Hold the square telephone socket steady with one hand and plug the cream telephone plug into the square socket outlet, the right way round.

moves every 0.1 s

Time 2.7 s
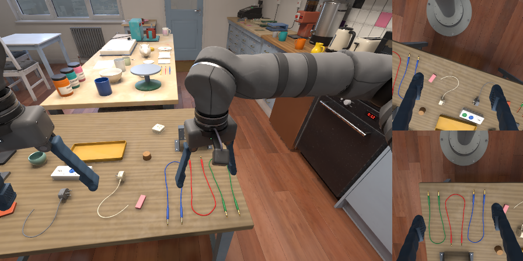C538 R507598325500600500404500473124e591534328 L434580301500600500404500473124e362533263

hold
R498500503500502501500
R496500508501505501500
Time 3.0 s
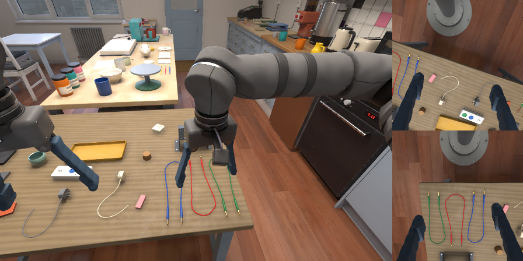C538 R507598325500600500404500473124e591534328 L434580301500600500404500473124e362533263

R490501519503512503500
R484502530505520506500
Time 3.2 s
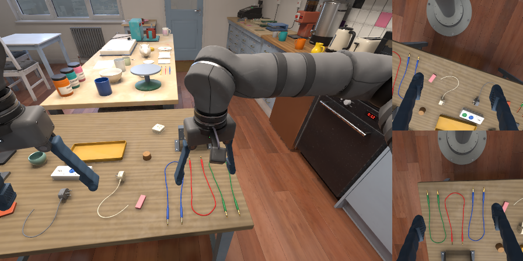C538 R506598327499600501403499477124e590535328 L434580301500600500404500473124e362533263

R476503543506529509500
R470505553507535512500
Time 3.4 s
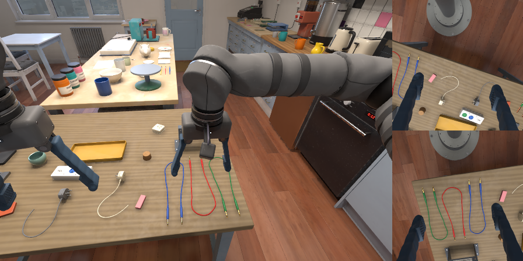C538 R503598332495600504401496491124e590536328 L434580301500600500404500473124e362533263

R465507558506539514500
R462510561506541516500
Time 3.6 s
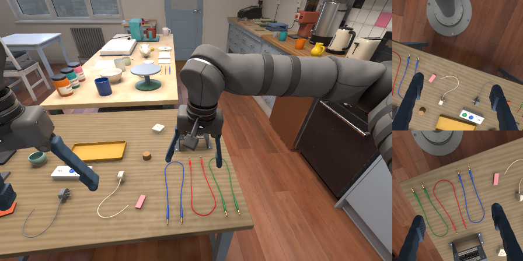C538 R498599341490599509401489511124e587539330 L434580301500600500404500473124e362532263

R461512561505542517500
R460514560504542519500
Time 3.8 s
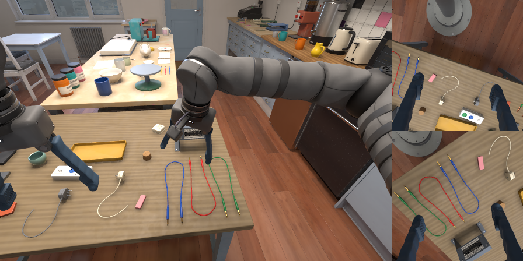C538 R492601351484598514407481532124e585543331 L434580301500600500404500473124e362532263

R460515560503542520500e480539507
R460516559502541521500
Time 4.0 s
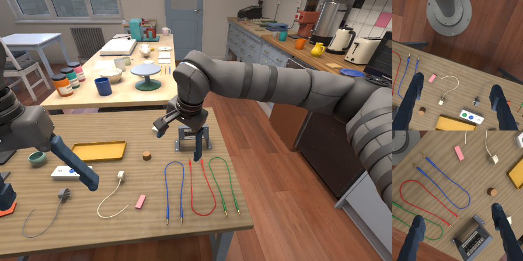C538 R486603360479596520419471552124e581548332 L434580301500600500404500473124e362532263

R459518558501540523500
R459520557500539524500
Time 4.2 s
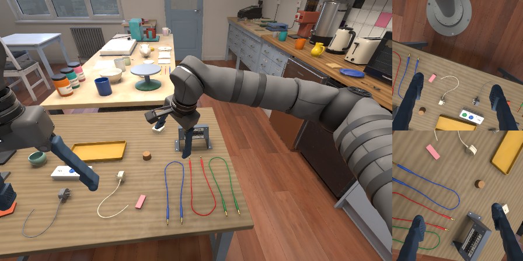C538 R479606369473593525436463568124e577555333 L434580301500600500404500473124e362532263

R459521557499539525500
R459522557497538526500
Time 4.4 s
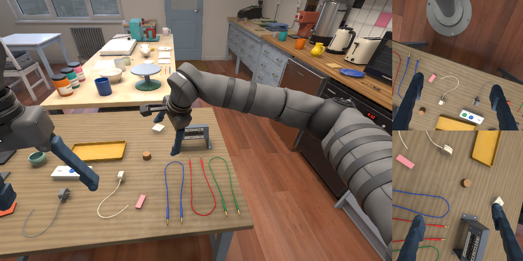C538 R475608376469590530452458577124e573561333 L434580301500600500404500473124e362532263

R459524556496537527500
R460525555495536528500
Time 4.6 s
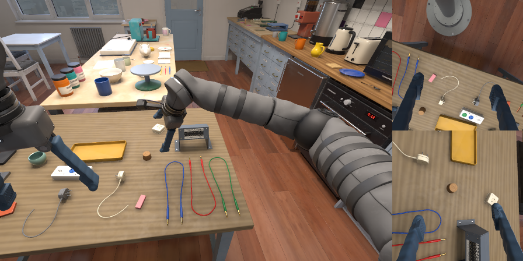C538 R468611385464586535474455585124e568568333 L434580301500600500404500473124e362532263

R460527555494535529500
R461528554493534530500
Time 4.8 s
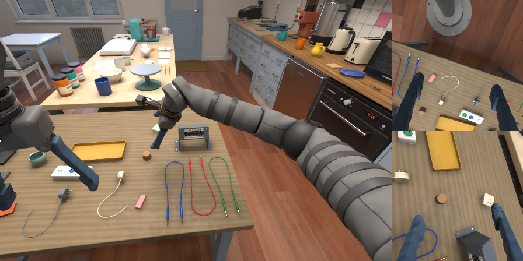C538 R460616396457581541504457590124e562575332 L434580301500600500404500473124e362532263

R462531554492533531500e457541486
R463532553491532532500e454537484
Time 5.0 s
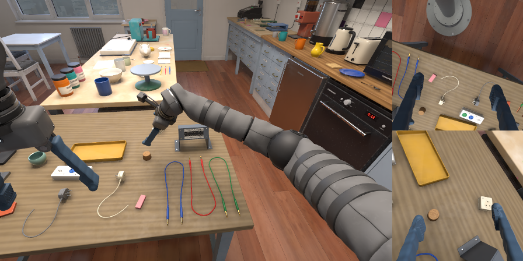C538 R454621404452576545527464589124e555581330 L434580301500600500404500473124e362532263

R466534553490531533500
R468536551489530534500
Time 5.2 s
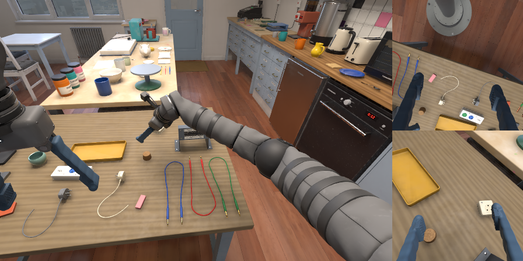C538 R449626413448570549547475585124e547586328 L434580301500600500404500473124e362532263

R474536546489527533500
R480535539490524531500
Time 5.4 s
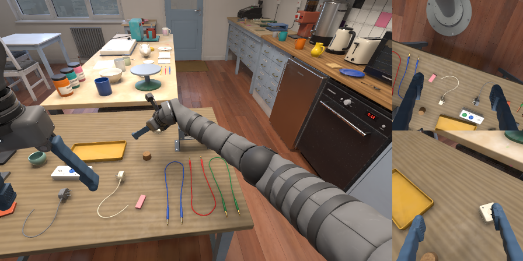C538 R444631421443563553562491578124e538589325 L434580301500600500404500473124e362532263

R487529529492519526500
R492522521494515519500
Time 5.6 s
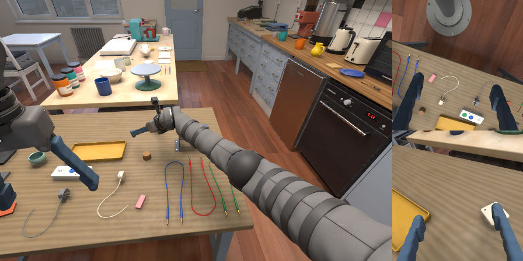C538 R442635425441559555569502572124e530589322 L434580301500600500404500473124e362532263

R496515512496509512500
hold
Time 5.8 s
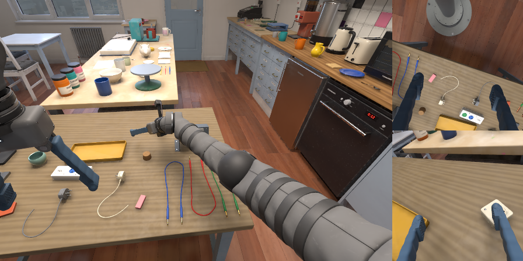C538 R441639428439554558574513566124e525587321 L434580301500600500404500473124e362532263

hold
hold
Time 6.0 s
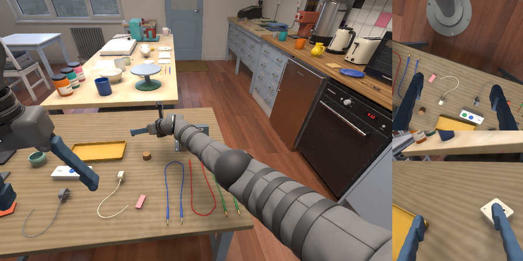C538 R441639429439553559575515564124e523587321 L434580301500600500404500473124e362532263

hold
hold
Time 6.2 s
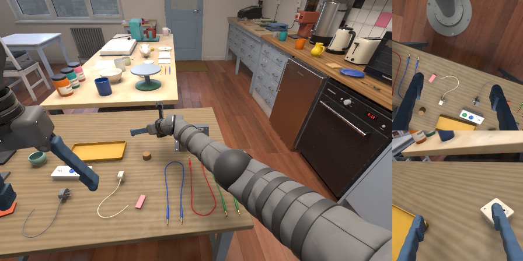C538 R440640429439553559575516564124e523586321 L434580301500600500404500473124e362533263

R499501501501501500500
R498503501503500502500
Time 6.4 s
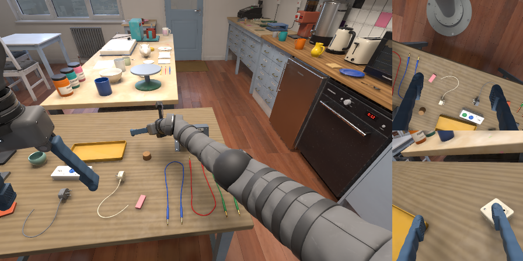C538 R440640429439553559575515564124e523586321 L434580301500600500404500473124e362533263

R497507502506500503500
R498510502507500504500
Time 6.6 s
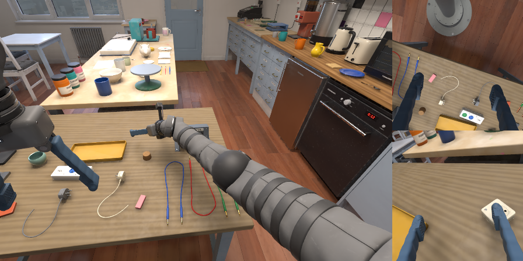C538 R440640429438551560575515565124e522587320 L434580301500600500404500473124e362533263

R500510502508500504500
R500509501507500504500
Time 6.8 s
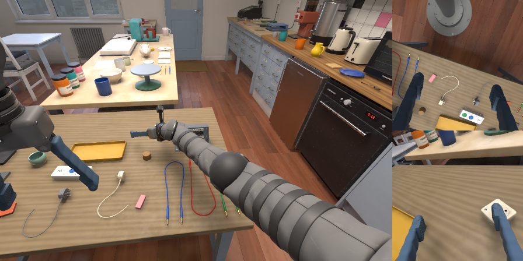C538 R440642429437546562574514566124e520587320 L434580301500600500404500473124e362533263

R501507500507501503500
R500506500506501503500
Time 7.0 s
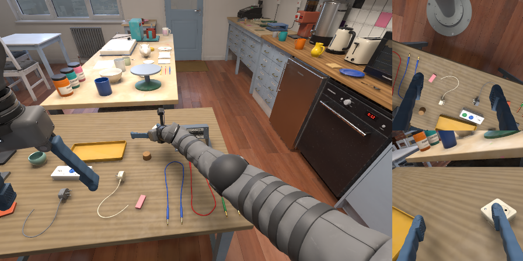C538 R440643429436542564574512566124e520588319 L434580301500600500404500473124e362533263

R500505500505501503500
hold
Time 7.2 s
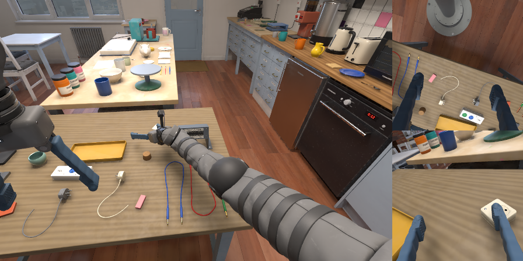C538 R440644429436540566575511566124e520590318 L434580301500600500404500473124e362533263

hold
R501503499
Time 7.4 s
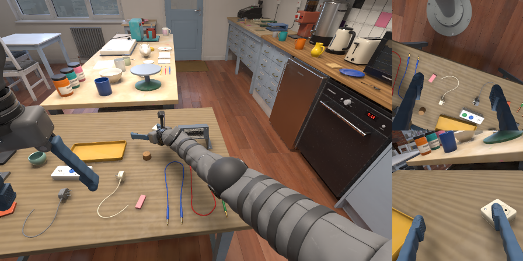C538 R440644430436538566575511566124e519590318 L434580301500600500404500473124e362533263

R501503499500499501500
hold
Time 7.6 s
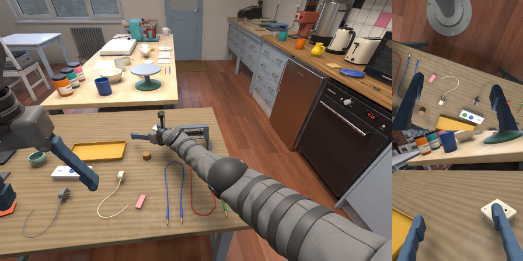C538 R440644430436538567574510566124e519590318 L434580301500600500404500473124e362533263

hold
hold
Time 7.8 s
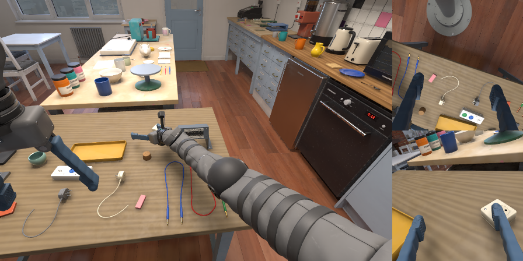C538 R440644430435538567574510566124e519590318 L434580301500600500404500473124e362533263

hold
hold
R500501499496500499500e502498502
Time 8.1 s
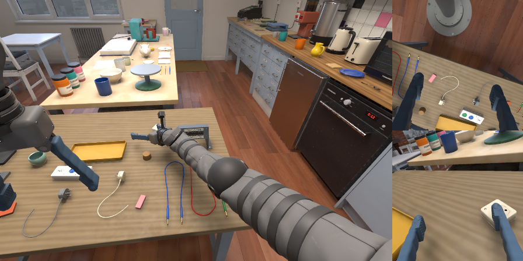C538 R440644430435538567574510566124e519590318 L434580301500600500404500473124e362533263

R500501498493500498500e503497503
R501500498491500497500e505497504
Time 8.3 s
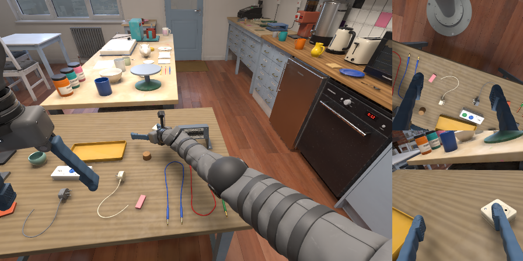C538 R440644430436540566574511566124e520589318 L434580301500600500404500473124e362533263

R501501497491500497500
R502501497493500497500
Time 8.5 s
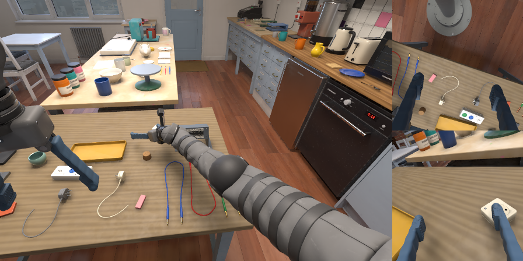C538 R440644429436543564574512566124e520588319 L434580301500600500404500473124e362533263

R502501496494500497500
hold
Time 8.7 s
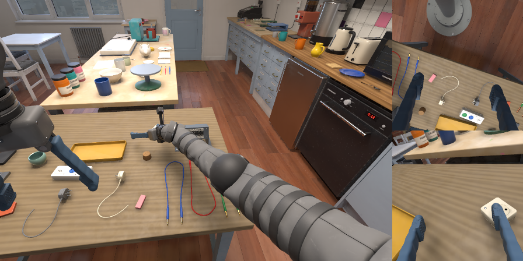C538 R440643429437547562575513565124e521588319 L434580301500600500404500473124e362533263

hold
hold
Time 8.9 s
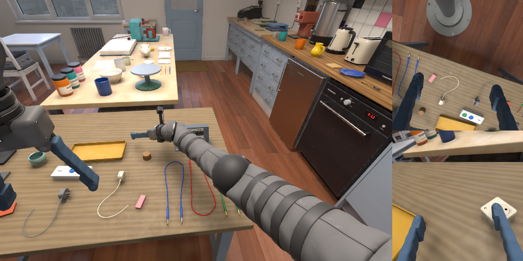C538 R440644428438549561575514565124e522589319 L434580301500600500404500473124e362533263

hold
hold
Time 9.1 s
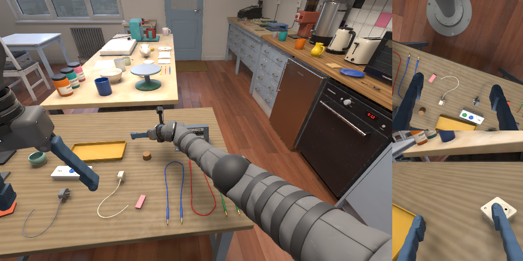C538 R440644428438549561575514565124e522589319 L434580301500600500404500473124e362533263

R501501498497500500500
R501501497496500499500
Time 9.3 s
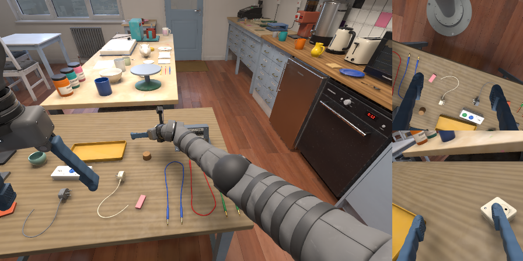C538 R440643428438550561575514565124e522589319 L434580301500600500404500473124e362533263

R503501493493500497500
R504501490491500495500
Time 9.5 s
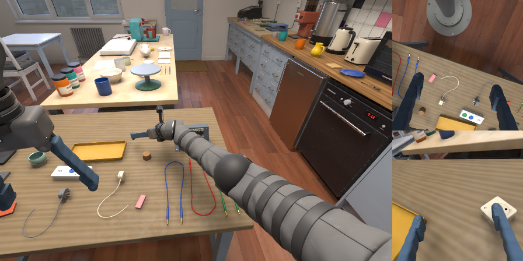C538 R440643427439553559575515565124e523589320 L434580301500600500404500473124e362533263

R505501487489500495500
R505501485489500495500
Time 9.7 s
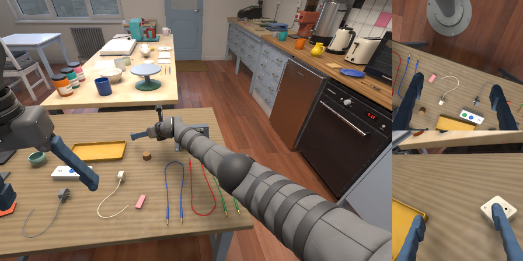C538 R441643425441558556575516564124e525589321 L434580301500600500404500473124e362533263

R505501485489500495500
R505501484490500495500
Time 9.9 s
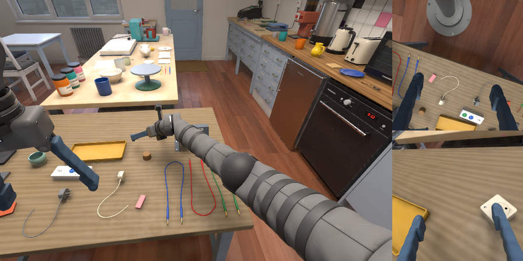C538 R442643423442563553576517563124e527589321 L434580301500600500404500473124e362533263

R506501484491500496500
R506501484491500496500
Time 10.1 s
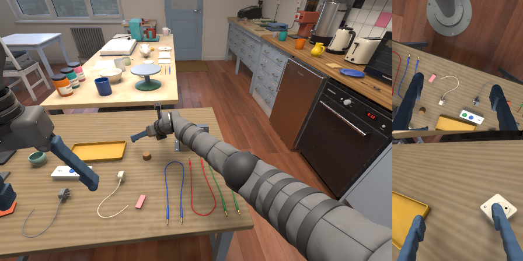C538 R443643420444566550577518562124e529589322 L434580301500600500404500473124e362533263

R505501485492499497500
R505502486492499497500
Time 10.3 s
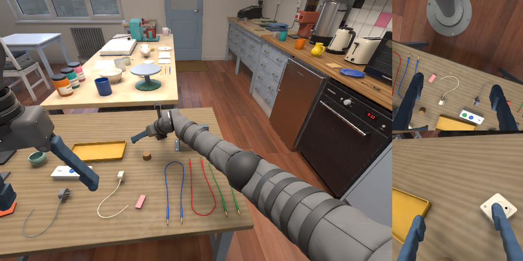C538 R444643418446570547577519561124e531590323 L434580301500600500404500473124e362533263

R503501488494499498500
R503502490495500498500
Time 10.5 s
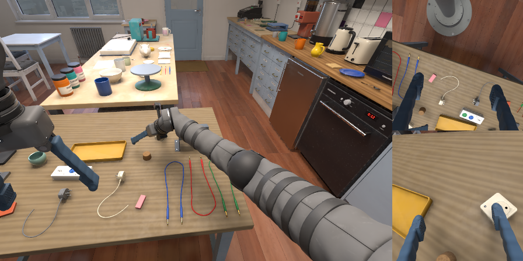C538 R444643416446572544577520561124e532589323 L434580301500600500404500473124e362533263

hold
hold
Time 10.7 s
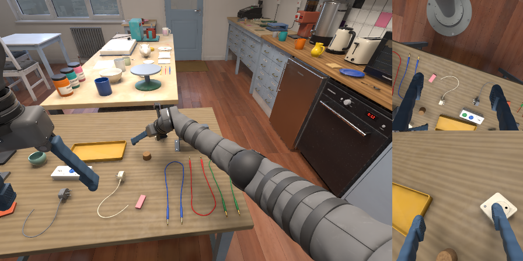C538 R445644415447573544577519561124e533589323 L434580301500600500404500473124e362533263

hold
hold
R500495498 L500503506500497500460
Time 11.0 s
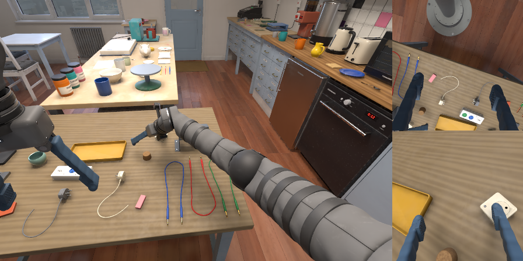C538 R445644415448573544577519561124e533589323 L434580301500600500404500473124e362533263

R501487496 L499508513499494500460
R503471492 L498517527498487500460
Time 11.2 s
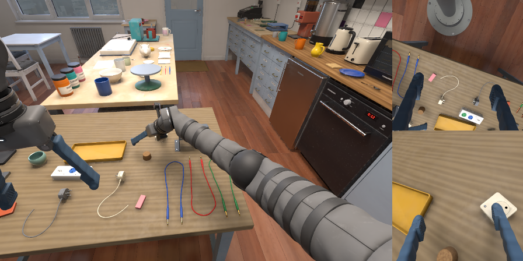C538 R445643415448573543577520560124e534589324 L434580302500600500404500471124e362533264

R506455487499500502460 L496525539497481500500
R511441480498499504460 L495534553497475501500
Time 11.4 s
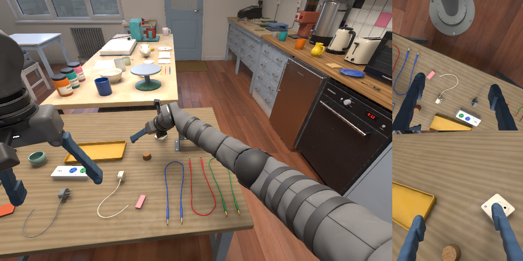C538 R445637413447573543577520560124e538589325 L434584307500600498407500462108e363535266

R515433474496499507460 L494540562497470501460
R519428469494498512500 L494545567497467502477
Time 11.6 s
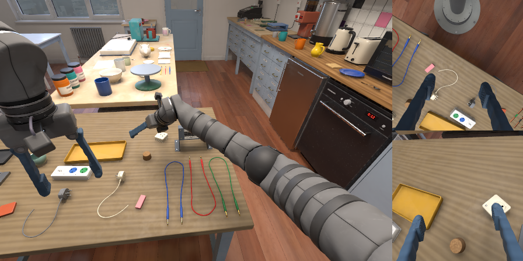C538 R448627410445572542577523560122e545588327 L433589316501600496414498449084e366537271

R522427465492497515460 L494548569496466502500
R525427463491496518460 L494550569496466503500
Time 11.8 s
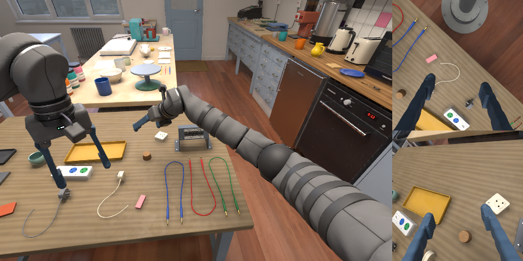C538 R450619406441570541575528559087e554588328 L433594324501600494422497438084e370541277

R526428462490495519470 L494551569496466504500e533530537
R528430461489495519500 L493553567497466504500
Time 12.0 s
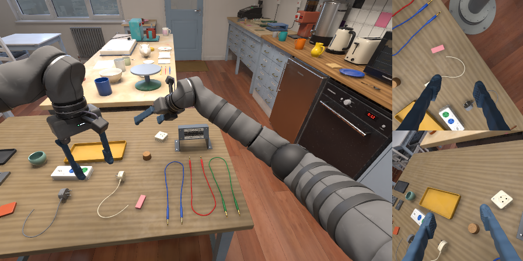C538 R455605399433565535570541559084e562588327 L432604338501600490438493422061e375545283

R528433461488495519500 L494554565497465504500
R526441464489495517500e532505493 L494556562497465505500
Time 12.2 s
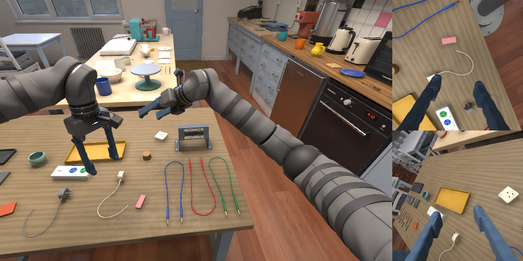C538 R459594393426560530564551558054e569588327 L431612348501599487454489412061e381550289

R523450469490495516500 L495557558497466505500
R517463477492496512500 L496555547497469506500
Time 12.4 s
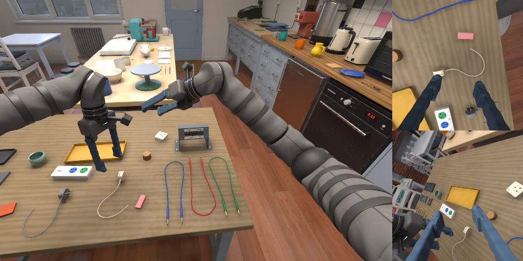C538 R462587388421556527560557556054e573589326 L430619356501599486467487407061e389555294

R513475484494497509500 L496549536498472505500
R507485491 L498539523499478505500
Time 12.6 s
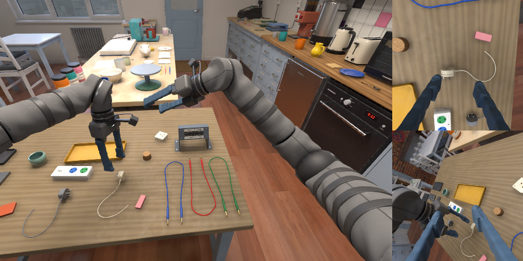C538 R465581384417551522554565554054e576590325 L429629364501598483487483402061e397559299

L498528513500484503500
R501497498499499501500 L500516506
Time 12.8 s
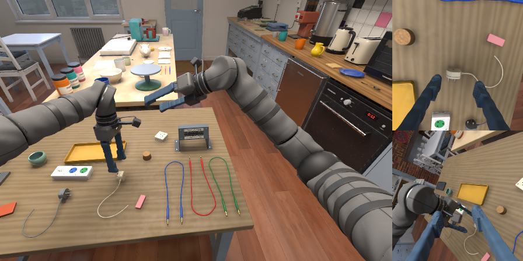C538 R466579383416549521552566554054e577590324 L429634367501598482496482402061e401562300

L500508502
hold
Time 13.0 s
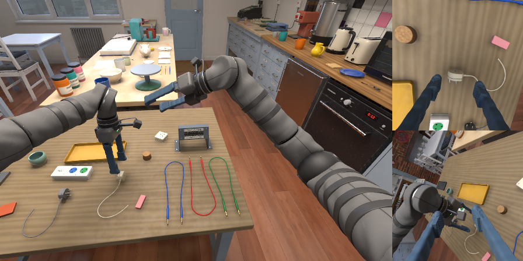C538 R466579383415549520552567554054e577590324 L429636367501598482501482402061e402563301

L500501501
hold
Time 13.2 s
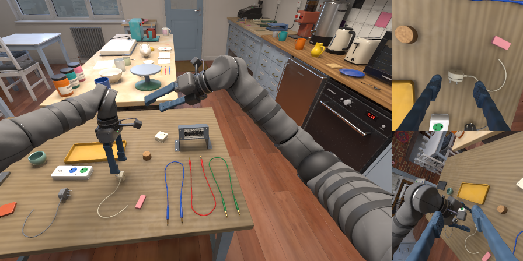C538 R466579383415549520552567554054e577590324 L429637368501598483502483402061e402563300

hold
L499505500
L499511499500499501500
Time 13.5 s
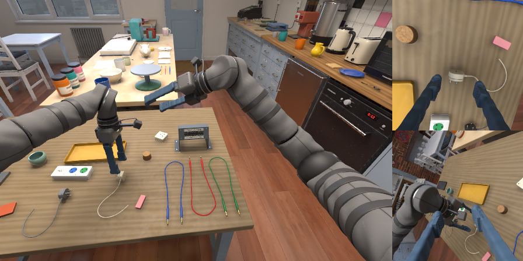C538 R466579383415549520552567554054e577590324 L429637368501598483501483402061e402563300

L499519498
L500525497
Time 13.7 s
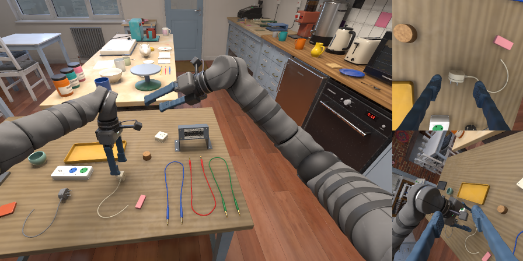C538 R466579383415549520552567554054e577590324 L429639368500598483502483402061e402565300

L500528497501499500500
L500527498
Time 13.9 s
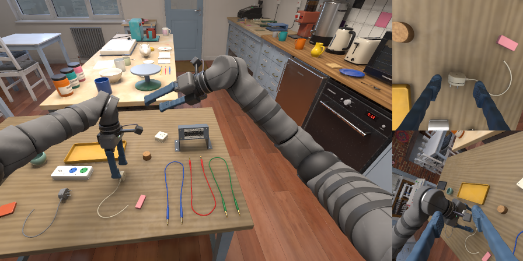C538 R466579383415549520552567554054e577590324 L429644367500598483503483402061e402567300

L500520498
L500513499501500500460
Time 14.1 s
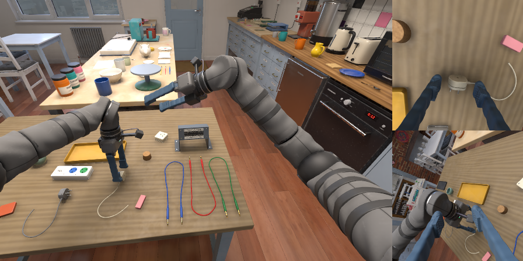C538 R466579383415549520552567554054e577590324 L429648367500599483503483401061e402569300

L500507499500500500460
L500505499500500500460
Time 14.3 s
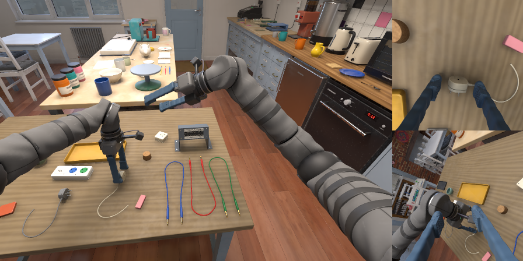C538 R466579383415549520552567554054e577590324 L429649367500599484503484401061e402570299

hold
hold
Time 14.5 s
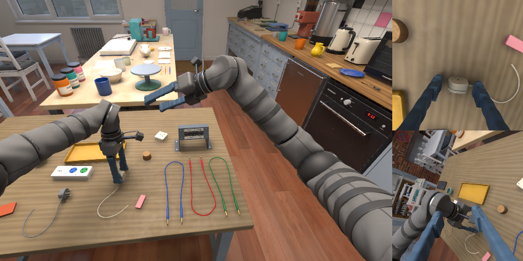C538 R466579383415549520552567554054e577590324 L429649366500599483503483401048e402570299

L500500500500500500460
L500500500500500500490
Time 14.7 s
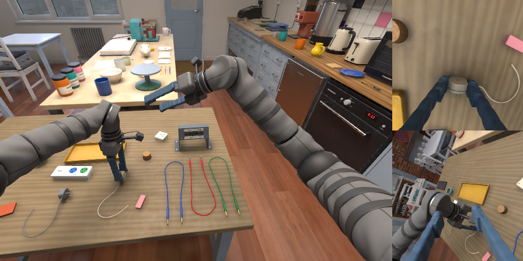C538 R466579383415549520552567554054e577590324 L429650366500599483503483401035e402570299

L500500500500500500490
L500500500500500500490
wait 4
L500495500
L500488501
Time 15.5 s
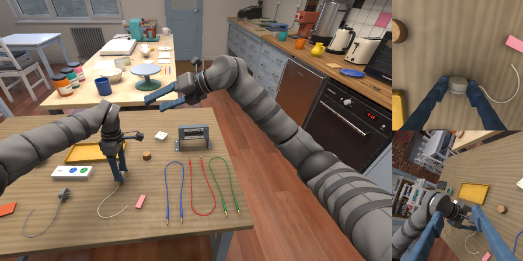C538 R466579383415549520552567554054e577590324 L429649366500599483503483401035e402570299

L501474502502500498500e491490498
L502461504504499496500e484486495
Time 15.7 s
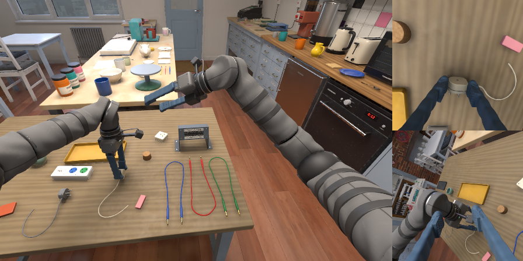C538 R466579383415549520551567554054e577590324 L429645367501599484503484401035e401569299

L505448507507497492500
L509440510511496487500
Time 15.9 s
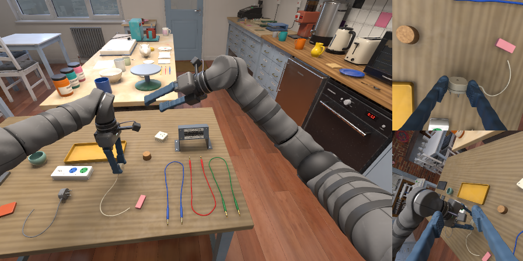C538 R466579383415549520551567554054e577590324 L429639367504599487503487401035e398567298

L512436515515494483500
R499500501 L515434518517493479500
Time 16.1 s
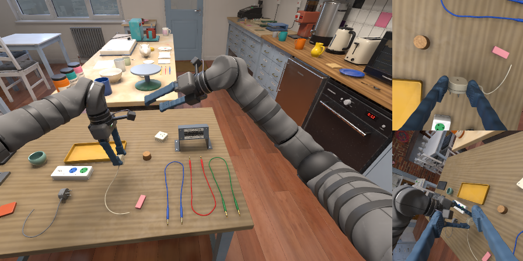C538 R466579383415549520551567554054e577590324 L432627370514599497506496400035e392564295

R496502501 L517434522519492477500
R491505502 L520435525519493476500
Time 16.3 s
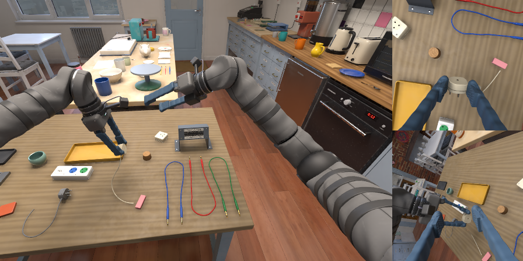C538 R466579383415549520551567554054e576590324 L435617374526596508510505401035e387563292

R482511504 L521437528520493476500e483513485
R474516506 L522440529519493476500
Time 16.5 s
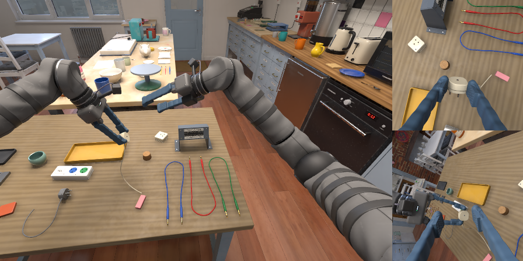C538 R463581384415549520551567554054e575590325 L438607378538591518515514402035e384564290

R469518507 L521448528518493477500
R469518507 L518456525516494479500
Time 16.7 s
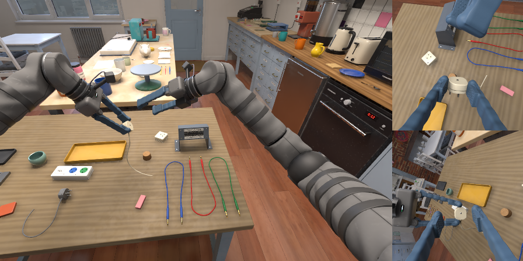C538 R459583385415549520551567554054e571591325 L441600381546585526519519404035e383567289

R475514506 L514468520513495483500
R482510504 L510479514509496488500
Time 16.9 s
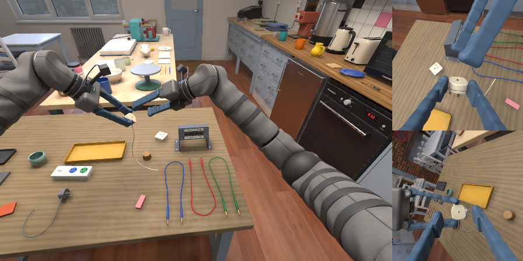C538 R454586386415549520551567554054e567592325 L444593385554576535525525406035e383569288

R490506503 L506488508506498493500
hold
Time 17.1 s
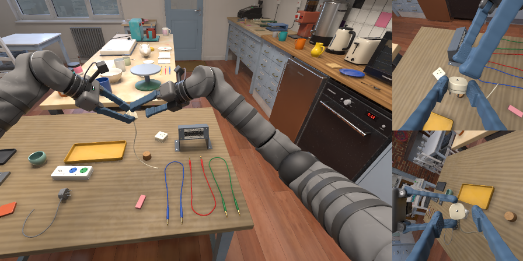C538 R453587386415549520551567554054e565592325 L444591386556574538527526407035e383571287

hold
R500500500
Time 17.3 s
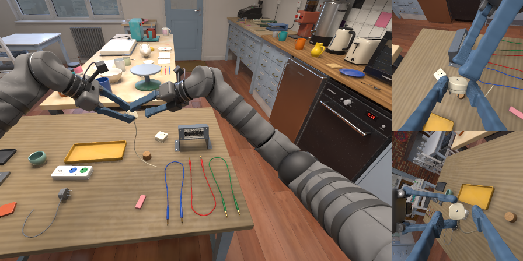C538 R452587387415549520551567554054e565592325 L445591387557573539528527408035e383572287

hold
hold
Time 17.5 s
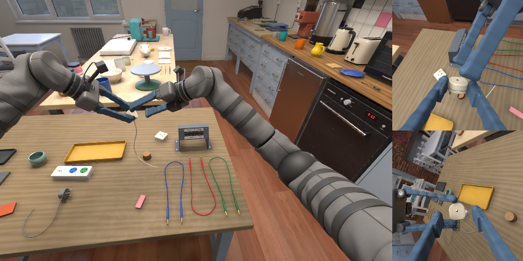C538 R452587386415549520552567554054e565592325 L445591387557572539528527408035e383572287

hold
hold
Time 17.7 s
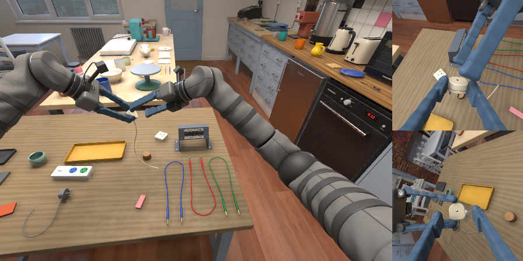C538 R452587386415549520552567554054e565592325 L445591387557572539528527408035e383572287

hold
hold
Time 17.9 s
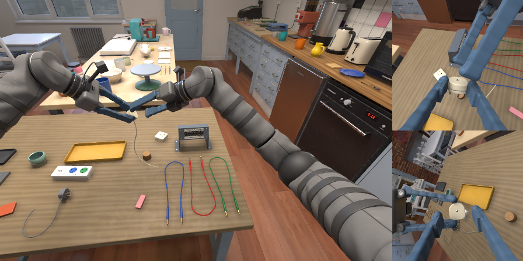C538 R452587386415549520552567554054e565592325 L445591387557573538528527408035e383572287

hold
R497501501
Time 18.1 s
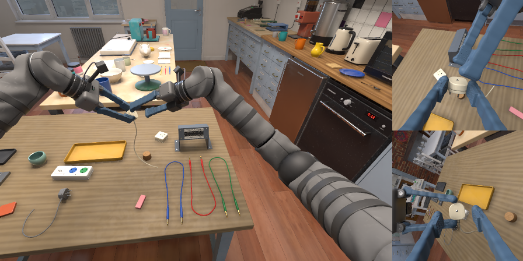C538 R452587386415549520552567554054e565592325 L445591387557573538528527408035e383572287

R494503502500499501500
R490505502
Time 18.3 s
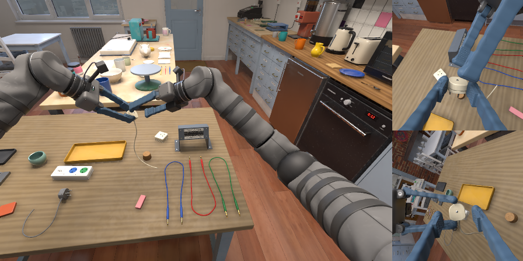C538 R452587387415549520551567554054e564592325 L445591387557573538528527408035e383572287

R487506503501498502500
R486507503
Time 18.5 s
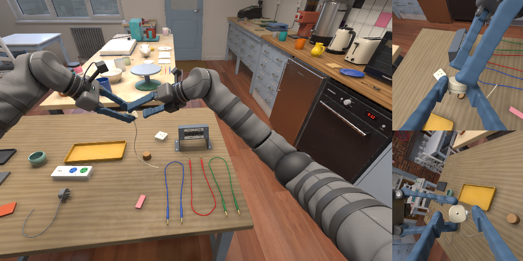C538 R449589387414548519550567555054e563592325 L445591387557573538528527408035e383572287

R485507503
R488506502
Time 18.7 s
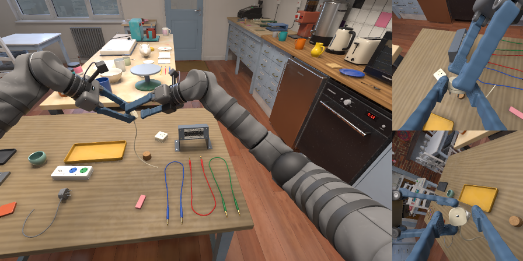C538 R447590388414547519549567555054e561593325 L445591387557573538528527408035e383572287

R491504502500499500460
R494502501500499500460
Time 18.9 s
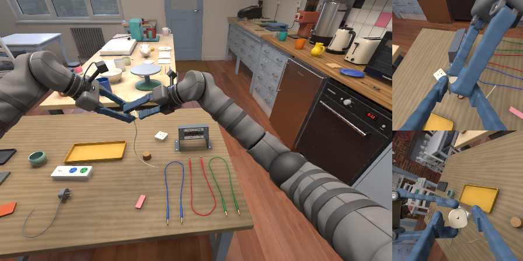C538 R445590388414547518549567556054e559593325 L445591387557573538528527408035e383572287

R496502501500500500460
R498501500500500500460
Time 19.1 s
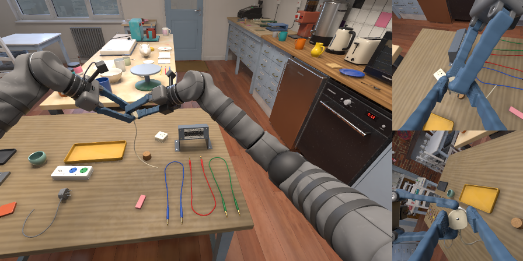C538 R445591388414547518549567556034e559593325 L445591387557573538528527408035e383572287

R499500500500500500465
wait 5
L501500500500500500525
hold
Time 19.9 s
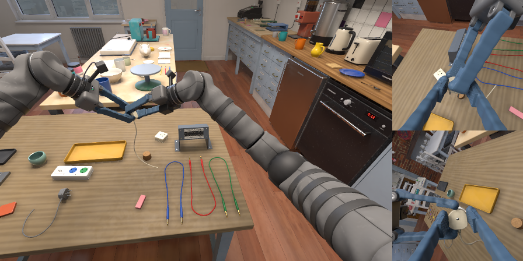C538 R445591388414548518549567556034e559592326 L445591387557573538528527408035e383572287

hold
hold
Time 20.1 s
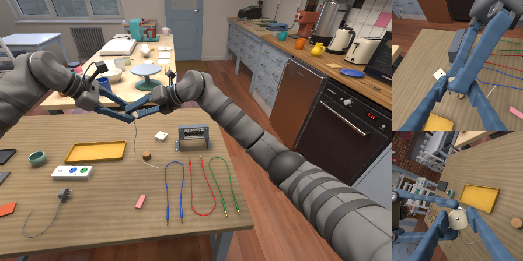C538 R445591388414547518549567556034e559592326 L445591387557573538528527408046e383572287

hold
hold
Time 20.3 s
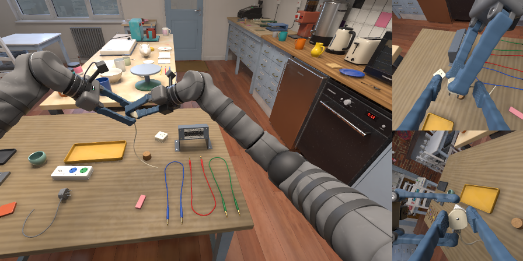C538 R445591388414548518549567556034e559592326 L445591387557573538528527408060e383572287

L497498499500500500508
L494494497
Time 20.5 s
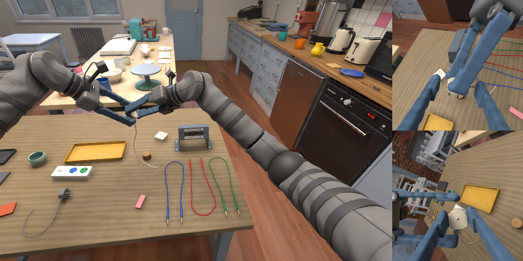C538 R445591388414548518549567556034e559592326 L445591387557573538528527408068e383572287

R503499499 L489495497
R507497499 L484502501500499500500
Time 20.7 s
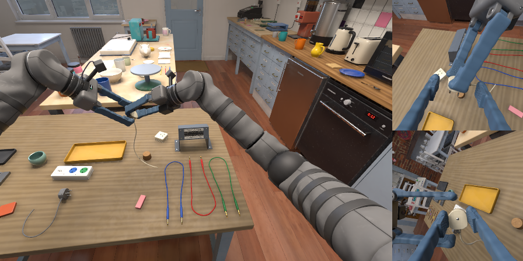C538 R445591388414548518549567556034e559592326 L444590386557573538528527408068e382571286

R515496498501500497500 L487520511500495499500
R524496497502501493500 L496541523499490497500
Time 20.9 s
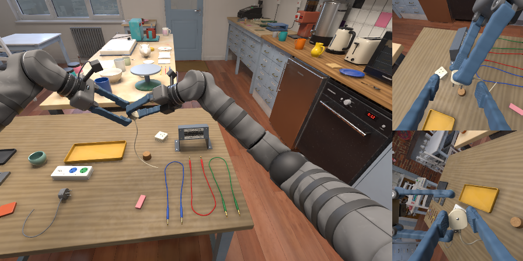C538 R447590388414548518549567556034e560592326 L441591387557572539529527408068e381571286

R531497496503501486500 L507559532499482495500
R537500495503500478500 L515567538499475493500e527548502
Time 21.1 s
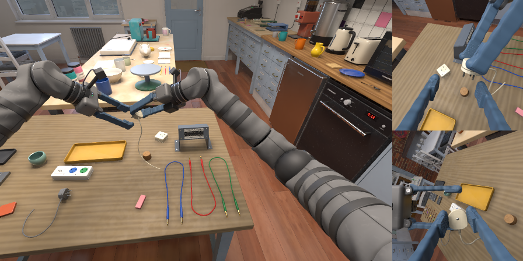C538 R451589387417552520553563556034e564590326 L441599391556572543536525410068e384576286

R541504496504500471500 L519571540500469490500
R543507497504499465500e512445518 L520571541501465487500
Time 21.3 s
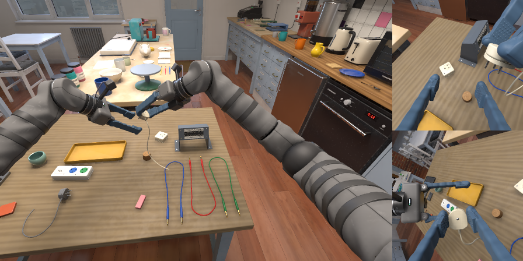C538 R455589387422559521559557557034e568584329 L443607396553570548546524414068e388584287

R544510498504499462500 L521571540502463485500
R544512498503499461500 L520569540503464484500
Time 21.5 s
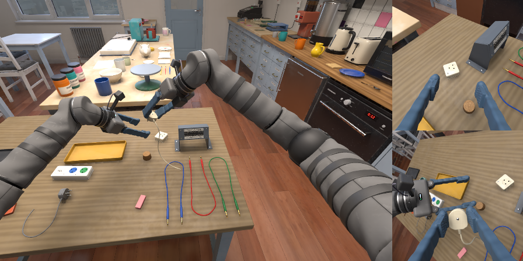C538 R464591386438575522570540559034e569576331 L447621404546566559567518428068e395593286

R541512498502499462500 L519564537503467484500
R537511499501499465500 L516556532503473486500
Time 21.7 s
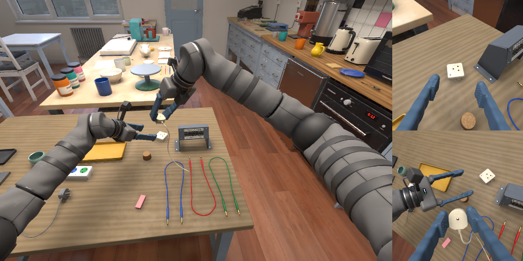C538 R470593386455586523576524560034e569566333 L450632410540561568580512441068e402600286

R529508499500498471500 L512545525503480490500
R521506500500499478500 L509533517503487494500
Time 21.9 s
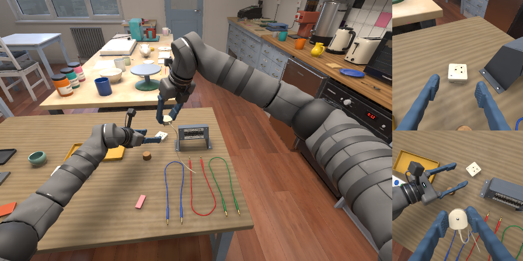C538 R474595385467591523578513561034e567559335 L452638414537559572586508450068e409605286

R513504500500499486500 L505521511502492497500
R507502500500500492500 L503511506
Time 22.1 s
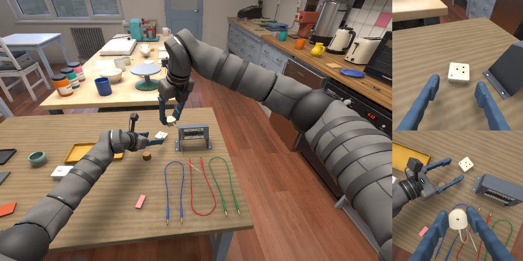C538 R478596385479595523579503562034e565555335 L453644417533556576590505456068e413607286

hold
hold
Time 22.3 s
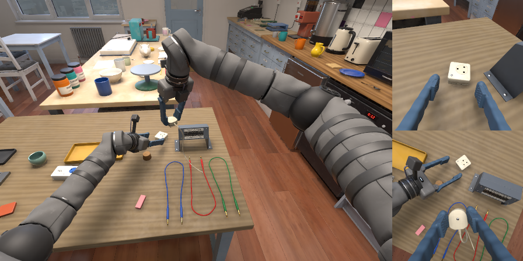C538 R479596385482596523579500562034e564553335 L454645417532556576591505458068e415607286

hold
hold
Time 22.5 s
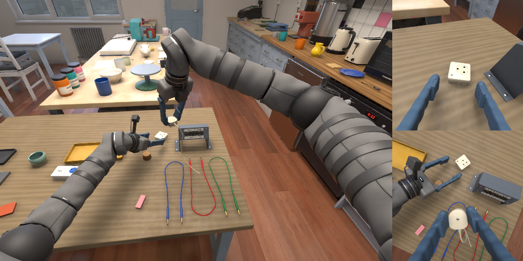C538 R479596385482596523579500561034e564553335 L454645418532556576591505458068e415607286

hold
L501500501
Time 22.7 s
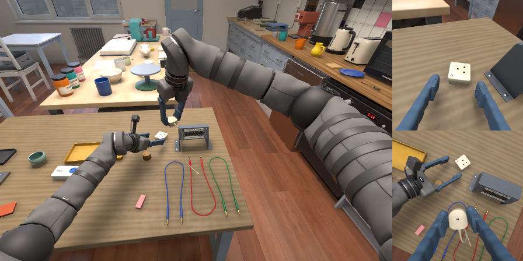C538 R479596385482596523579500561034e564553335 L454645418532556576591505458068e415607286

L503503505
L506506511
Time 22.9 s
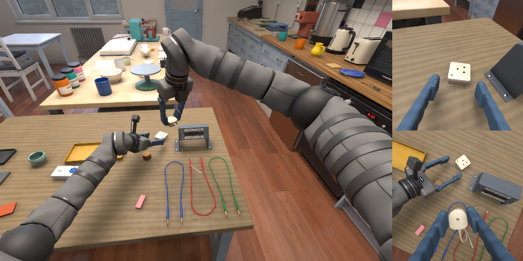C538 R479596385482596523579500561034e564553335 L454645418532556577591505458068e415607286

L509510517
L510513520
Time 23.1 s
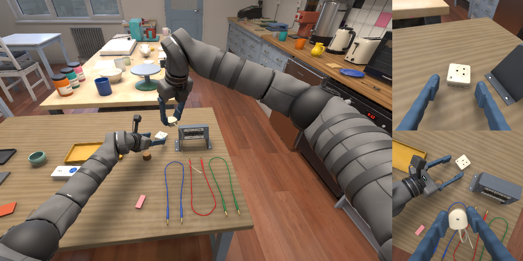C538 R479596385482596523579500561034e564553335 L455647420532556576591505458068e418605288

L509512519
L507510514
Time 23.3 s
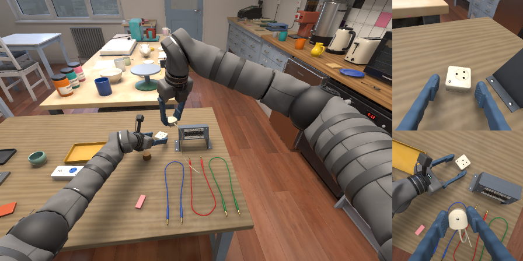C538 R479596385482596523579500561034e564553335 L457649423532556576591505458068e422603292

L504506508
hold
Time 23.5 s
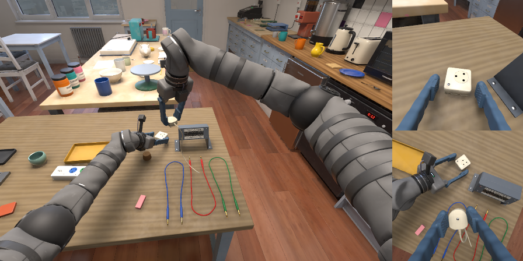C538 R479596385482596523579500561034e564553335 L458650425532556576591505458068e425601293

hold
L500500501500499500460
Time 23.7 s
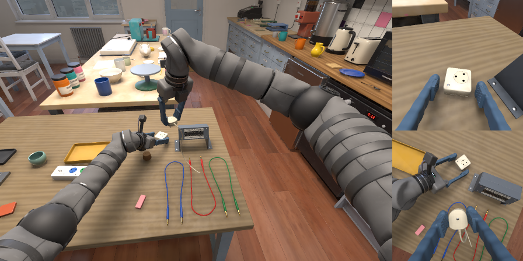C538 R479596385482596523579500562034e564553335 L458650425532556576591505458068e426600294

L500500500500500500460
L500500500500500500460
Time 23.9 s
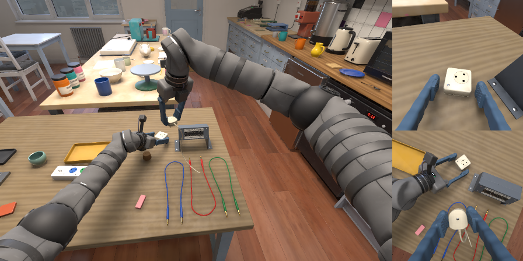C538 R479596385482596523579500561034e564553335 L458650426532556577591505458068e426600294

hold
L500500500500500500460
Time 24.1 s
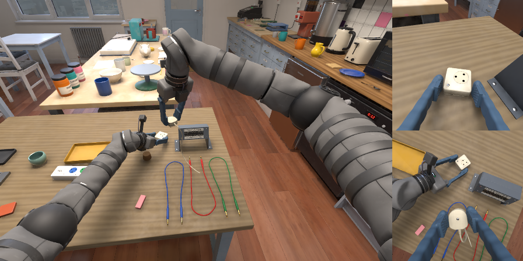C538 R479596385482596523579500561034e564553335 L458650426532556577591505458050e426600294

L500500500500500500490
R499501500 L500500499500500500490
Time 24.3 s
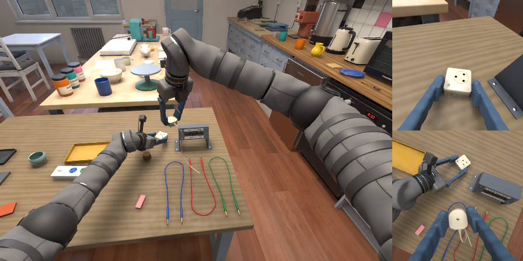C538 R479596385482596523579500561034e564553335 L458650425532556577591505458049e426600294

R498506503 L500500496500502500490
R495515506 L501500491499505500500
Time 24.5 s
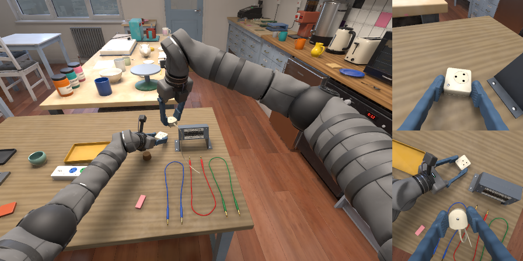C538 R478597386482596523579500561034e563553335 L458650425532556576590505458049e425601294

R491529513 L502500481499511500500
R486543519 L505500471499517500500
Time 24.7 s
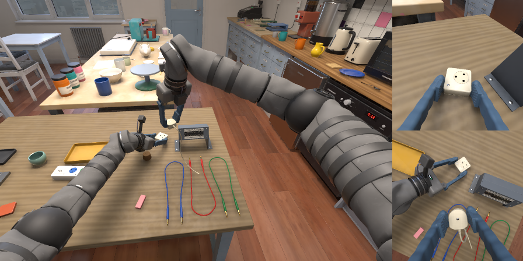C538 R477600387482596523579500562034e562555335 L458650423535556575589505455049e423602293

R483553524 L505500463499522500500
R480558527 L507500459499524500500
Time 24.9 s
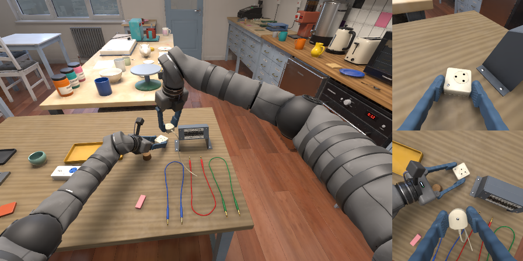C538 R474610392482596522579500562034e558559335 L459650417544557570582506443049e418604290

R479560528 L507500458500525500500
R478559528 L507500459500524499500e478507486
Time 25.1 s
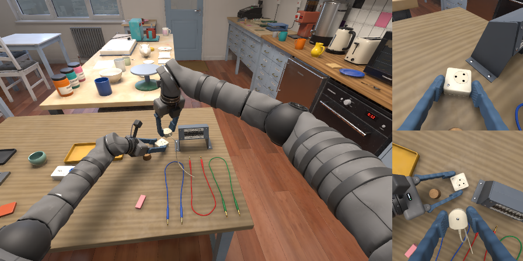C538 R471619396482596522579500562034e552563335 L460650410552557563574506433049e413605287

R480552525 L505500465501520498500
R482544522 L504500474500515498500
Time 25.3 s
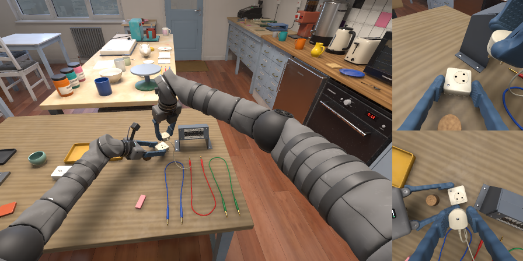C538 R468627400482596522579501562034e546567333 L461650405559556558567506426049e410606285

R487532517502499500500 L502499485500509499500
R491522512
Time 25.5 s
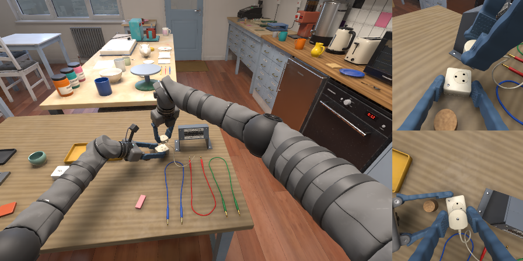C538 R466633403482596522578500562034e540569332 L461650402563556555563505422049e409607284

R495512507 L501500497500502500500
L500500499
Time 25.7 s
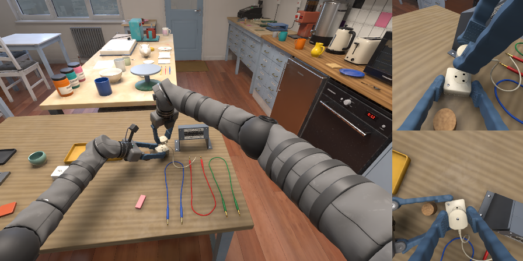C538 R465635404482596523578500562034e537570331 L461650402563556554562505422049e409606284

hold
hold
hold
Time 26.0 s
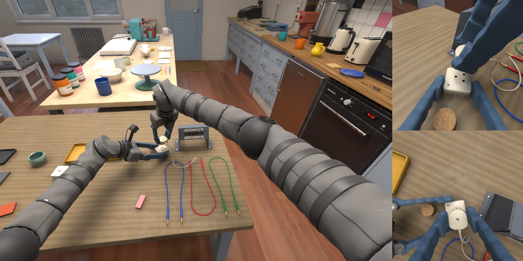C538 R465635404482596523578499562034e537570331 L461650402563556554562505422049e409606284

R498507500500497500500 L500503500
R497513499500495500500 L500505499
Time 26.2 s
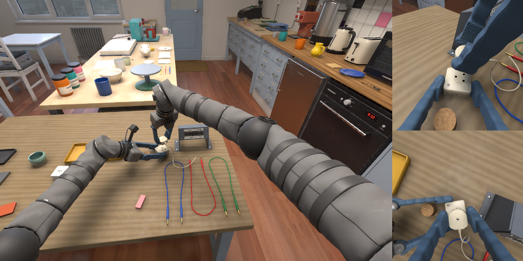C538 R465635404482596523577499563034e537570331 L461650402563556554562506422049e409606284

R497519499
R498519499
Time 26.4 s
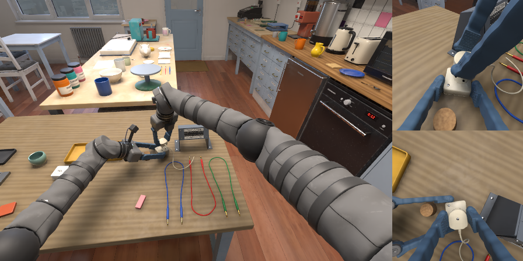C538 R464638404481596523576499565034e536572331 L461650402563555554562506422049e409607284

R499517499
R500512500
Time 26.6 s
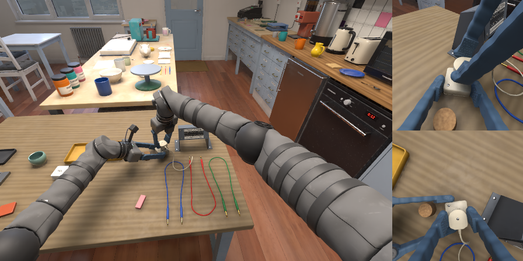C538 R464641403481596522575499566034e535573330 L461650402563555554562506422049e409607284

R500509501
R500508500
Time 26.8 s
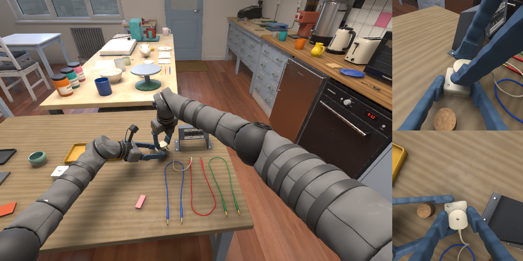C538 R464642404481596523575499566034e535574330 L461650402563555554562506422049e409607284

R500508500
R500509500
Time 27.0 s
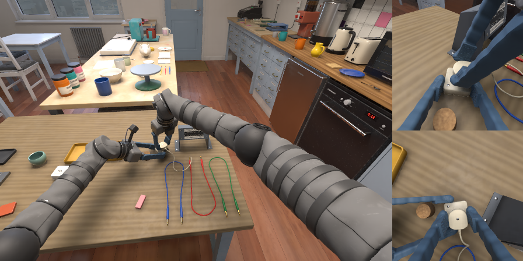C538 R464643404481596523575499566034e535574330 L461650402563555554562506422049e409607284

L500505499
hold
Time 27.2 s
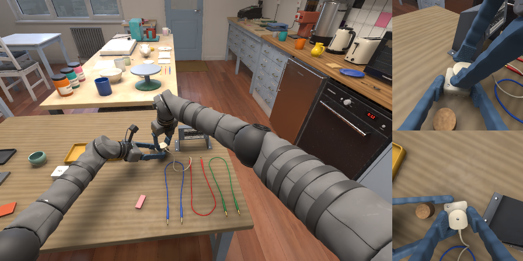C538 R464644404481596523575499566034e534575329 L461650402563555554562505422049e409607284

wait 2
R500505500
R501508500
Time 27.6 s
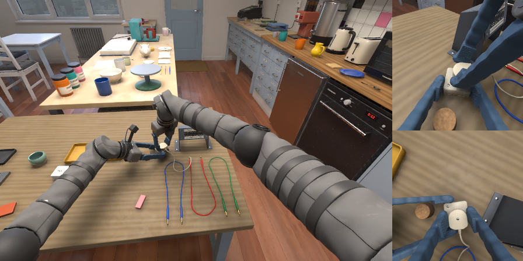C538 R464644404481596523576499566034e534575329 L461650402563555554562505422049e409607284

R501510499
R501512499
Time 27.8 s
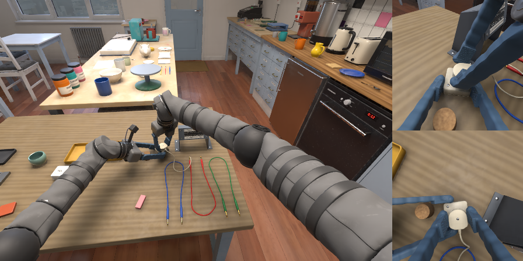C538 R464645404481595523575499566034e534575329 L461650402563555554562505422049e409607284

R501513499
R502515499
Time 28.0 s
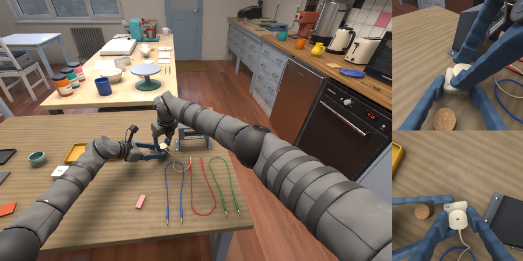C538 R464645404481595523575499566034e535575329 L461650402563555554562506422049e409607284

R502517498
R502517498
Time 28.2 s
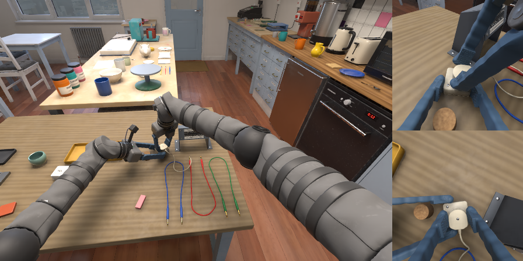C538 R464646404481595523575499566034e535576329 L461650402563555554562506422049e409607284

hold
hold
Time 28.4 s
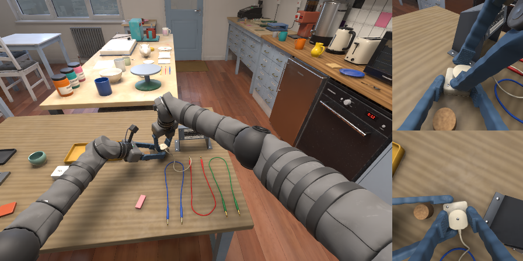C538 R464646404480595523575500566034e535576329 L461650402563555554562506422049e409607284

R502513498
R501509499
R501506499
R500503500
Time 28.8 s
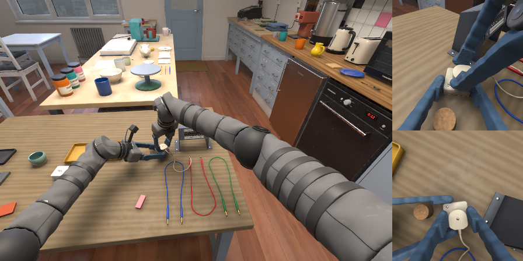C538 R464646404480595523575500566034e534576329 L461650402563555554562506422049e409607284

R500500500e497502499
R500497501
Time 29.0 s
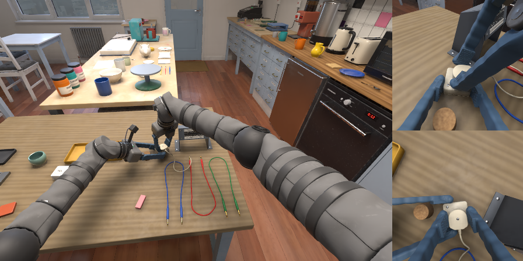C538 R464646404481595523575500566034e534576329 L461650402563555554562505422049e409607284

hold
R499496501500499500500
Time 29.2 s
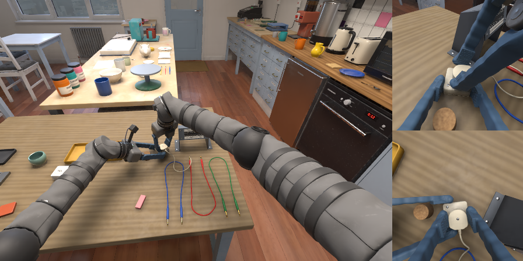C538 R464646404481596523576500565034e534576329 L461650402563555554562505422049e409607284

hold
hold
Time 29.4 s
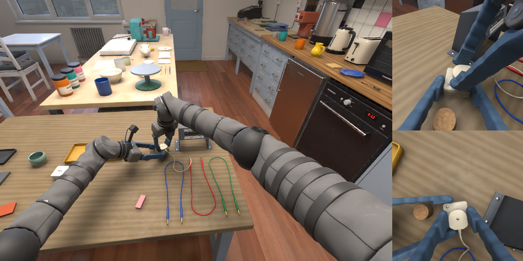C538 R464646404481596522575500566034e534576329 L461650402563555554562505422049e409607284

R499497500
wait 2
R500499500 L500503499
R500500499500500500515 L500501500
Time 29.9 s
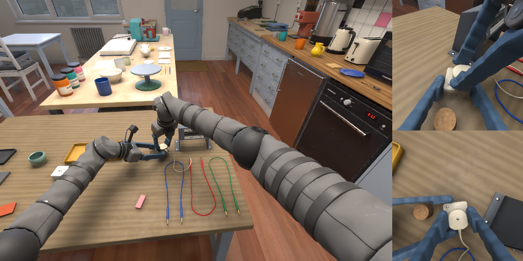C538 R464646404481596523575499566034e533576329 L461650402563555555563505422049e409607284

R501501499 L500500500
hold
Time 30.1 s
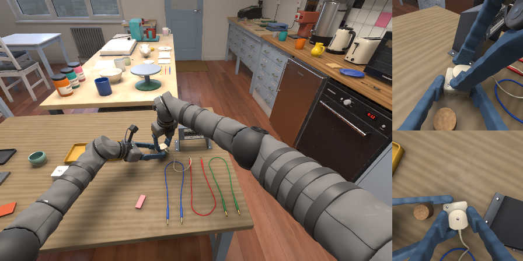C538 R464646404481596523575499566037e534576329 L461650402563555554562505422049e409607284

hold
R501501500
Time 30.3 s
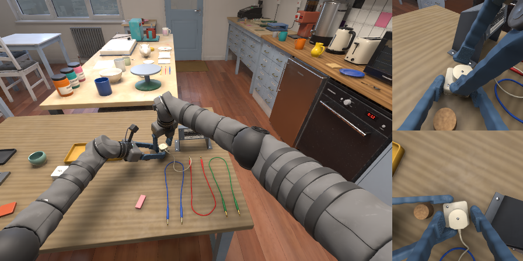C538 R464646404481596523575499566049e534576329 L461650402563556554562505422049e409606284

R500495500
R501486499
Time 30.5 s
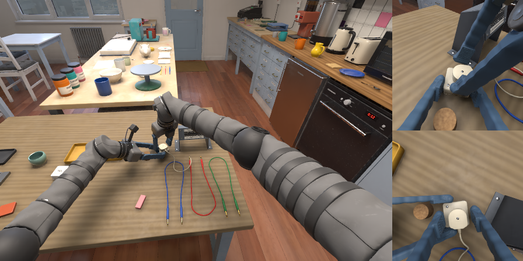C538 R464646404481596523575499566049e534576329 L461650402563556554562505422049e409606284

R504472495
R508459491
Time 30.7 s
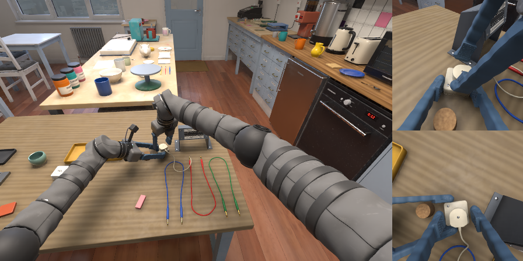C538 R464642403481596523575499566049e536575330 L461650402563556554562505422049e409606284

R513450486 L499500504500498500500
R517447481 L498500509499495500500
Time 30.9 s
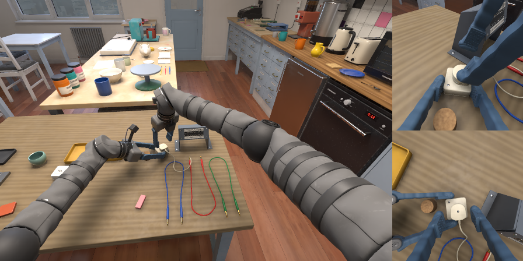C538 R466635402481595523575499566049e541572332 L461650402563556554562505422049e409606284

R520448478 L495500517499489501500
R522453477 L493500525498484502500
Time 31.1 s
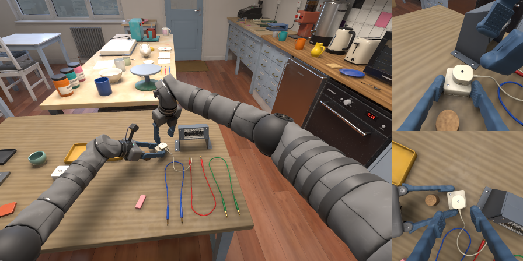C538 R469627398481595523575499566049e548569333 L460650404561556556565505425049e410606285

R519462480 L491500530498480502500
R515473484 L490501534499477501500
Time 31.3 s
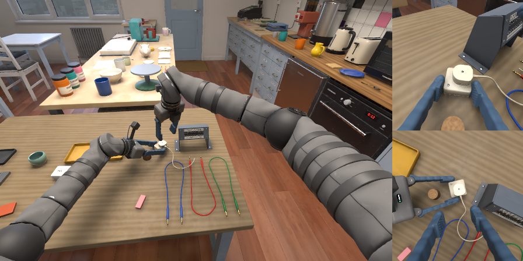C538 R472620395481595524575499566049e554566334 L459650408554558561572505431049e411605286

R509484490 L489501536500476501500
L489500536500476501500
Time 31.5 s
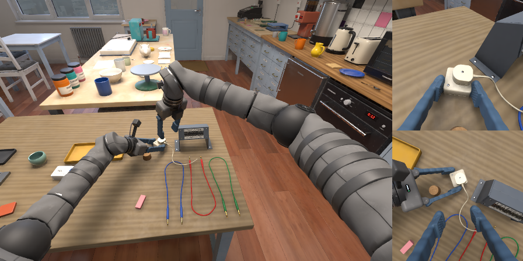C538 R474616393481595523575499566049e557564335 L458650414546558567580505441049e414604288

L489500536500476501500
L489500536501476500500
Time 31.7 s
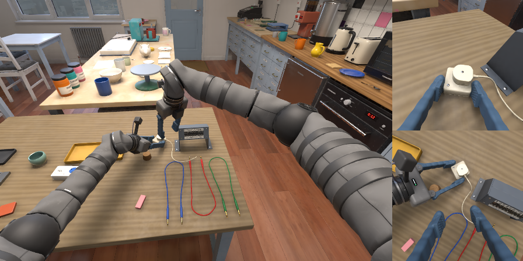C538 R474616392481595523575499566049e557564335 L456650418539558571586505449049e418603290

L489500536502476500500
L490500534503477500500
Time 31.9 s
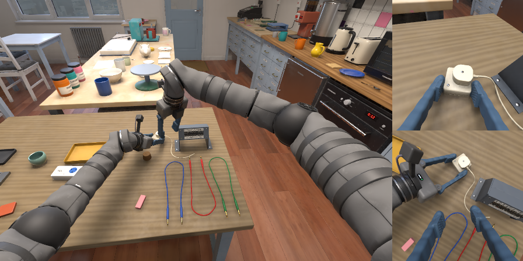C538 R474616392481596523575499566049e557563335 L455650424530558576591505460049e424600293

L492500527502481500500
L495500519502486500500
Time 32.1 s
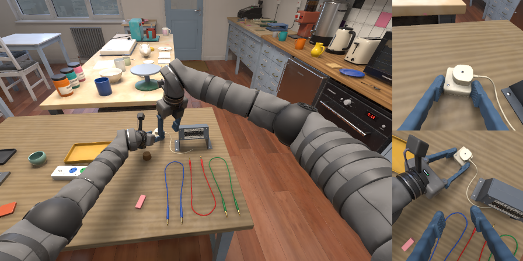C538 R474616392481596523575499566049e557563335 L453650430519557580596505474049e430597297

L497500511
hold
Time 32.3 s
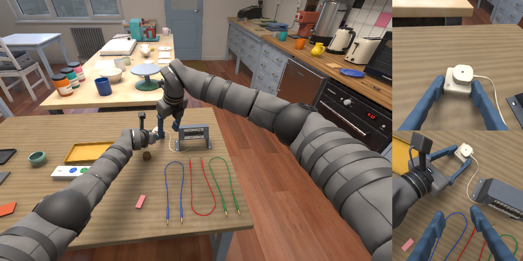C538 R474616392481596523575499566049e557563335 L452650432514556582598505479049e434594298

hold
hold
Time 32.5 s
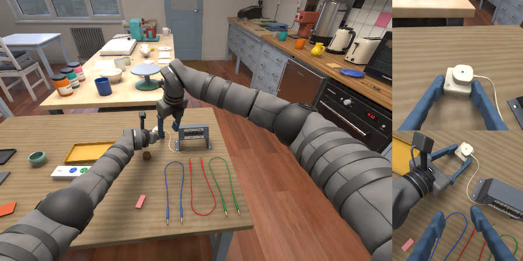C538 R474616392481596523575499566049e557563335 L452650433513556582598505480049e435594299

hold
L500500500500500500515
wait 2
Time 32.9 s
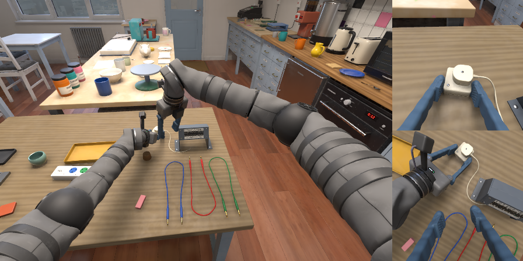C538 R474616392481596523575499566049e557563335 L452650433513556582598505481049e435594299

hold
hold
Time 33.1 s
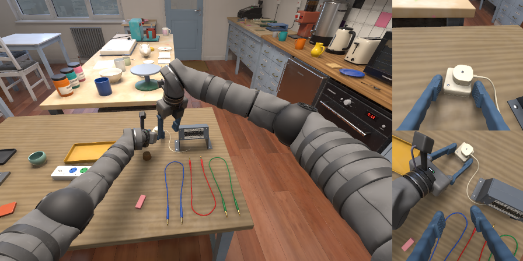C538 R474616392481596523575499566049e557563335 L452650433513556582598505481064e435594299

hold
hold
L498497497499500500500
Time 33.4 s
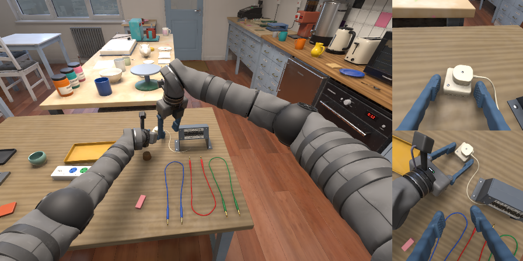C538 R474616392481596523575499566049e557563335 L452650433513556582598505481064e435594299

L498493491498500500500e477510492
L496485482495500501500e459513487
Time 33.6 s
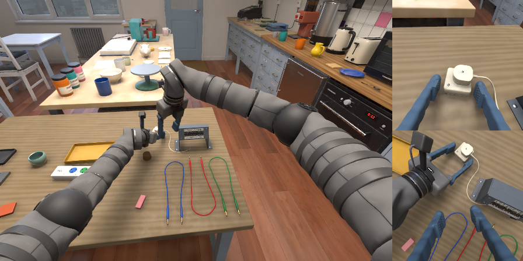C538 R474616392481596523575499566049e557563335 L452649432513556581598505481064e433595298

L496477473493500501500e446507486
L496471466491500501500e441496489
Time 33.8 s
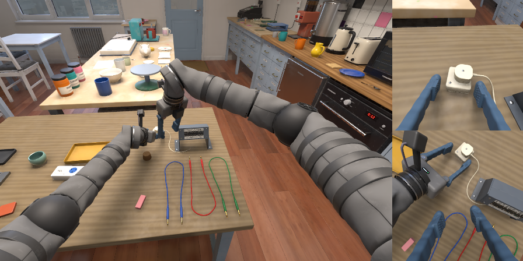C538 R474616392481596523575499566049e557563335 L451646429512559580598505481064e425597296

L496468463489500501500e441482493
L496466463489500501500e445470498
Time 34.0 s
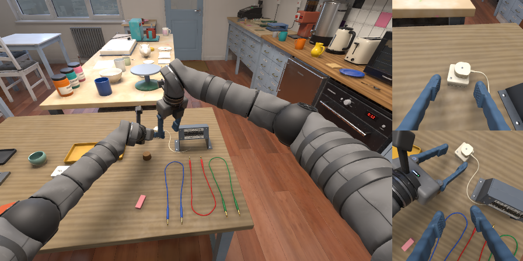C538 R474616392481596523575499566049e557563335 L450641424512563577598505481064e415596294

L496467466489501501500e452462501
L496472473490501501500e464463503
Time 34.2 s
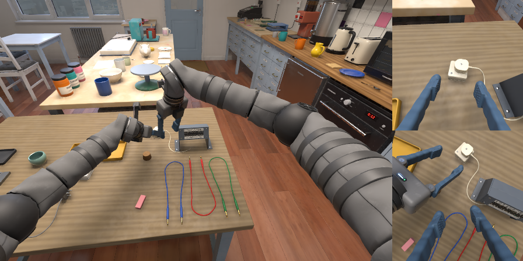C538 R474616392481596523575499566049e557563335 L450637419511566575598505481064e407590294

L497479480492501501500e476470503
L498487488e487480503
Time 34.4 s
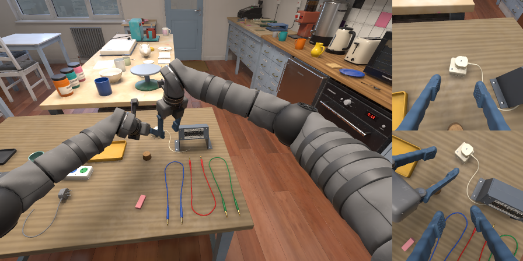C538 R474616392481596523575499566049e557563335 L449632414511570571598505480064e403585294

hold
hold
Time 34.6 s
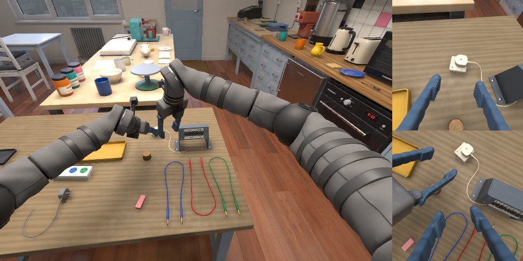C538 R474616392481596523575499566049e557563335 L449631413511571569598505480064e401583295

hold
hold
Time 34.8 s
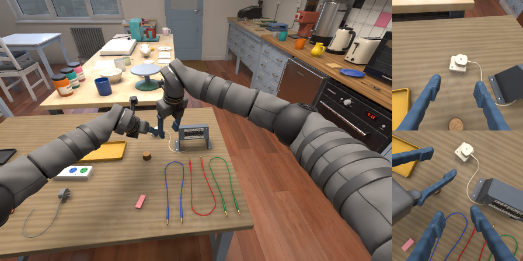C538 R474616392481596523575499566049e557563335 L449630413511572569598505480064e401583295

hold
hold
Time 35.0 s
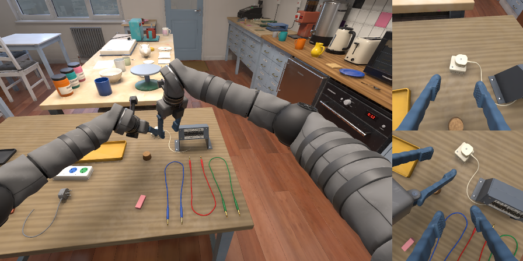C538 R474616392481596523575499566049e557563335 L449630413511572569598505480064e401583295

hold
hold
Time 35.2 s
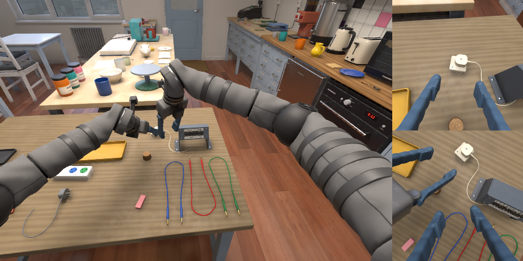C538 R474616392481596523575499566049e557563335 L449630413511572569598505480064e401583295

hold
hold
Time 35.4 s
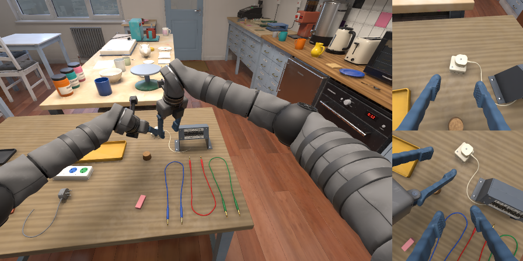C538 R474616392481596523575499566049e557563335 L449630413511572569598505480064e401583295

done
